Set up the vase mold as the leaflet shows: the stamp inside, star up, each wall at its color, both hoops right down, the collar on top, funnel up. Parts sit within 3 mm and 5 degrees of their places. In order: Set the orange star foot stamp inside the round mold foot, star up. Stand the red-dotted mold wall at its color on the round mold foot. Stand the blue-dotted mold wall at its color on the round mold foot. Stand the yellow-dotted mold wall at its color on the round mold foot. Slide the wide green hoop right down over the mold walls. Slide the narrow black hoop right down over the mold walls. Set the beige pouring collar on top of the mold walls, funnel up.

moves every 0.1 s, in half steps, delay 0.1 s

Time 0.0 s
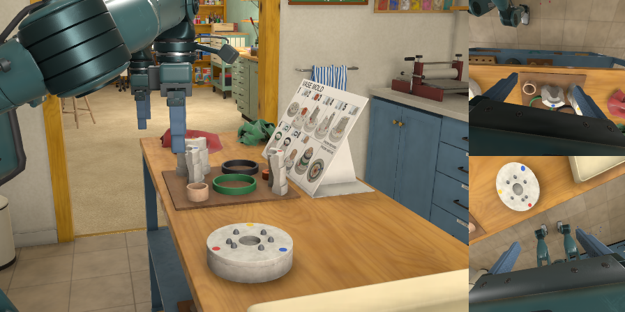C516 R477554445500600500510500400110e463511372 L441573560500600501492499600110e367526568

hold
B503502500
B509509501
B518517502
B526524502
B531528503
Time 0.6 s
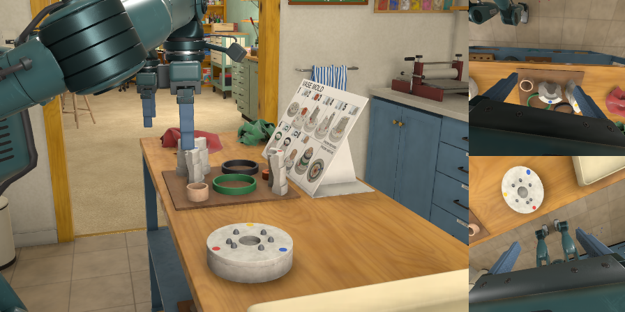C516 R482554451500600500510500401110e467511376 L445573565500600501491499600110e370526572

B532530503
B530528503
B526524502
B520518502
B511510501
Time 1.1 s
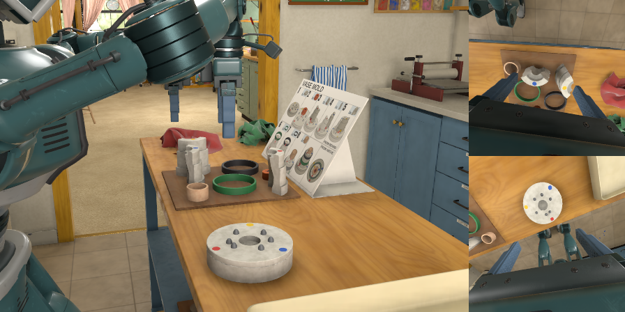C516 R497554469499600500511500401110e483511394 L459573583500600501490499600110e384526588

hold
hold
hold
hold
hold
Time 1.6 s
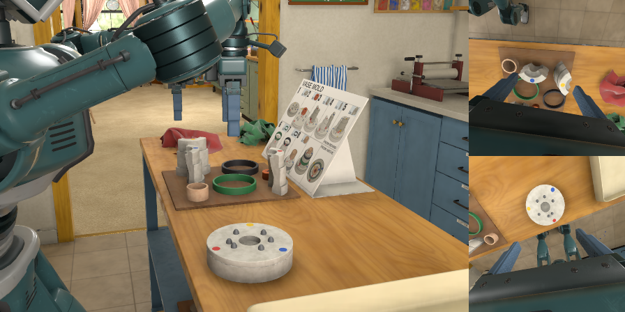C516 R498554470500600500511500401110e485511397 L460573584500600501490499600110e386526591

hold
hold
R483500468 L523506503500490500460
R466500434 L547512505498478500460
R459500421 L570518505498468500460
R460500423 L586524509500460500460
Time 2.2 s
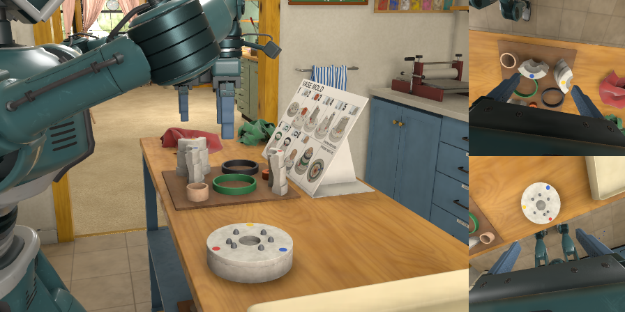C516 R494554463500600500511500401110e484511389 L465574585500600500482500598097e392532593

R460500425 L601532511500452500467e622602491
R460500423 L611532509500448500500e614554480
R458498422 L612526507502448500500e606518476
R458498422 L613528509502448500500e601502470
R460500423 L613530513502448498500
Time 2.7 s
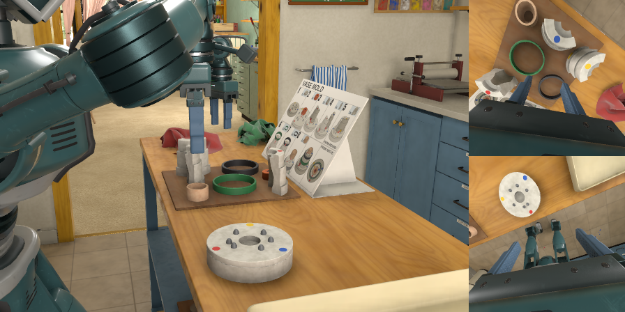C516 R483554442500600500511500401110e477513368 L493582587499600499441500581055e423553590

R460500423 L611534513502448498500
R460500423e447514429 L601548509502454500500
R460498423 L584564507502462500500
R458498424 L556576508502474498500
R463500429 L529580506502486498500
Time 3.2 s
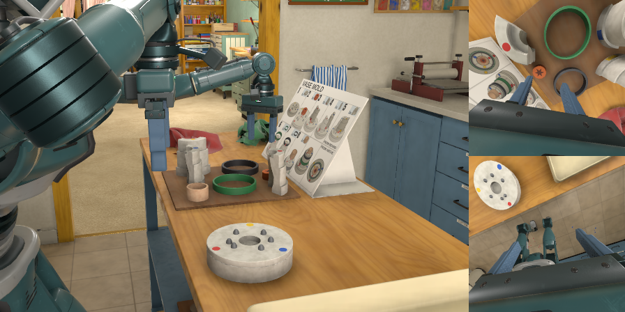C516 R472554420500600500511500401110e464518348 L521594589499600499412499547055e449555576

R477500455 L511566506
L505546505502498498500
L505524503
hold
L500500500
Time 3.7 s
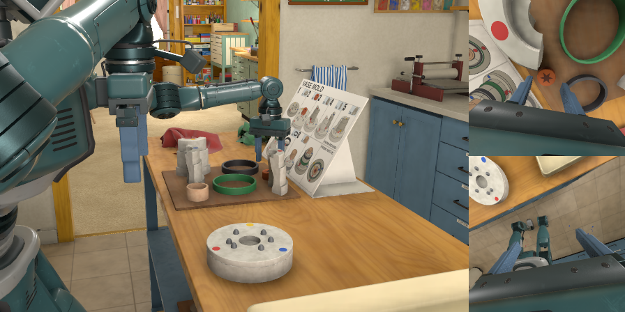C516 R467554410500600500511500401110e455522340 L525609590499600500409500541055e452560572

hold
R500500500 L500504500
L500520500
L500536500
L500538500
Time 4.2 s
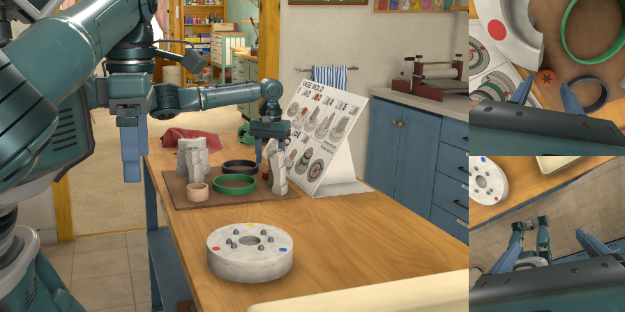C516 R467554410500600500511500401110e455522340 L525612590500600500409500541055e452562572

L500530500
L500516502
L500506500
hold
L500500500500500500460
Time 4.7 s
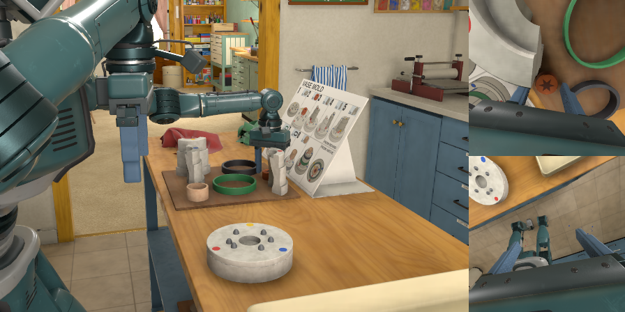C516 R467554410500600500511500401110e455522340 L525618590500600500409500541055e452563571

L500500500500500500460
L500500500500500500460
L500500500500500500460
L500500500500500500490
L500500500500500500490
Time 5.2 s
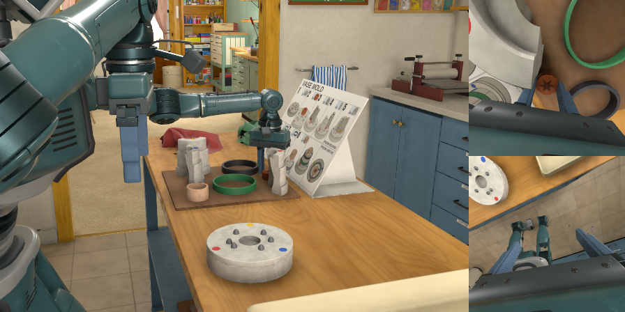C516 R467554410500600500511500401110e455522340 L525618590500600500409500541039e452563571

L500500500500500500490
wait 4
L500484500
L500464500
L500438498
L499414494e498464512
L498394488e500458510
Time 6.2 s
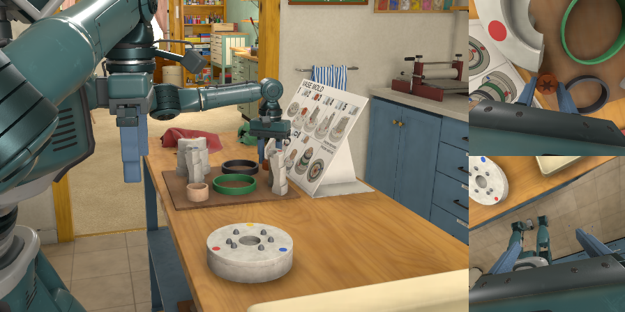C516 R467554410500600500511500401110e455522340 L525608590500600500409500541039e452561572

L494388477e501460508
L491418439e495484507
L485454403e491502507
L482484383e489504508
L481498375e491486509
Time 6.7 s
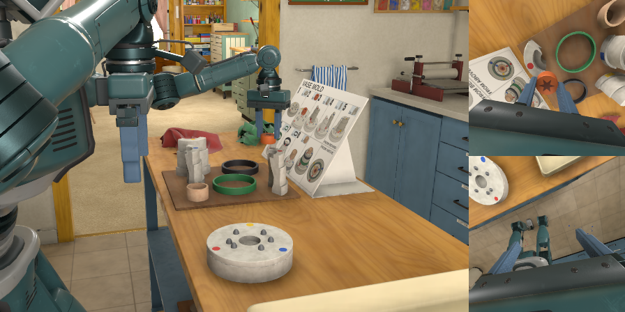C516 R467554410500600500511500401110e455522340 L523586574501600501409500541039e451554575

L480506374e502486502
L480510374e513490492
L480516374498500502500e520502483
L480522374e526514474
L480526374e533512467
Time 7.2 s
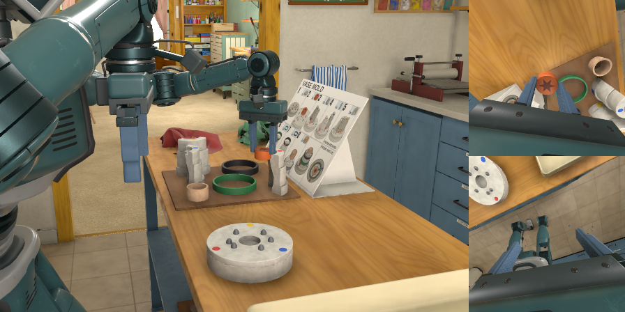C516 R467554410500600500511500401110e455522340 L517588539500600501409500541039e452552574

L483524377e535502464
L483524377e540504455
L481524377e544510445
L481524377
L481524379
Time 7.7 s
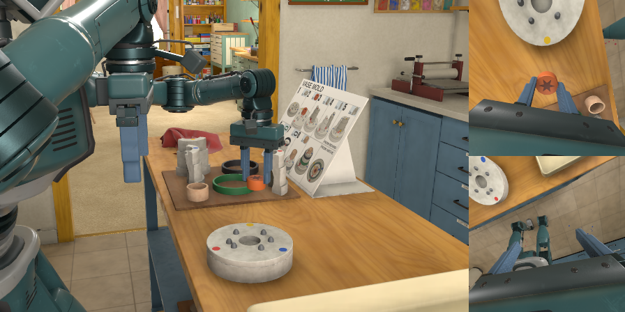C516 R467554410500600499511499401110e455522340 L512595505500600501409500541039e463554563

L481524379
L482524381
L486524399
L490526423
L493524457
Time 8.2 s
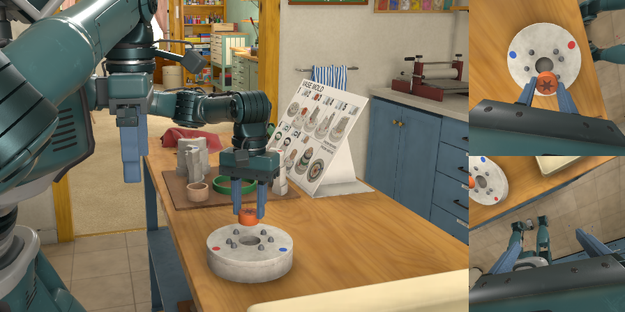C516 R467554410500600500511500401110e455522340 L508602474500600500409500541039e473560541

L498520486
hold
L500502502500500502500
hold
L500500500
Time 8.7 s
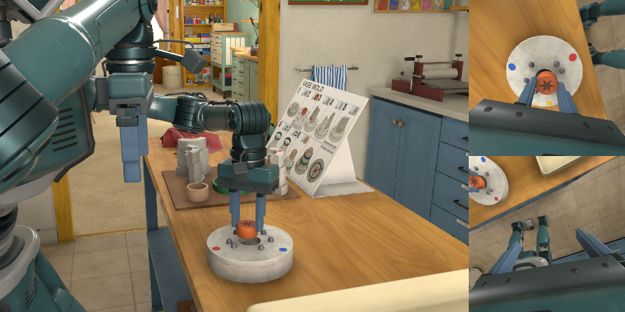C516 R467554410500600500511500401110e455522340 L507606470500600500409500541039e474562537

hold
L504502501
L508504501
L508506501
L504510499e500496502
L500510500
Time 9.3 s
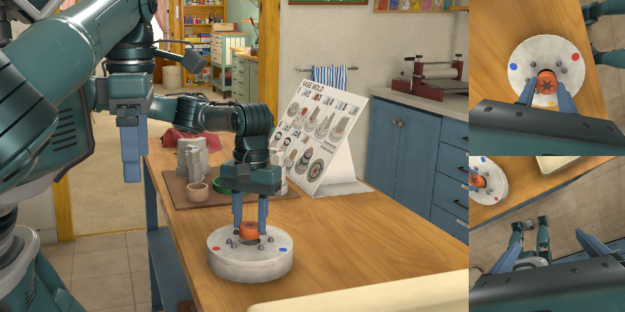C516 R467554410500600500511500401110e455522340 L508606471500600500409500541039e474562537

L500510500
L500512500
L500512500
L500510500
L500510500
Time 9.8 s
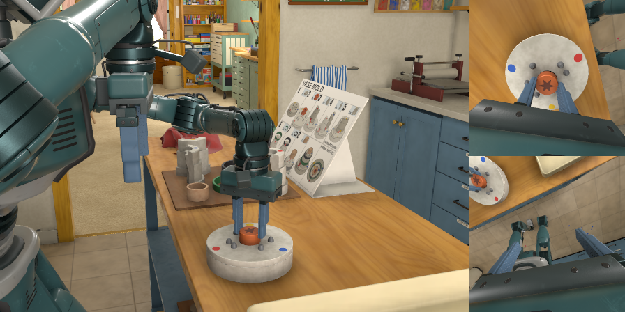C516 R467554410500600500511500401110e455522340 L509610471500600500409500541039e474563537

L500512500
L500512500
L500508500
hold
L500506500500500500500
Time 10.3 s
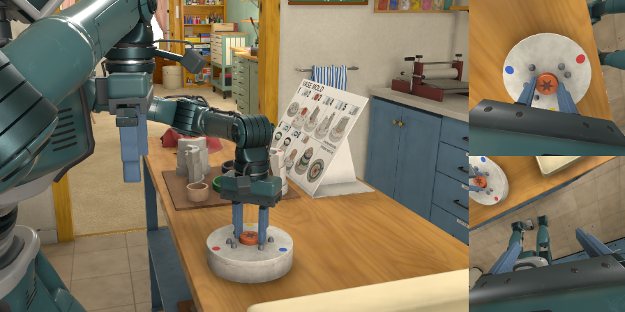C516 R467554410500600500511500401110e455522340 L509612471500600500409500541039e473564537

hold
L500500500
hold
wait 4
L500500500500500500510
hold
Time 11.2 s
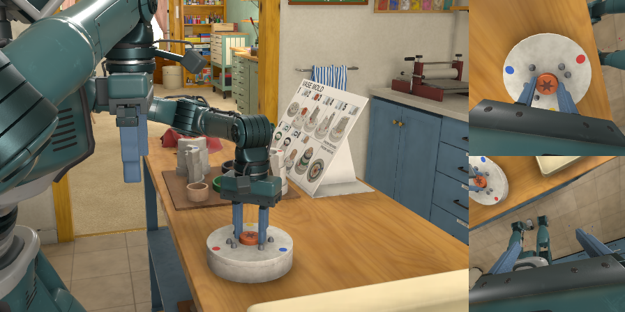C516 R467554410500600500511500401110e455522340 L509612471500600500409500541039e473564537

hold
hold
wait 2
L500484500
L501468506
L507464533500494500500
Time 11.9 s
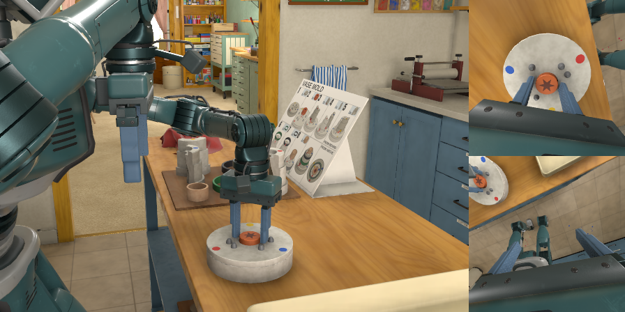C516 R467554410500600500511500401110e455522340 L509611471500600500409500541049e474563537

L514468567500488500485
L521472594500484500500
L523476608500482500500
L523476612500480500500
L525478611500480500500e469476563
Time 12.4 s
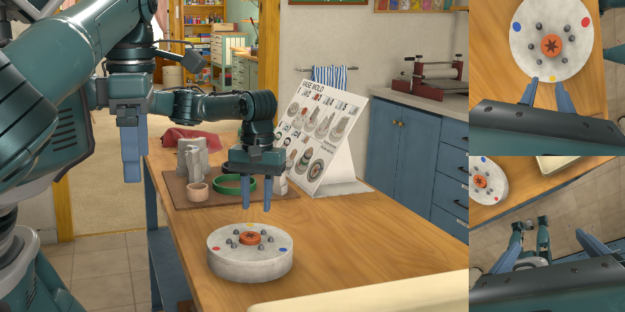C516 R467554410500600500511500401110e455522340 L513602490500600500405500530034e469560550

L525478611500480500500
L525476611500480500500
L525478611500482500500
L525478611502482500500
L525478611502480500500
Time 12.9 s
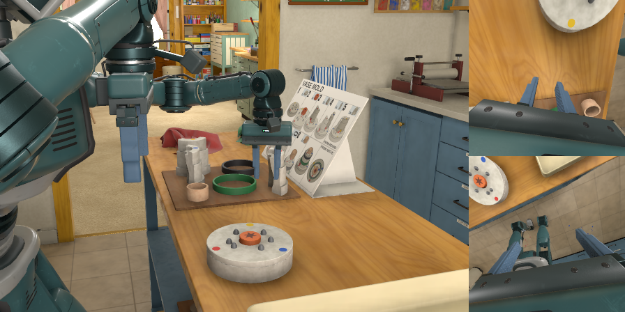C516 R467554410500600500511500401110e455522340 L520596521500600499401500512034e460555566

L525478611500480500500
L523478612500480500500
L523478610502480500500e492476513
L524480602502482500500e497476507
L521484586500486500500e502480500
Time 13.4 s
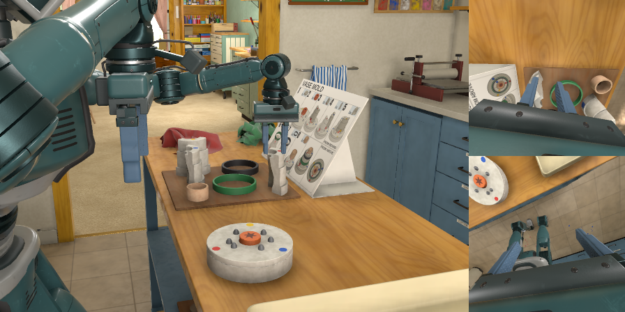C516 R467554410500600500511500401110e455522340 L526589552500600500400500492034e455550572

L516496562500490500500
L511504543502492500500
L505504521
hold
hold
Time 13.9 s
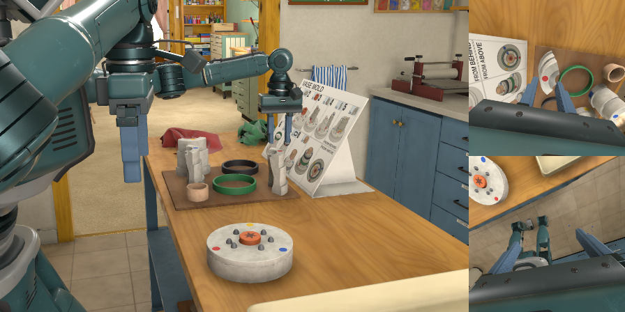C516 R467554410500600500511500401110e455522340 L530588568500600500401500483034e456547572

L502520502
L502538502500498500500
L502540502
L500532500
L500518500
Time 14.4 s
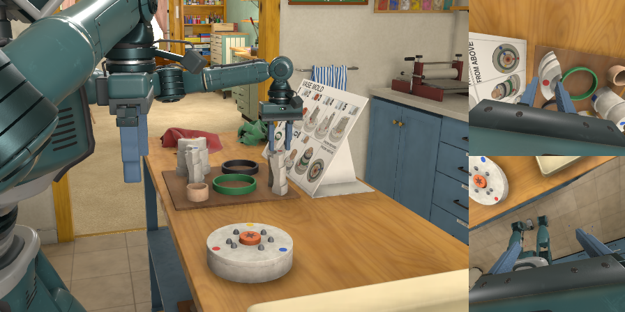C516 R467554410500600500511500401110e455522340 L530594569500600500402500482034e456549572

L500506500
hold
L500500500500500500466
hold
hold
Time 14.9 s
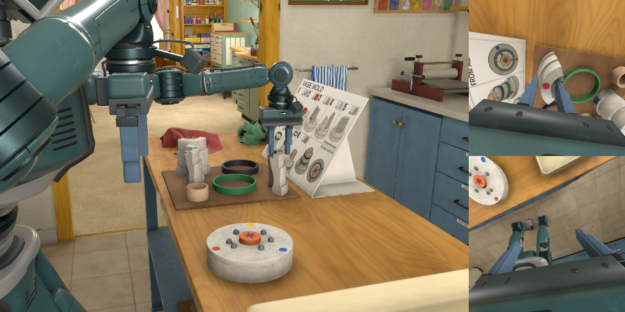C516 R467554410500600500511500401110e455522340 L530597569500600500402500482033e456551572

hold
hold
hold
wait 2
L500484500
L497470494500504500500
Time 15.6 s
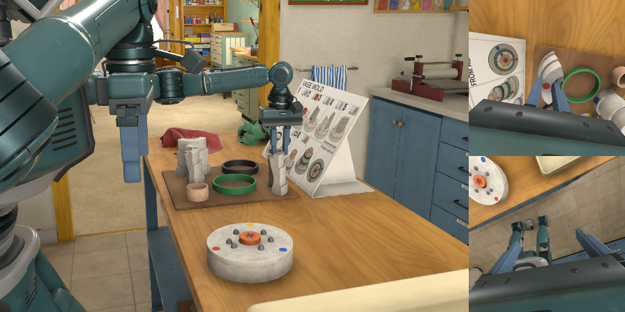C516 R467554410500600500511500401110e455522340 L530597569500600500402500482020e456550572

L490464463500528498500
L479468430500554498500
L472474407500572500500e493492507
L468480396500582500500
L467480390500588500500
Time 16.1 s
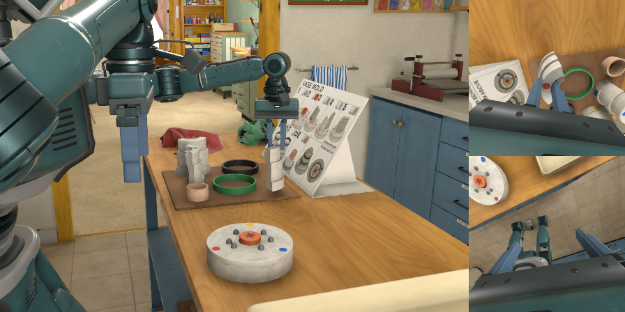C516 R467554410500600500511500401110e455522340 L526589555500600500402500518020e454549573

L466482388500588500500
L466482388498588500500
L466482388498588500500e526492474
L466482388500588500500e526474474
L467482390500588500500e535474462
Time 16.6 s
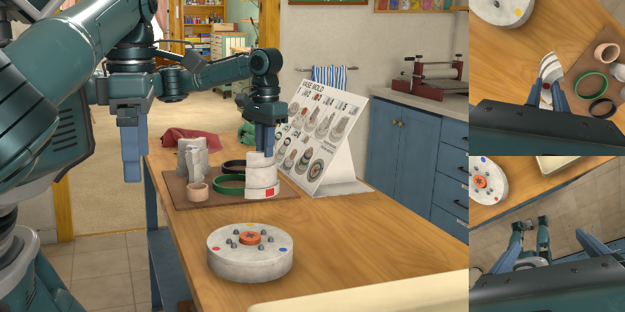C516 R467554410500600500511500401110e455522340 L517585525500600500449500586020e459548569

L467484390500586500500e536480456
L467486390500586500500e537472452
L467490390498586500500e538476446
L467492392498586500500e537492438
L467492392500588498500e536494430
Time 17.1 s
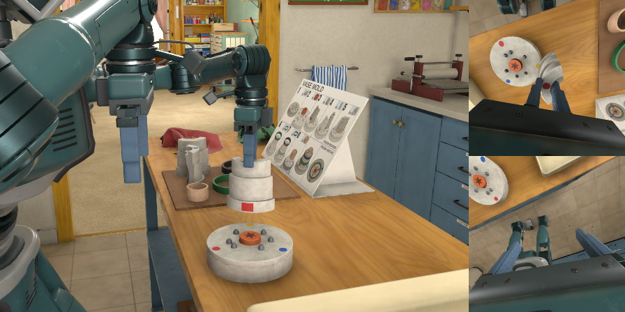C516 R467554410500600499511500401110e455522340 L508581494500600500530500595020e469541556

L469494393500584498500e534494422
L473500407498572500500e526500433
L479506426498558500500e517502443
L488512459500534500500e509504468
L496514488e503504493
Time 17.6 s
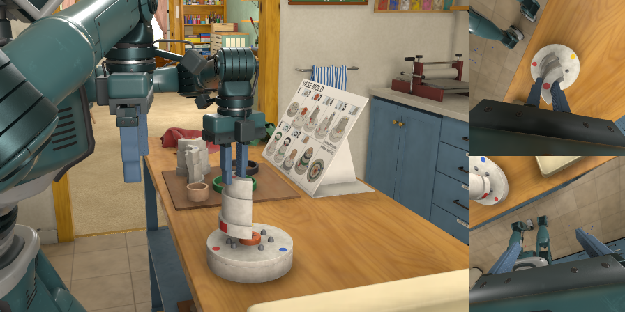C516 R467554410500600500511500401110e455522340 L500581467500600500586500551020e477541537

L500510500
hold
hold
hold
L500498502
L505502503
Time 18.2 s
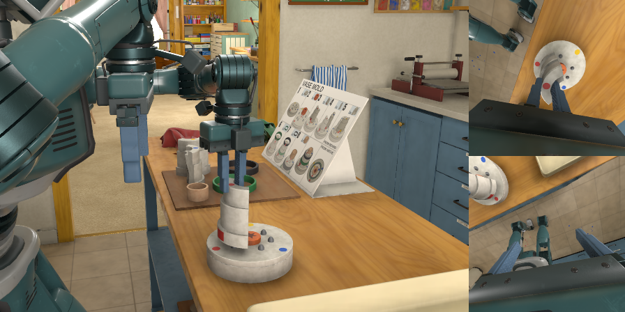C516 R467554410500600500511500401110e455522340 L500584465500600500588500547020e477542536

L505506503
L502508502
L500508500
L498508500
L500510500
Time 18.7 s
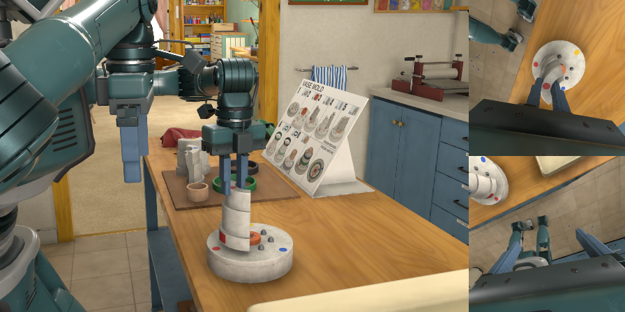C516 R467554410500600500511500401110e455522340 L500586466500600500588500547020e477543536

L500510500
hold
hold
L500498500
hold
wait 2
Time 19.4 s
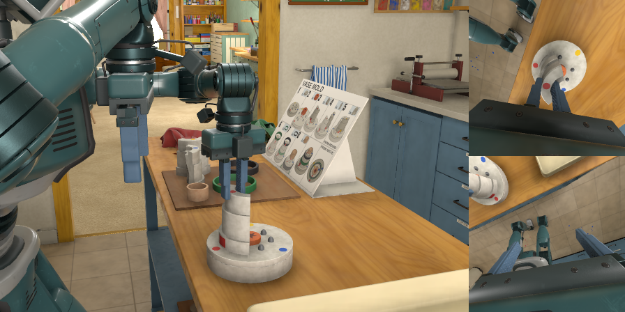C516 R467554410500600500511500401110e455522340 L500587466500600500588500547020e477544537

L500500500500500500511
hold
hold
hold
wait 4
L500482500
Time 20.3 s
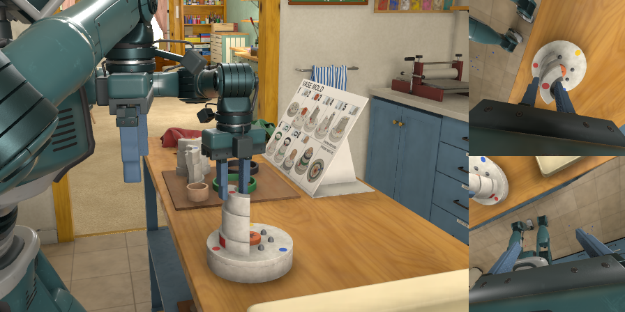C516 R467554410500600500511500401110e455522340 L500587466500600500588500547031e477544537

L499468506498500498500
L490470538498502498500
L478480578500506500503
L472492608500508500500
L468502622500510500500
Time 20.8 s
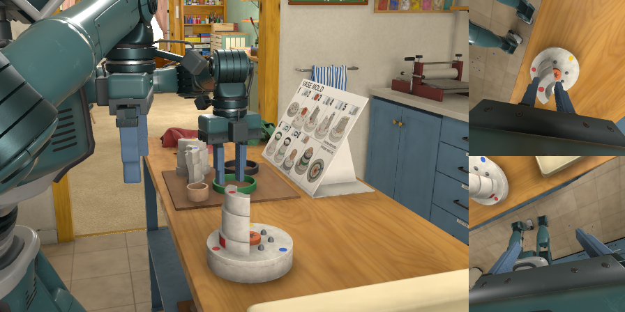C516 R467554410500600500511500401110e455522340 L498581475501600499589500545033e474542545

L467506627500510502500e430502610
L467506629502510502500e421502601
L467508629502510500500e408506597
L465508629500510500500
L465508629500510502500
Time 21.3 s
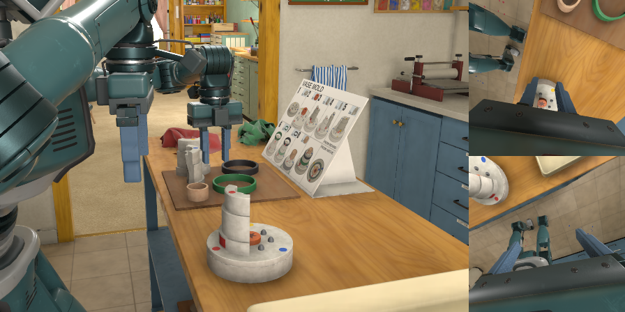C516 R467554410500600500511500401110e455522340 L489583509501600499593499537034e454544574

L467506627502510502500
L467508627502510500500
L467508627500510500500
L469508626500510500500
L469506624502508500500
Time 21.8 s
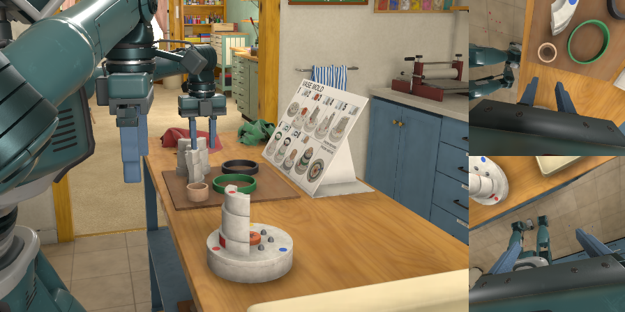C516 R467554410500600500511500401110e455522340 L480585545500600499596500527034e422544591

L471506614502508500500
L476506597500508500500
L483512571500506500500
L489516546502504500500
L493510523
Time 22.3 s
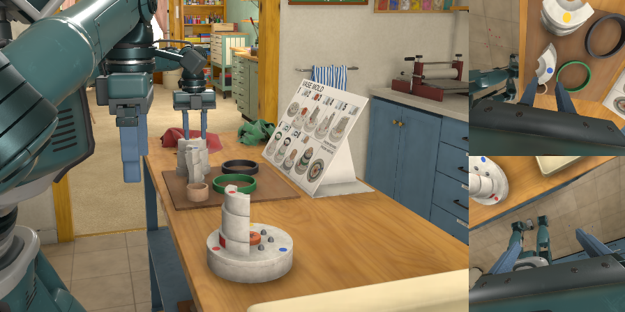C516 R467554410500600500511500401110e455522340 L472587573500600499598500520034e400541594

hold
hold
hold
hold
L504518497
L506536497500502500500
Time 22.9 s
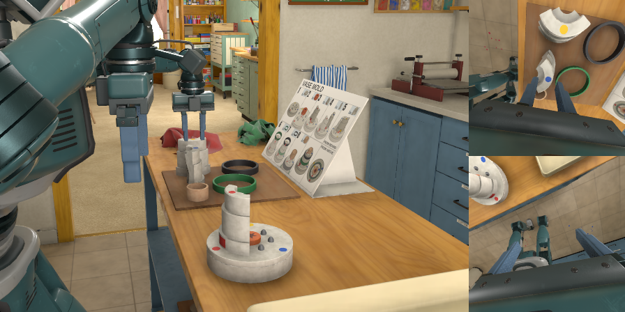C516 R467554410500600500511500401110e455522340 L472588576500600500598500520034e399541594

L504540499
L500532500
L498518500
hold
hold
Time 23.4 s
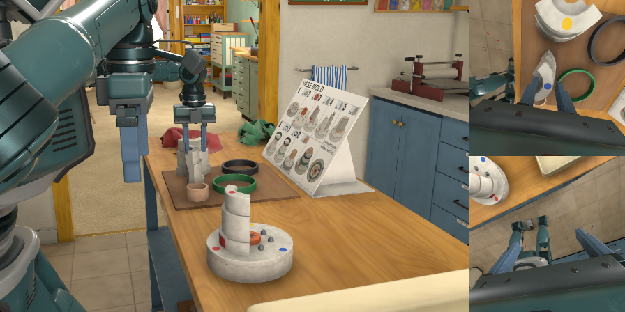C516 R467554410500600500511500401110e455522340 L472597576500600500598500519034e399542594

L502500500500500500465
hold
L500500500
hold
hold
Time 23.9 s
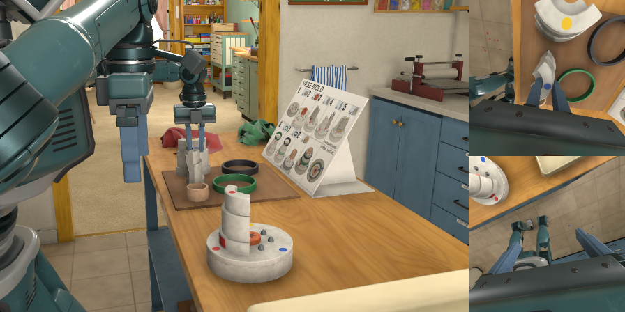C516 R467554410500600500511500401110e455522340 L472597576500600500598500519021e399542594

hold
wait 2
L500484500
L504466497
L520446485500504500500
L540434470500508500500
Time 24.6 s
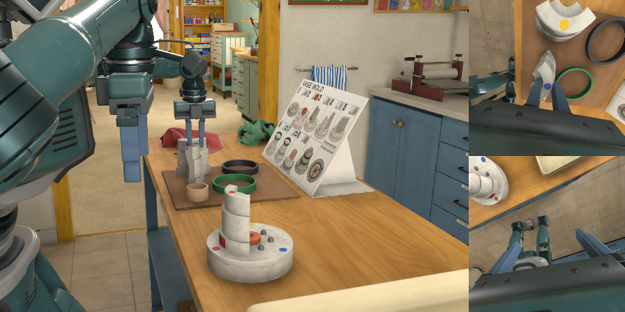C516 R467554410500600500511500401110e455522340 L473592576500600500598500518020e400541594

Re500500498 L566450445500514500500e588504494
L588476426500518500500e613504485
L594488413500520500500e623504473
L591492405500522498500
L584490402500522498500
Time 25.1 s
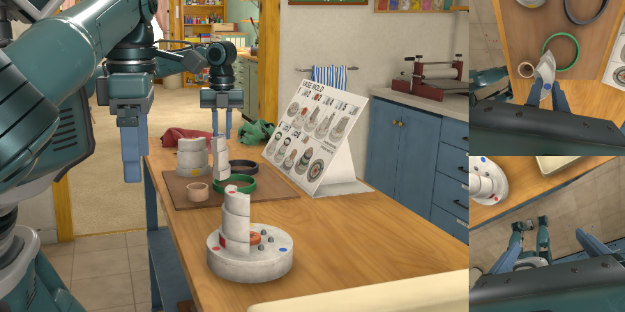C516 R467554410500600499511499401110e455522340 L494583557499600500600501503020e425543591

L577490397500522498500
L570492392500522500500
L564492389500522500500
L557490384500522498500
L548490379500522498500e575488420
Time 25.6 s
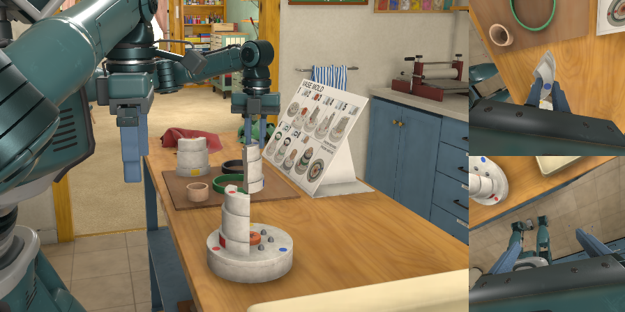C516 R467554410500600499511499401110e455522340 L514581527499600500598501482020e454544574

L540492377498522498500e566486417
L533492375498522498500e561490410
L525492375500522500500e552492405
L517492374500522500500e544484402
L509492373500522500500
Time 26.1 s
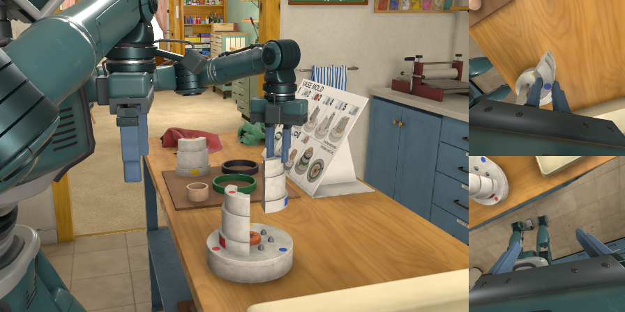C516 R467554410500600499511499401110e455522340 L524579492499600500592501461020e472541549

L503492376500520498500
L490506398498516498500
L479520426498512500500
L472524464500506500500
L470520492
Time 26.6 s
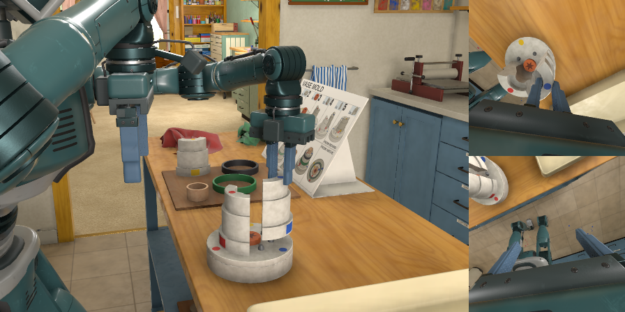C516 R467554410500600500511500401110e455522340 L521581465500600500585500447020e479540526

L481510505
hold
hold
hold
hold
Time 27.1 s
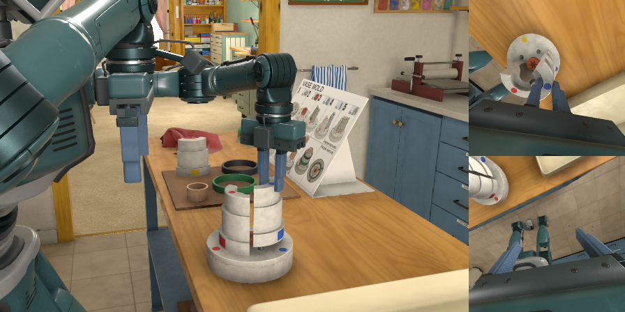C516 R467554410500600500511500401110e455522340 L518583465500600500585500447020e479542528

L496500501
L492504503500498500500
L492506503
L498508502
L500508500
L500510500
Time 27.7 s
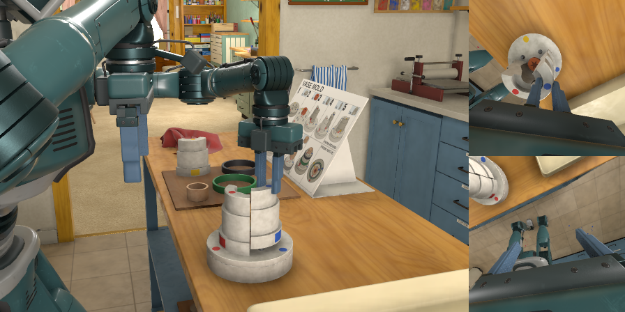C516 R467554410500600500511500401110e455522340 L517585466500600500585500448020e478543529

L500510500
L500508500
L500508500
hold
L500502502
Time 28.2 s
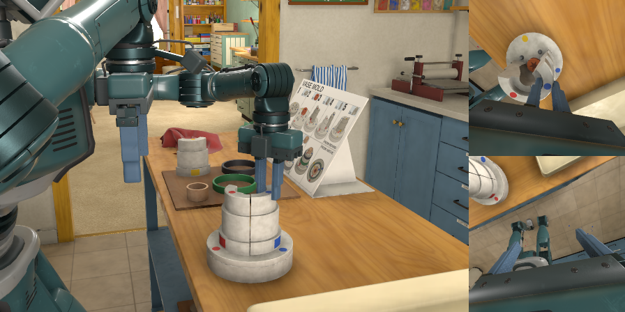C516 R467554410500600500511500401110e455522340 L517587466499600500585500448020e478545529

L502502502
hold
L500498500
hold
hold
hold
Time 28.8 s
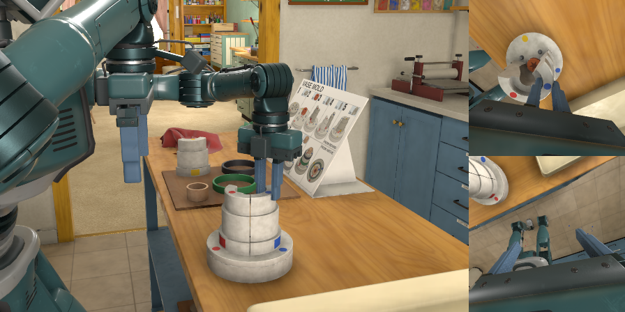C516 R467554410500600500511500401110e455522340 L517588466500600500585500448020e478545529

L500500500500500500512
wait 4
L500500500
hold
hold
L500484500
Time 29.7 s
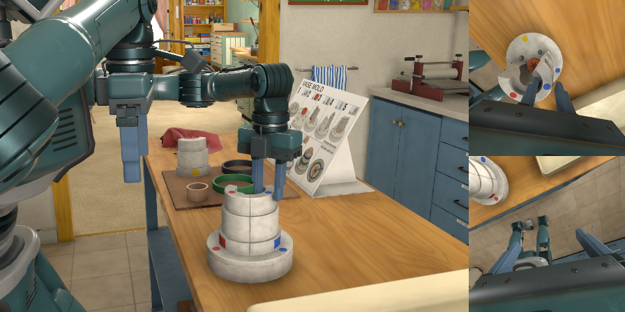C516 R467554410500600500511500401110e455522340 L517588466500600500585500448032e478545529

L499468506500496500500
L489470536500482500500
L476480570500466500500e485486571
L466490596500454500500e472492595
L460496609500446500500e460504605
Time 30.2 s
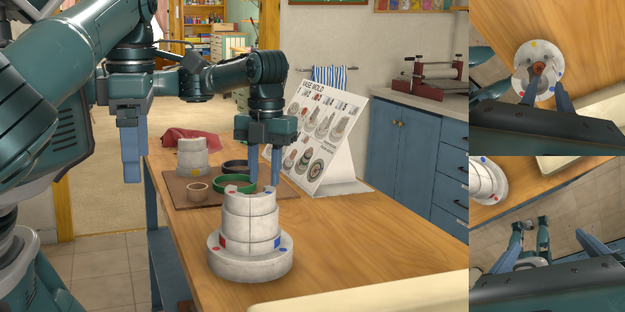C516 R467554410500600500511500401110e455522340 L514582473500600500592500460032e477542537

L459504612500442502500e451510603
L459506614500442502500e442510598
L459506614502442502500e434506595
L457506614502442502500
L459506614500442502500
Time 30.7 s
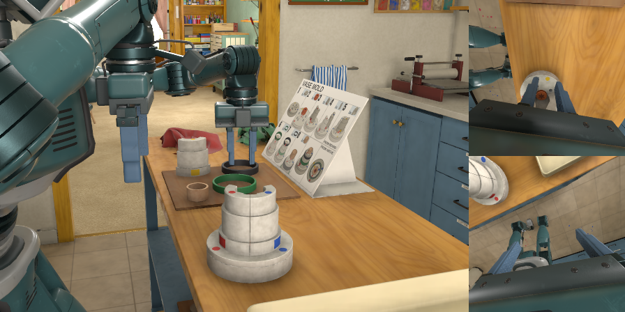C516 R467554410500600500511500401110e455523340 L503582504501600500599499513032e462544565

L459504614500442502500
L459506614500442502500
L459506614500444502500
L461504613500444502500e400494550
L461504611500442502500e405486539
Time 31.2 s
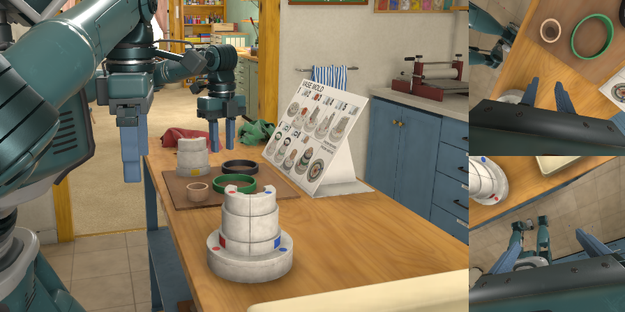C516 R467554410500600500511500401110e455523340 L492584536501600500578500563032e437545586

L459506612502442502500
L459506612502444500500
L461504613500444500500
L461504613500442502500
L461506611500444502500
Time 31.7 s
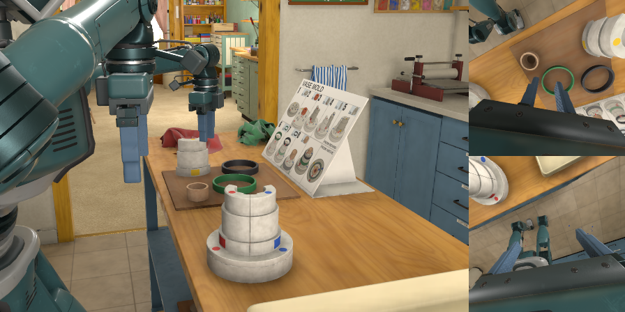C516 R467554410500600500511500401110e455522340 L480585567500600500533500595032e411542594

L462504609500444500500
L465504601502450500500
L469506586502458500500
L477510562500468500500
L486514541500478500500
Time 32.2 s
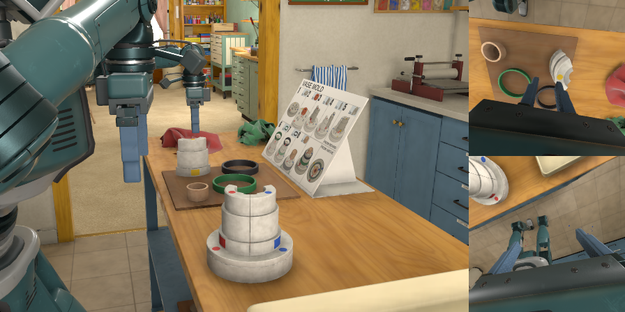C516 R467554410500600500511500401110e455522340 L470586596500600500483500599032e395540594

L493510521502490500500
hold
hold
hold
L501518496500498500500
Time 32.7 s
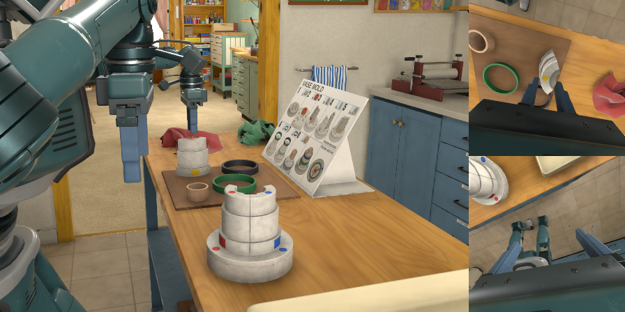C516 R467554410500600500511500401110e455522340 L468588601500600500473500596032e393540594

L501534494500496500500
L499538496
L500532500
L500518500
L500506500
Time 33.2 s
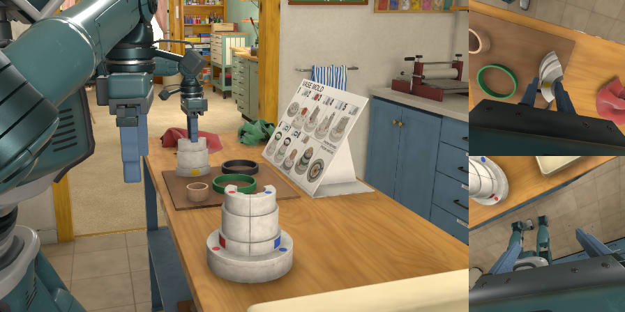C516 R467554410500600500511500401110e455522340 L468596601500600500472500596032e393540594

hold
L500500500500500500467
hold
hold
hold
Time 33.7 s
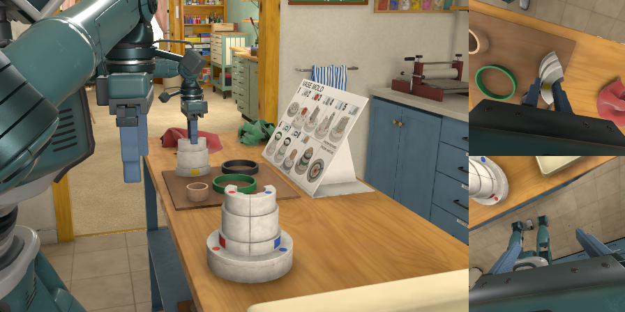C516 R467554410500600500511500401110e455522340 L468597601500600500472500596021e393540594

hold
hold
L502484500
L503470493500504500500
L511460466500528500500
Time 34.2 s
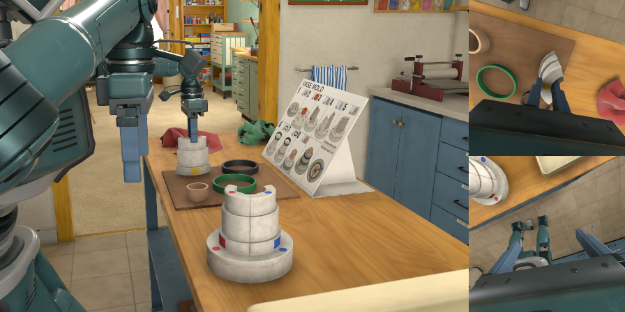C516 R467554410500600500511500401110e455522340 L468595600500600500472500596020e393540594

L522458436500556500500
L533460414500576500500
L535464401500586500500
L537468397500590500500
Re500500500 L537468397500590500500e568502498
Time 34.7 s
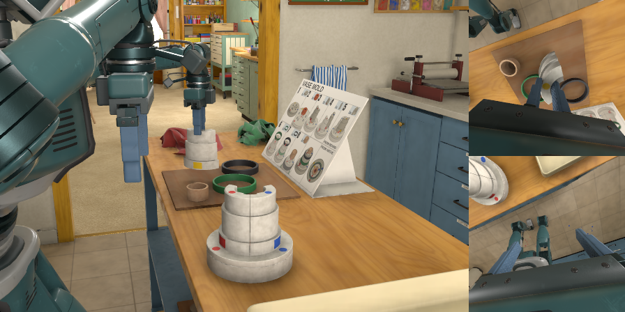C516 R467554410500600499511500401110e455522340 L476584579500600500535500594020e401541594

L537466397500590500500
L537466399500590498500
L537468397498590498500
L537468397500590500500
L537466397500590500500
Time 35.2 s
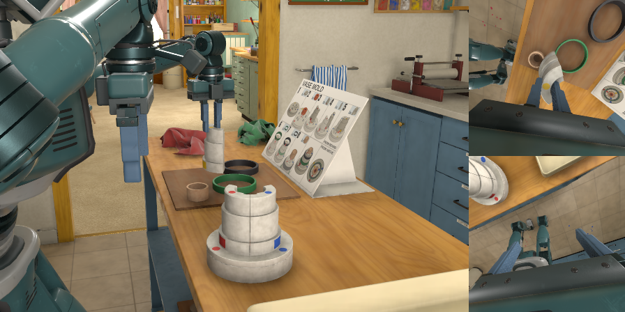C516 R467554410500600499511499401110e455522340 L486576551500600500594500533020e423542591

Re500500500 L539466397498590498500e589474460
L539466399498590498500e578452456
L537466399500590498500e575446448
L537466397500590498500e575454438
L537466397500590498500e567448433
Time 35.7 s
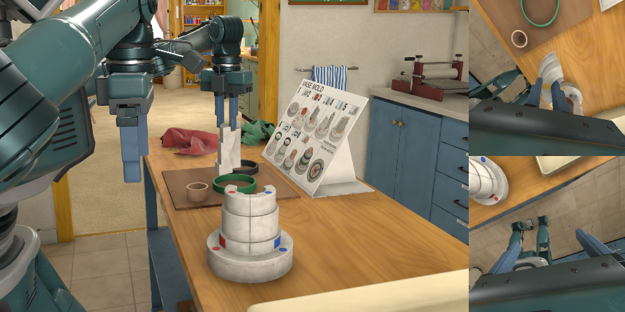C516 R467554410500600499511499401110e455522340 L497567522500600500586500449020e448534579

L537466397498592498500e563454425
L537466397498592498500e560466420
L537472397500590498500e555466413
L536486405500584498500e546474416
L525540437498556498500e531512453
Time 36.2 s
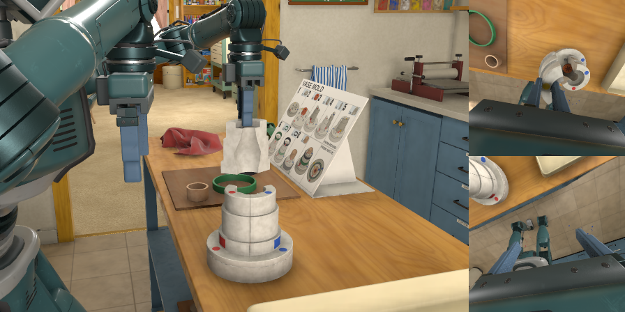C516 R467554410500600499511499401110e455522340 L507559494500600501516501401020e465522557

L512594472498524498500e517546491
L502606486500508500500e510552502
L499588482e510544496
L498556474e512526484
L498530472e509512482
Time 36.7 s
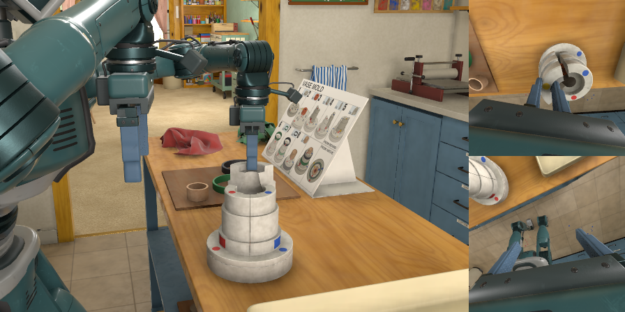C516 R467554410500600500511500401110e455522340 L510581485500600500497500400020e471531550

L500510484e505506491
L499502496e500500500
hold
hold
hold
L499498496498502500500
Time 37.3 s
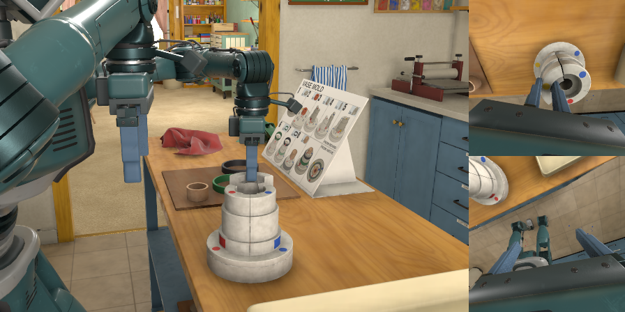C516 R467554410500600500511500401110e455522340 L509583482500600500497500400020e473532547

L499502492498504500500
L499506494
L500508498
L500510500
L500510500
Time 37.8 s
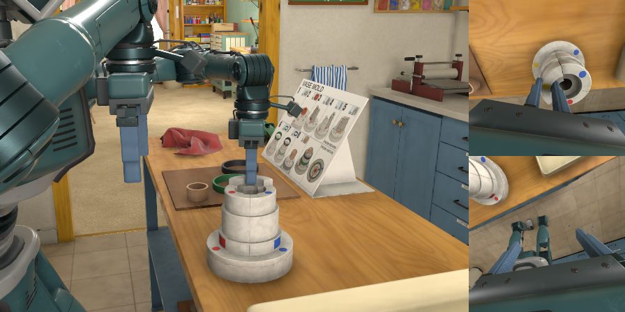C516 R467554410500600500511500401110e455522340 L509585481500600500495500400020e473533547

L500510500
L500510498
hold
hold
hold
L502502500500500500512
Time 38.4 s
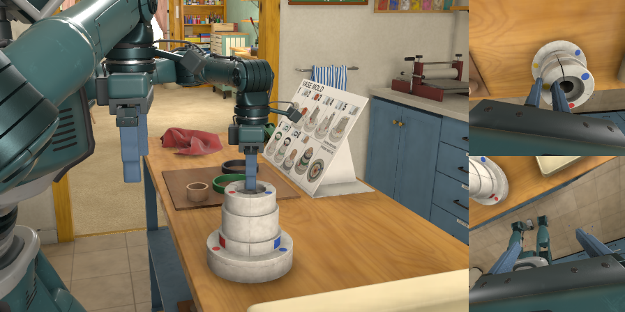C516 R467554410500600500511500401110e455522340 L509587481500600500495500400020e473535547

hold
hold
hold
hold
hold
L500480500
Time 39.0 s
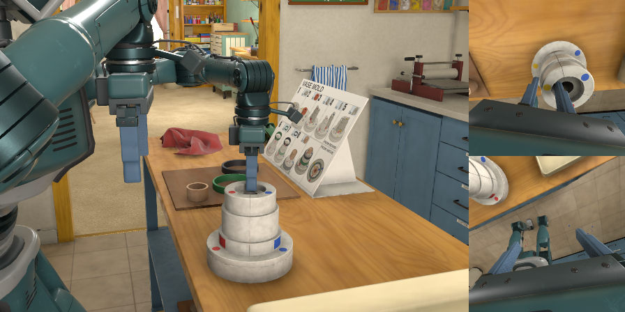C516 R467554410500600500511500401110e455522340 L509588481500600500495500400032e473535547

L499464506500498500500
L493466535500488500500
L484476569500476500540
L478488596500468500540e454492580
L476502609500464500540e441496588
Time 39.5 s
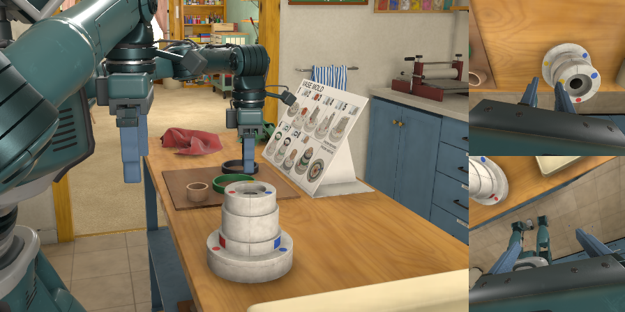C516 R467554410500600500511500401110e455522340 L507581491500600500508500400038e470532553

L475520611500462500540
L476534609500462502540
L478546607502464502540
L478550605502464500540
L478552605500464500532
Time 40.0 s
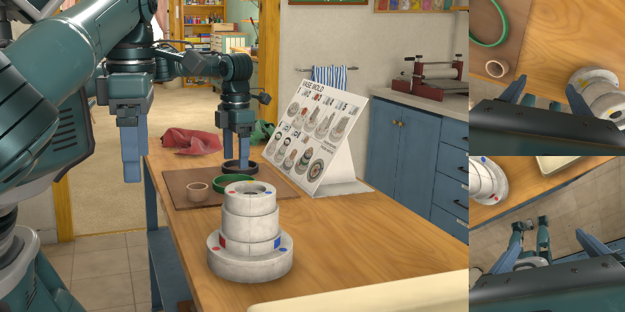C516 R467554410500600500511500401110e455522340 L500589522500600500542500409083e452536576

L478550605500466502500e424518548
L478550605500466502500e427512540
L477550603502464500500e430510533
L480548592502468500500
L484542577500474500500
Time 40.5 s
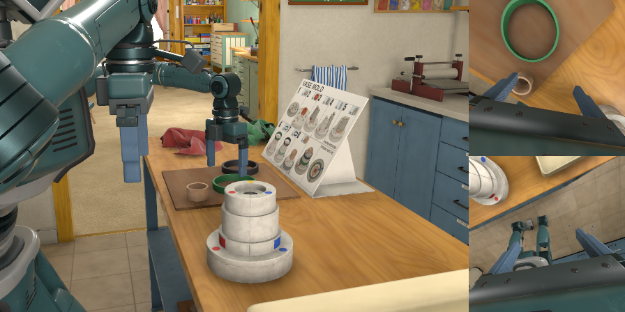C516 R467554410500600500511500401110e455522340 L494603551500600500570500429110e431541588

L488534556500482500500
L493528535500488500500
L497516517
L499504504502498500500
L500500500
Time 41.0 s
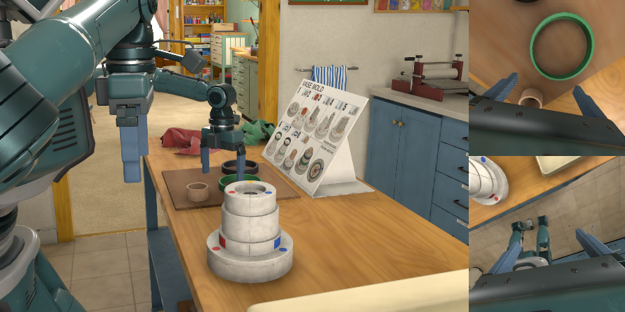C516 R467554410500600500511500401110e455522340 L492610562500600500579500438110e423543591

hold
L502500500
L518496499
L538494498
L548498499
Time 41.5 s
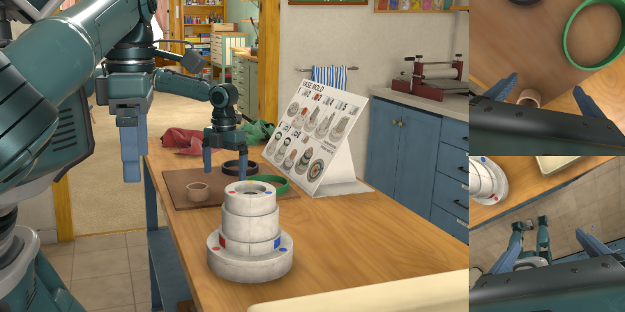C516 R467554410500600500511500401110e455522340 L496610562500600500579500439110e427543590

L544504497
L528506498
hold
L502500500
hold
hold
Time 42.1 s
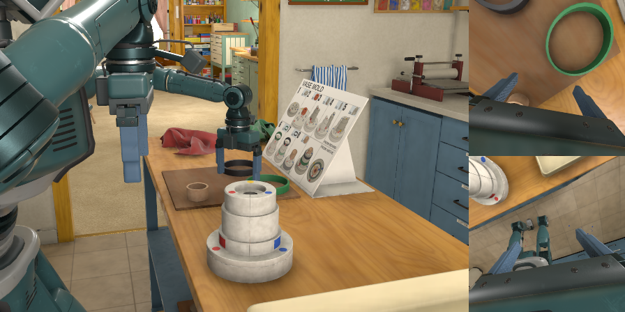C516 R467554410500600500511500401110e455522340 L502610561500600500579500439110e433544588

L510498500
L524496500
L540496498
L552496496
L546500497
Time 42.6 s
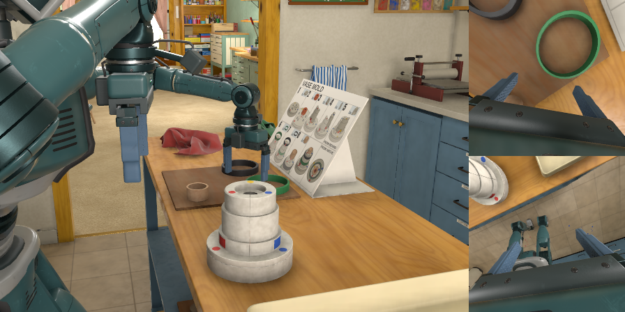C516 R467554410500600500511500401110e455522340 L509610561500600500579500439110e437544586

L534506499e528496484
L518506501
L508502501
L502500500
hold
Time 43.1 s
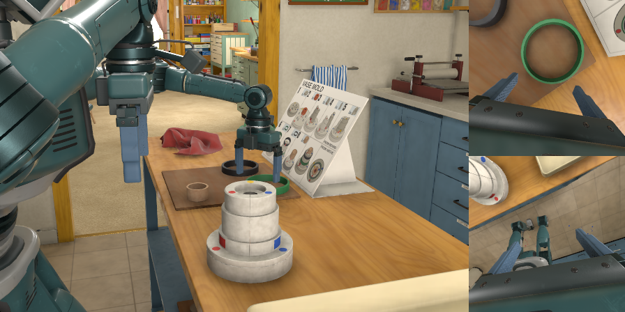C516 R467554410500600500511500401110e455522340 L515610561500600500579500439110e444544582

hold
L500512500
L500530502498500500500
L500542502
L501540504
L505528505
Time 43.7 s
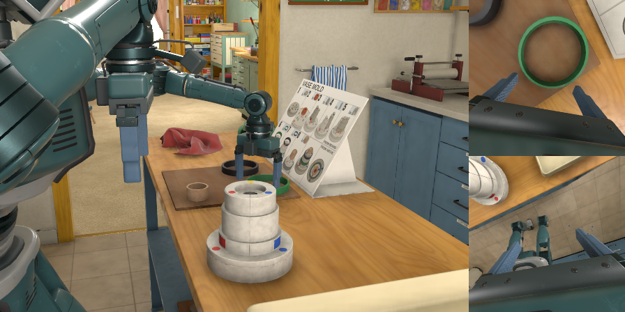C516 R467554410500600500511500401110e455522340 L515616561500600500579500439110e444546581

L510514511
L507504509
L503500506
hold
hold
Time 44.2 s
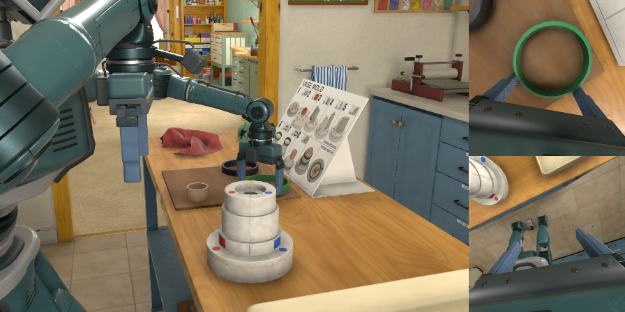C516 R467554410500600500511500401110e455522340 L517620563500600500579500438110e445548580

L500500500500500500496
hold
L500500500500500500496
hold
hold
L500500500500500500506
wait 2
L500484500
L499468496
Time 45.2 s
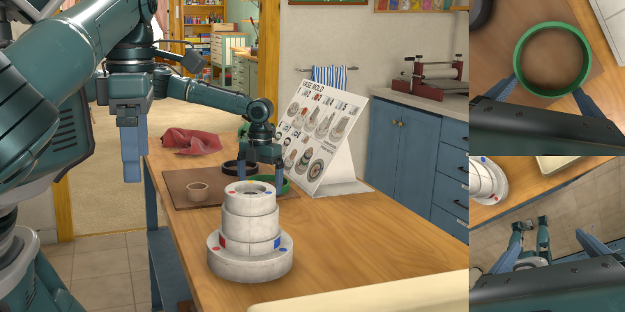C516 R467554410500600500511500401110e455522340 L517620563500600500579500438108e446548580

L495456470
L491450441
L489446415e515476492
L487446401e522472486
L484446397
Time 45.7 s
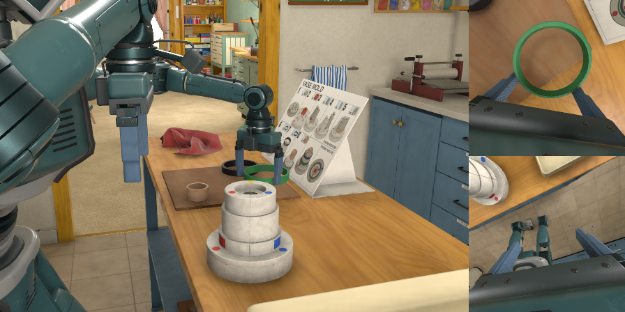C516 R467554410500600500511500401110e455522340 L515608551500600500579500439108e446544580

L484446397
L486446397
L486446397
L484446397
L486446399e545470451
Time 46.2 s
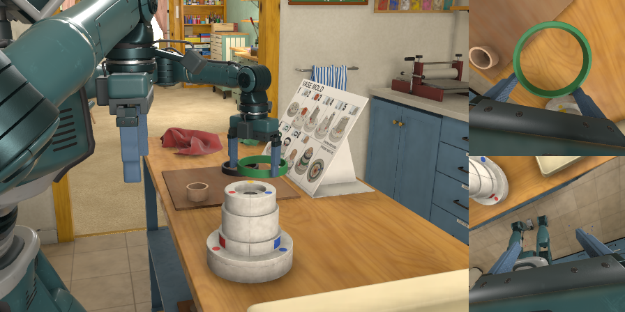C516 R467554410500600500511500401110e455522340 L511593522500600500579499439108e455538573

L486448397500502502500e544464445
L484450395
L484464393500500500500
L485476389
L484488385
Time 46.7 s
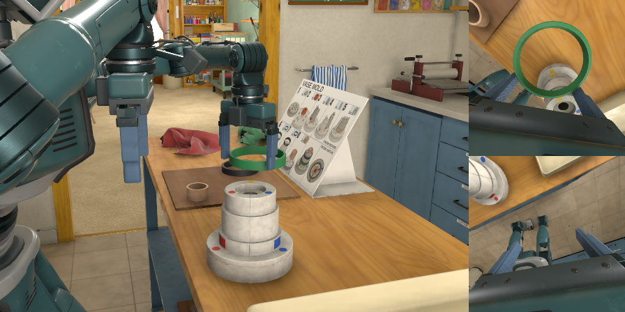C516 R467554410500600500511500401110e455522340 L507579493500600500579500438108e467530557

L485492387e535484414
L487500403
L490506425
L494514458
L498518486
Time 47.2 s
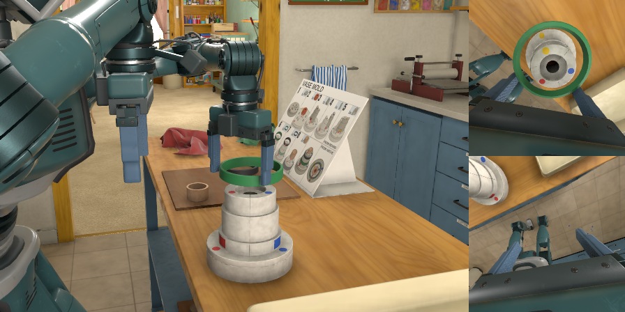C516 R467554410500600500511500401110e455522340 L503578465500600500579500439108e476528535

hold
hold
hold
L500508498
L501520496
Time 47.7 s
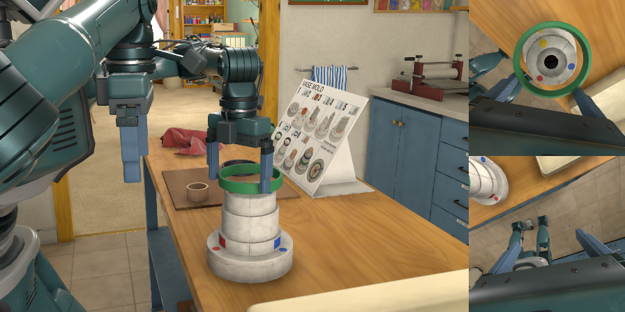C516 R467554410500600500511500401110e455522340 L503581464501600500579499438108e476529534

L502532498
L500540500
L500538500
L500526500
L500514500
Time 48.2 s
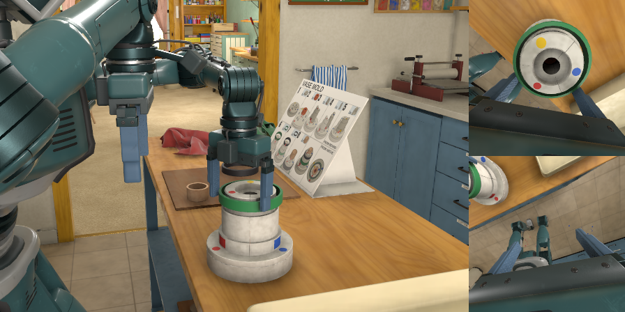C516 R467554410500600500511500401110e455522340 L503590463500600500579500438108e477534534

hold
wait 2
L498502500
L498506500
L500508500500500502500
L500510500
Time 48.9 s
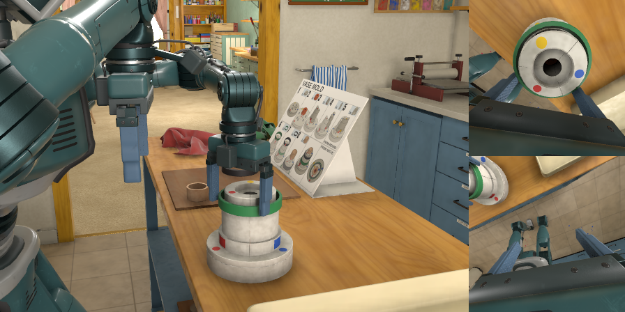C516 R467554410500600500511500401110e455522340 L503592463500600500579500438108e477535534

L500512498
L500514498
L500524500
L500536500e500514502
L500540500e500510500
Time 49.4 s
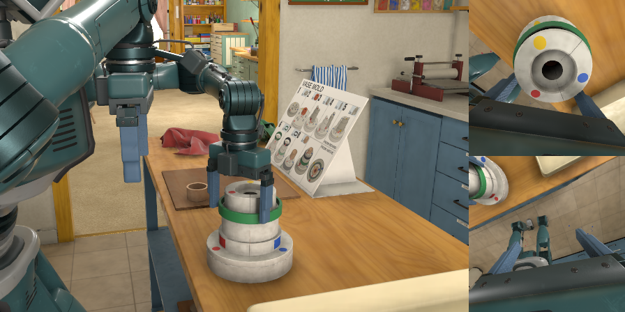C516 R467554410500600500511500401110e455522340 L503596463500600500579500438108e477538534

L500538500e502516498
L500526500e500518498
L500516500e500506500
hold
hold
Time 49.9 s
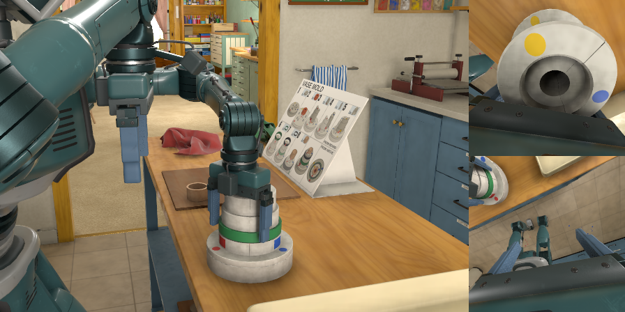C516 R467554410500600500511500401110e455522340 L503605463500600500579500438108e478541533

L500502500
hold
L500502500500500500510
hold
hold
hold
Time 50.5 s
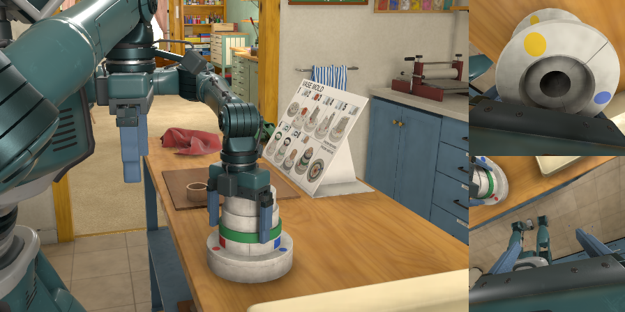C516 R467554410500600500511500401110e455522340 L503605463500600500579500438110e478541534

L495478495
L490454489
L493430491
L498418502
L499418531
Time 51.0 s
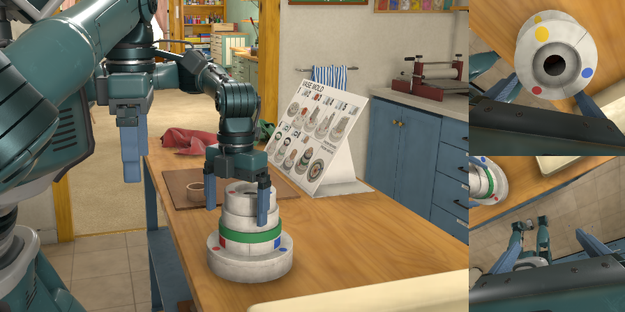C516 R467554410500600500511500401110e455522340 L502593461500600500579500438110e478537533

L497430561
L498460591e471478577
L497488612e460492595
L496500620e452500596
L494502620
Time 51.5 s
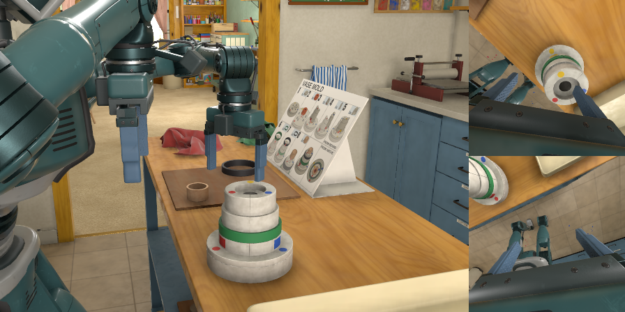C516 R467554410500600500511500401110e455522340 L501581484500600499579500438110e471530550

L494510618
L496520618502500500500
L496528618
L496530616e429516566
L496532616e432516555
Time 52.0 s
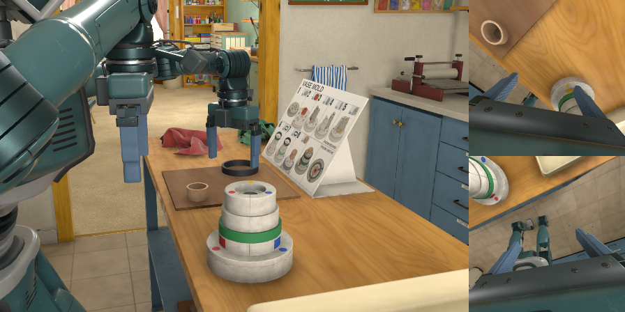C516 R467554410500600500511500401110e455522340 L499586517500600500579500438110e454534574

L497530614e431516549
L498532616e435516540
L498532616e436512534
L496532616
L496530616
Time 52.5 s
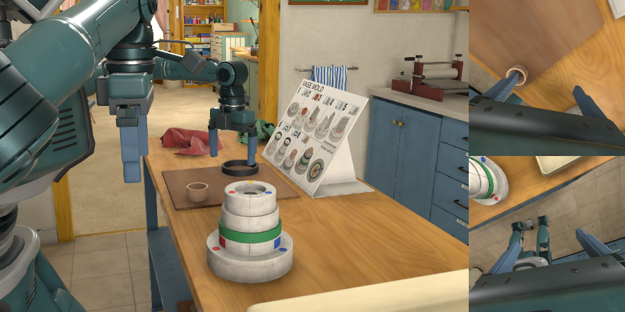C516 R467554410500600500511500401110e455522340 L498595549500600500579500438110e435538587

L496530616500500498500
L497532614
L498532616
L497530614
L496528604e490502504
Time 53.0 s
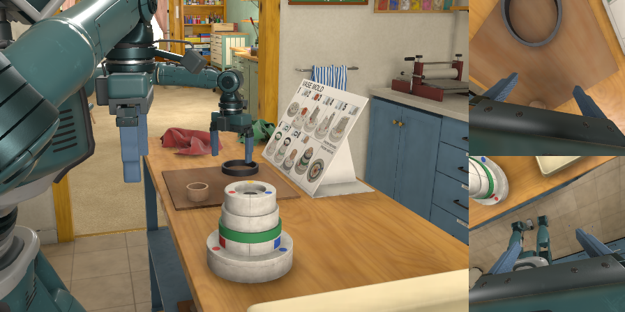C516 R467554410500600500511500401110e455522340 L497604582500600499579500438110e423542591

L497526587e498500500
L500526563e502500500
L500524540e504506497
L501512518
hold
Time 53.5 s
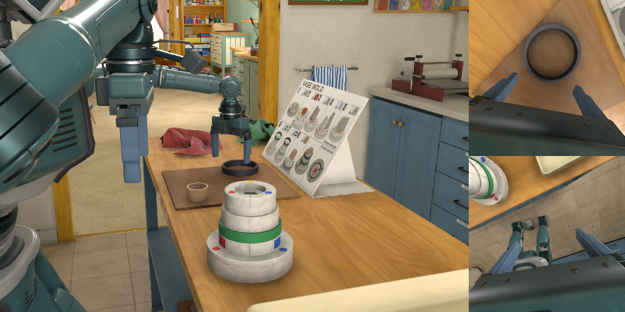C516 R467554410500600500511500401110e455522340 L496610600499600499578500438110e423543591

L500500500
hold
L502504500
L504520501
L505536503
L505540503
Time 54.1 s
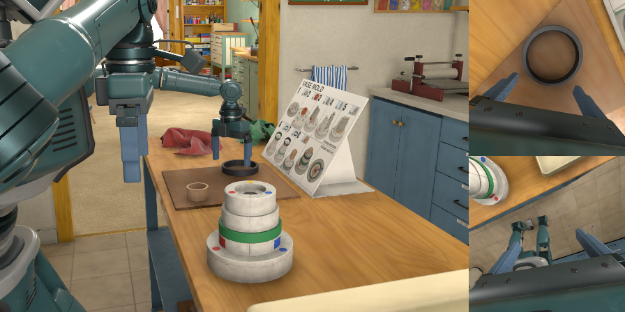C516 R467554410500600500511500401110e455522340 L497614601500600500578500438110e423544591

L505536505
L507524507
L508512511
L507502509
hold
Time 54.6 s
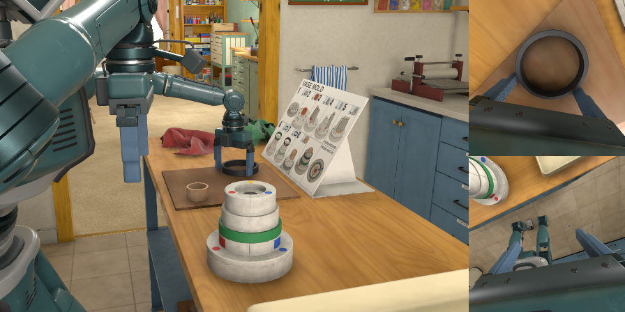C516 R467554410500600500511500401110e455522340 L498620603499600500578500438110e427547590

hold
L500500502502500498496
L500500502
hold
L500500500500500502496
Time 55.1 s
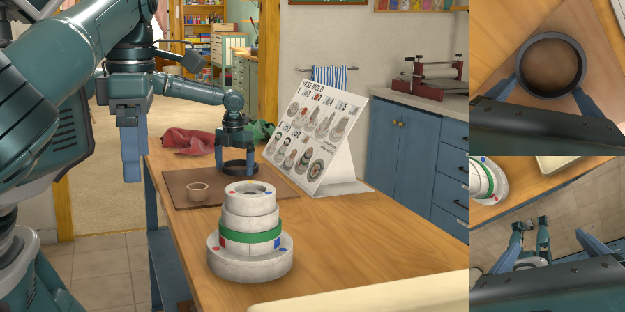C516 R467554410500600500511500401110e455522340 L499620603501600500578500438108e427547590

hold
hold
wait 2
L500486500
L499470494
L502460463
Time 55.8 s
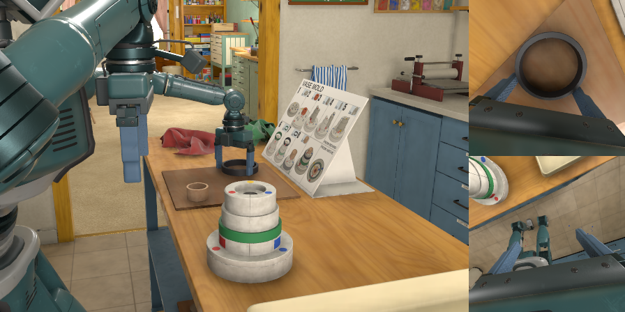C516 R467554410500600500511500401110e455522340 L499619603500600501578501438108e427546590

L503458429
L503458402498500500500e494484503
L503458388e504480501
L504460382
L504460380
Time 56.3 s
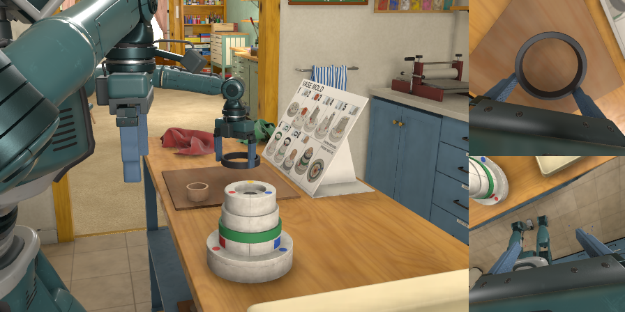C516 R467554410500600500511500401110e455522340 L500608583500600500579500438108e425542590

L504460380
L504460380
L504460380500500502500
L506460380e560484470
L506460382e562480466
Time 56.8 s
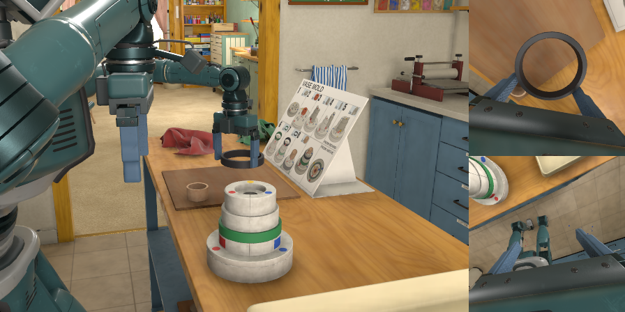C516 R467554410500600500511500401110e455522340 L501597550500600501579500438108e435540587

L504460382e566478457
L504460382e567480451
L504460382e568478443
L504460382e567474435
L504462380e566476427
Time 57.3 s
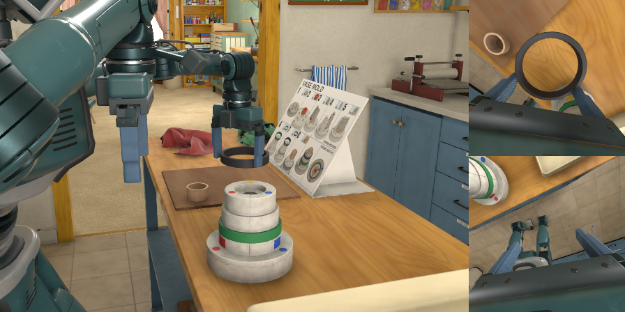C516 R467554410500600499511500401110e455522340 L502586517500600501579500438108e454534574

L504472380e562480420
L505484378e558484414
L505490376e554490405
L506492380e547494400
L504500396498500500500e535498412
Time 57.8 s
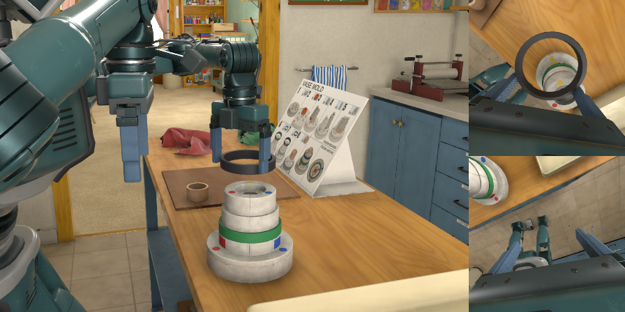C516 R467554410500600499511499401110e455522340 L504579483500600501579500438108e471529550

L503508417e523498428
L503514455
L502516488
L500512502
hold
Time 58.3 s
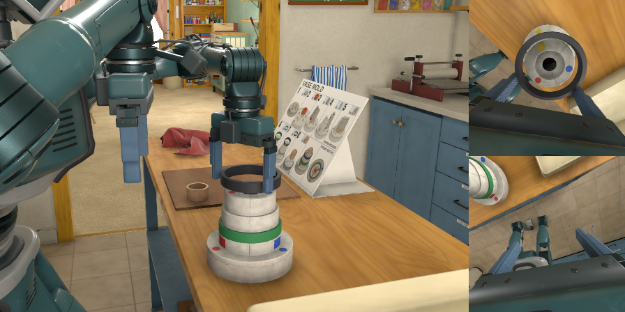C516 R467554410500600500511500401110e455522340 L504581464500600500579500438108e476529534

hold
hold
L500504500
L500510500
L500514500
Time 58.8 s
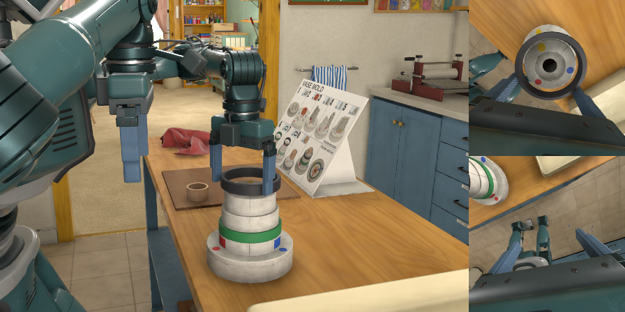C516 R467554410500600500511500401110e455522340 L504582465500600500579500438108e476529535

L500512500
L500512500
L500516500
L500528500
L500536500
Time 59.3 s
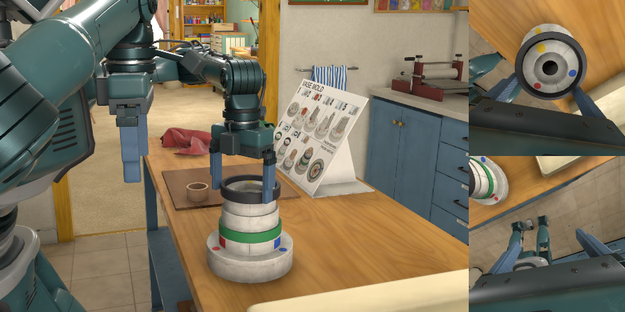C516 R467554410500600500511500401110e455522340 L504587465500600500579499438108e477532535

L500530500
L500518500
L500508500
hold
hold
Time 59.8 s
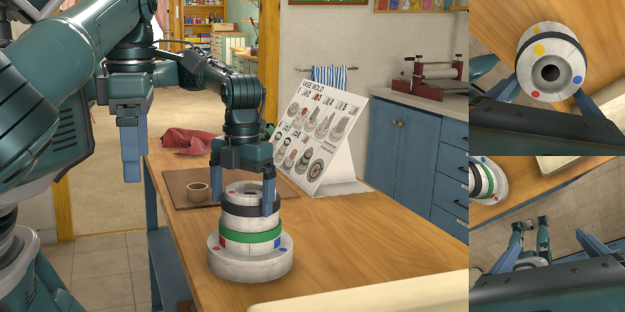C516 R467554410500600500511500401110e455522340 L504592465501600500579499438108e477535535

L500502500502500502510
hold
hold
hold
hold
hold
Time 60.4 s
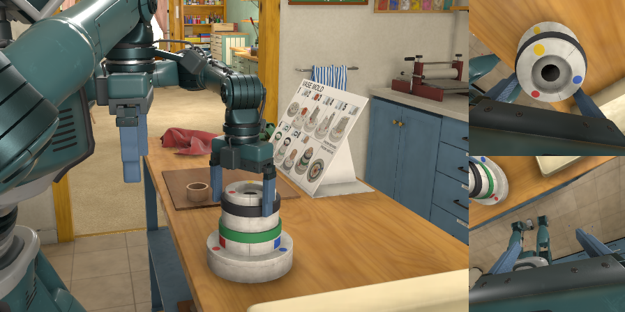C516 R467554410500600500511500401110e455522340 L504592465500600500579500438108e477535535

L500500500
hold
hold
L495478495
L491456491
L486446512
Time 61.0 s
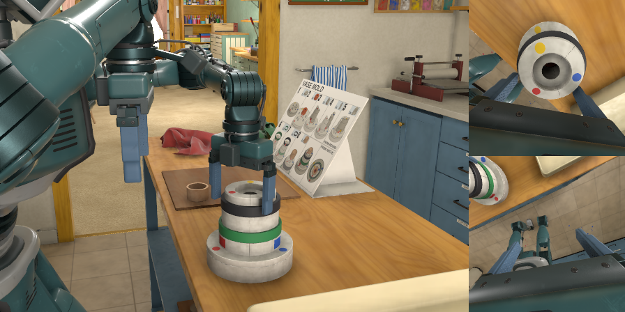C516 R467554410500600500511500401110e455522340 L504589464500600500579500438110e477534534

L482450543e484470543
L475468577e471478577
L469490600e460496597
L464500611e449506605
L464504611e441508602
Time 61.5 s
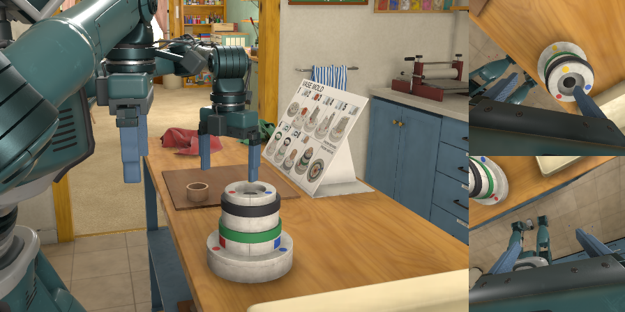C516 R467554410500600500511500401110e455522340 L497581482500600500579500438110e471529549

L464510609500500500500e434512595
L464522609e427516588
L466536606
L467544602500500502462
L469546600
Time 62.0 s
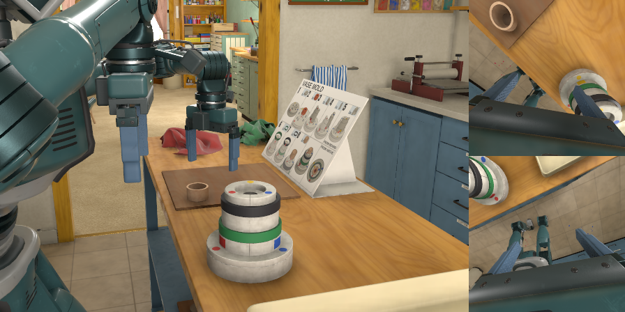C516 R467554410500600500511500401110e455522340 L487587512500600500579500438110e452533575

L467548600
L467550600
L469548598
L471542589
L475538575
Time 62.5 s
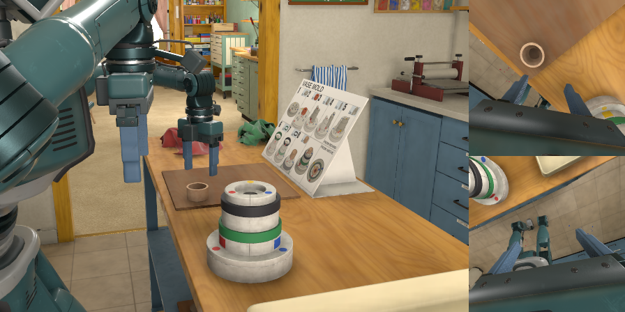C516 R467554410500600500511500401110e455522340 L478600540499600500579500438072e426541590

L482534553
L489528534
L497516517
hold
hold
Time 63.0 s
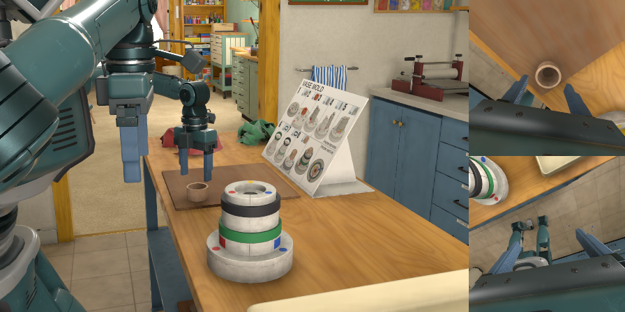C516 R467554410500600500511500401110e455522340 L475607550499600500579500438072e414543593

hold
L504518499500500498500
L506538501
L504548501
L502546500
L500528500
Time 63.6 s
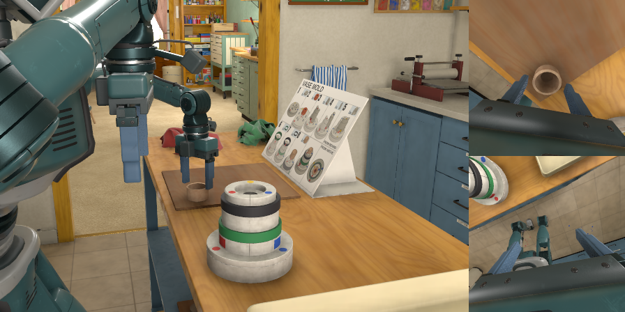C516 R467554410500600500511500401110e455522340 L475614551500600500579500438072e415544593

hold
hold
L500498498500500500460
L500500498500500500460
L500500500500500500460
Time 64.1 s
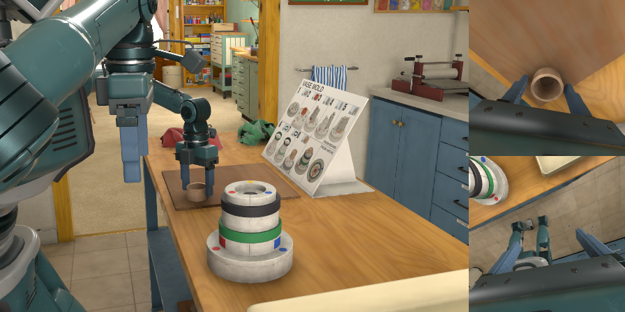C516 R467554410500600500511500401110e455522340 L475617551500600500579500438068e415545593

L500500500500500500460
L500500500500500500490
L500500500500500500490
L500500500500500500490
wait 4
L500484500
L501468496e502484502
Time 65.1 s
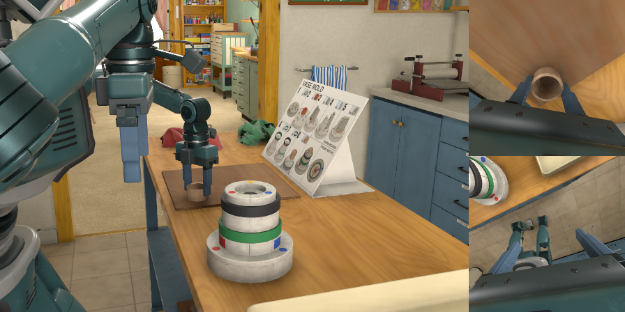C516 R467554410500600500511500401110e455522340 L475617550500600500579500438056e416545593

L512456472e522484497
L524448446
L531444424
L537442411
L538442407
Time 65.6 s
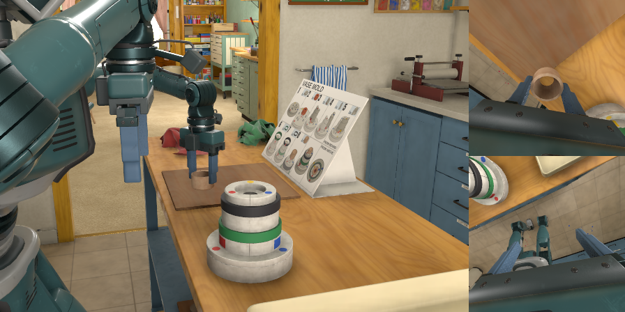C516 R467554410500600500511500401110e455522340 L481603537500600500579500438056e425542591

L538440407
L540440407500500500500e591472445
L540442405e586462438
L538442405e580466431
L538442407e574472426
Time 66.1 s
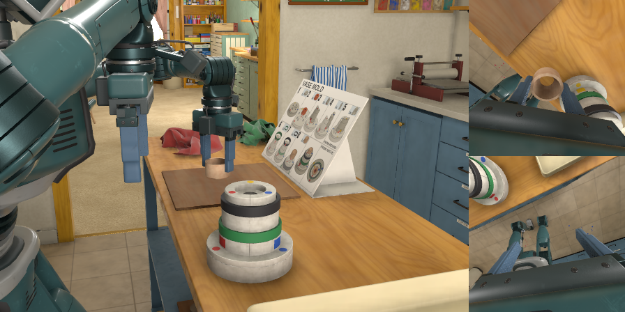C516 R467554410500600499511499401110e455522340 L492587511500600501579500438056e450535577

L540448405e568470419
L541458401e563474411
L545474396e558480404
L545488396e550488403
L539498409e539494411
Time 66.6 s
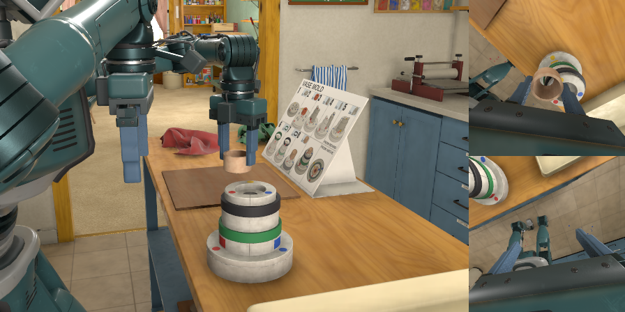C516 R467554410500600499511499401110e455522340 L504576483500600501579500438056e469527553

L529506429
L516514461
L506518489
L500512502
hold
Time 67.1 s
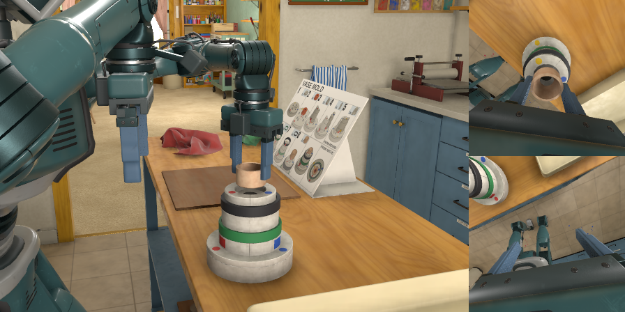C516 R467554410500600500511500401110e455522340 L509578470501600500579500438056e475528537

hold
L500500500500500502500
hold
hold
L500500502
L500504502
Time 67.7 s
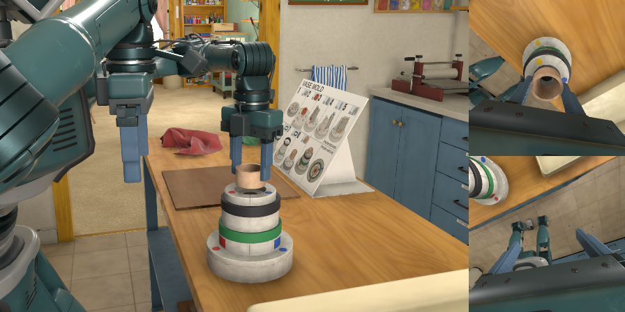C516 R467554410500600500511500401110e455522340 L509579470500600500579500438056e475528538

L500506500
L500508500
L500510500
L500512500
L500510500
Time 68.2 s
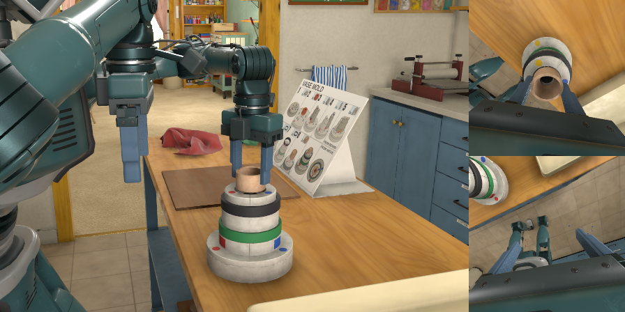C516 R467554410500600500511500401110e455522340 L509581471500600500579500438056e476529538

L500510500
L500510500
L500510500
L500510500
hold
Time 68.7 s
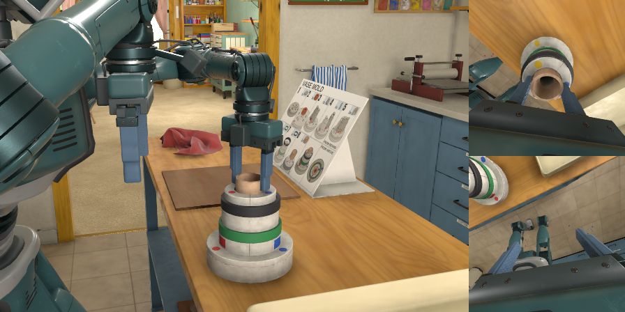C516 R467554410500600500511500401110e455522340 L509584471500600500579500438056e476531538

hold
L500504500500500500512
hold
hold
hold
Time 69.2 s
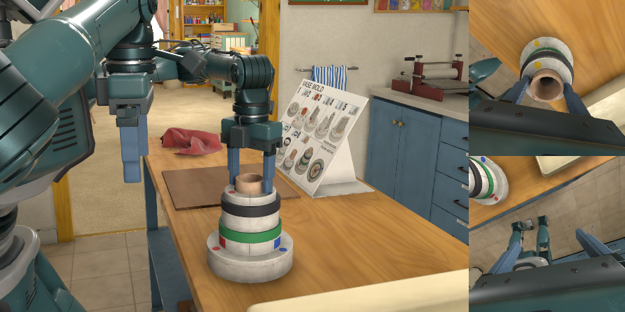C516 R467554410500600500511500401110e455522340 L509584471500600500579500438068e476531538

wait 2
L500476500
L498452500
L492436503
L479430509e489460510
L449436524e481460531
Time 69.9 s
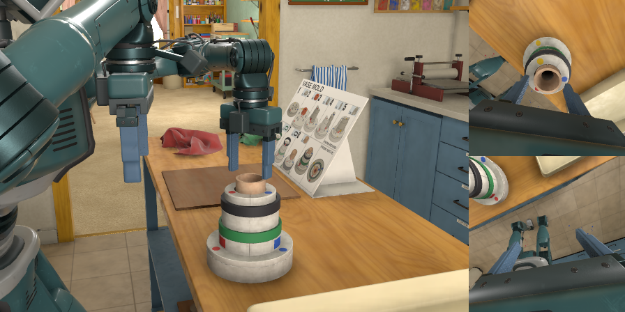C516 R467554410500600500511500401110e455522340 L508575471500600500579500438068e475527538

L422444534e473470551
L417454537e471476551
L426462534e474480542
L445472525e479484532
L462482516
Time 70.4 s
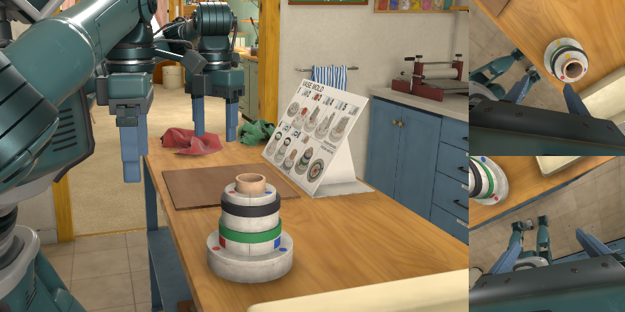C516 R467554410500600500511500401110e455522340 L490561479501600500579499439068e468519550

L479492507
hold
L500500500
hold
hold
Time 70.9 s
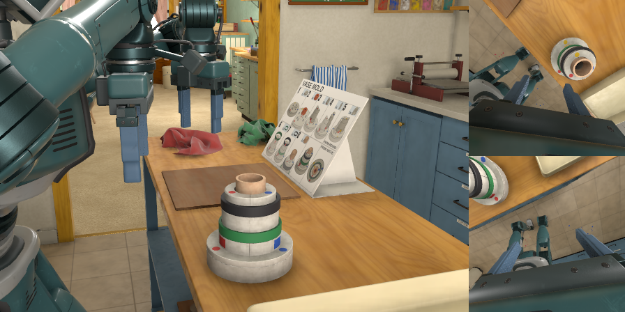C516 R467554410500600500511500401110e455522340 L485558481500600500579500439068e466518553

hold
L500500500
hold
hold
hold
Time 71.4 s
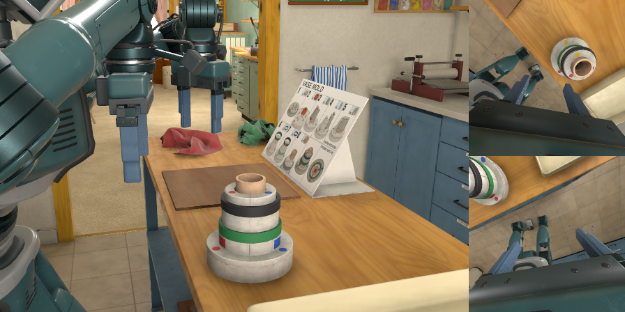C516 R467554410500600500511500401110e455522340 L485558481500600500579500439068e466518553

hold
hold
hold
hold
hold
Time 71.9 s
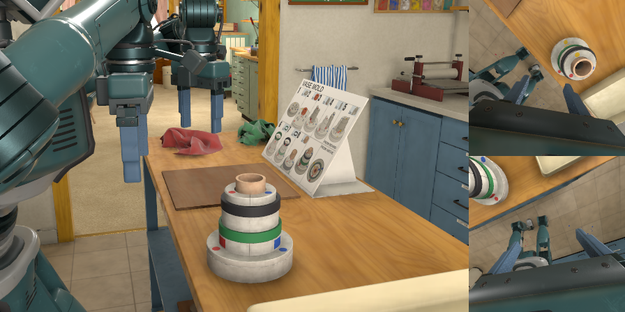C516 R467554410500600500511500401110e455522340 L485558481500600500579500439068e466518553

done
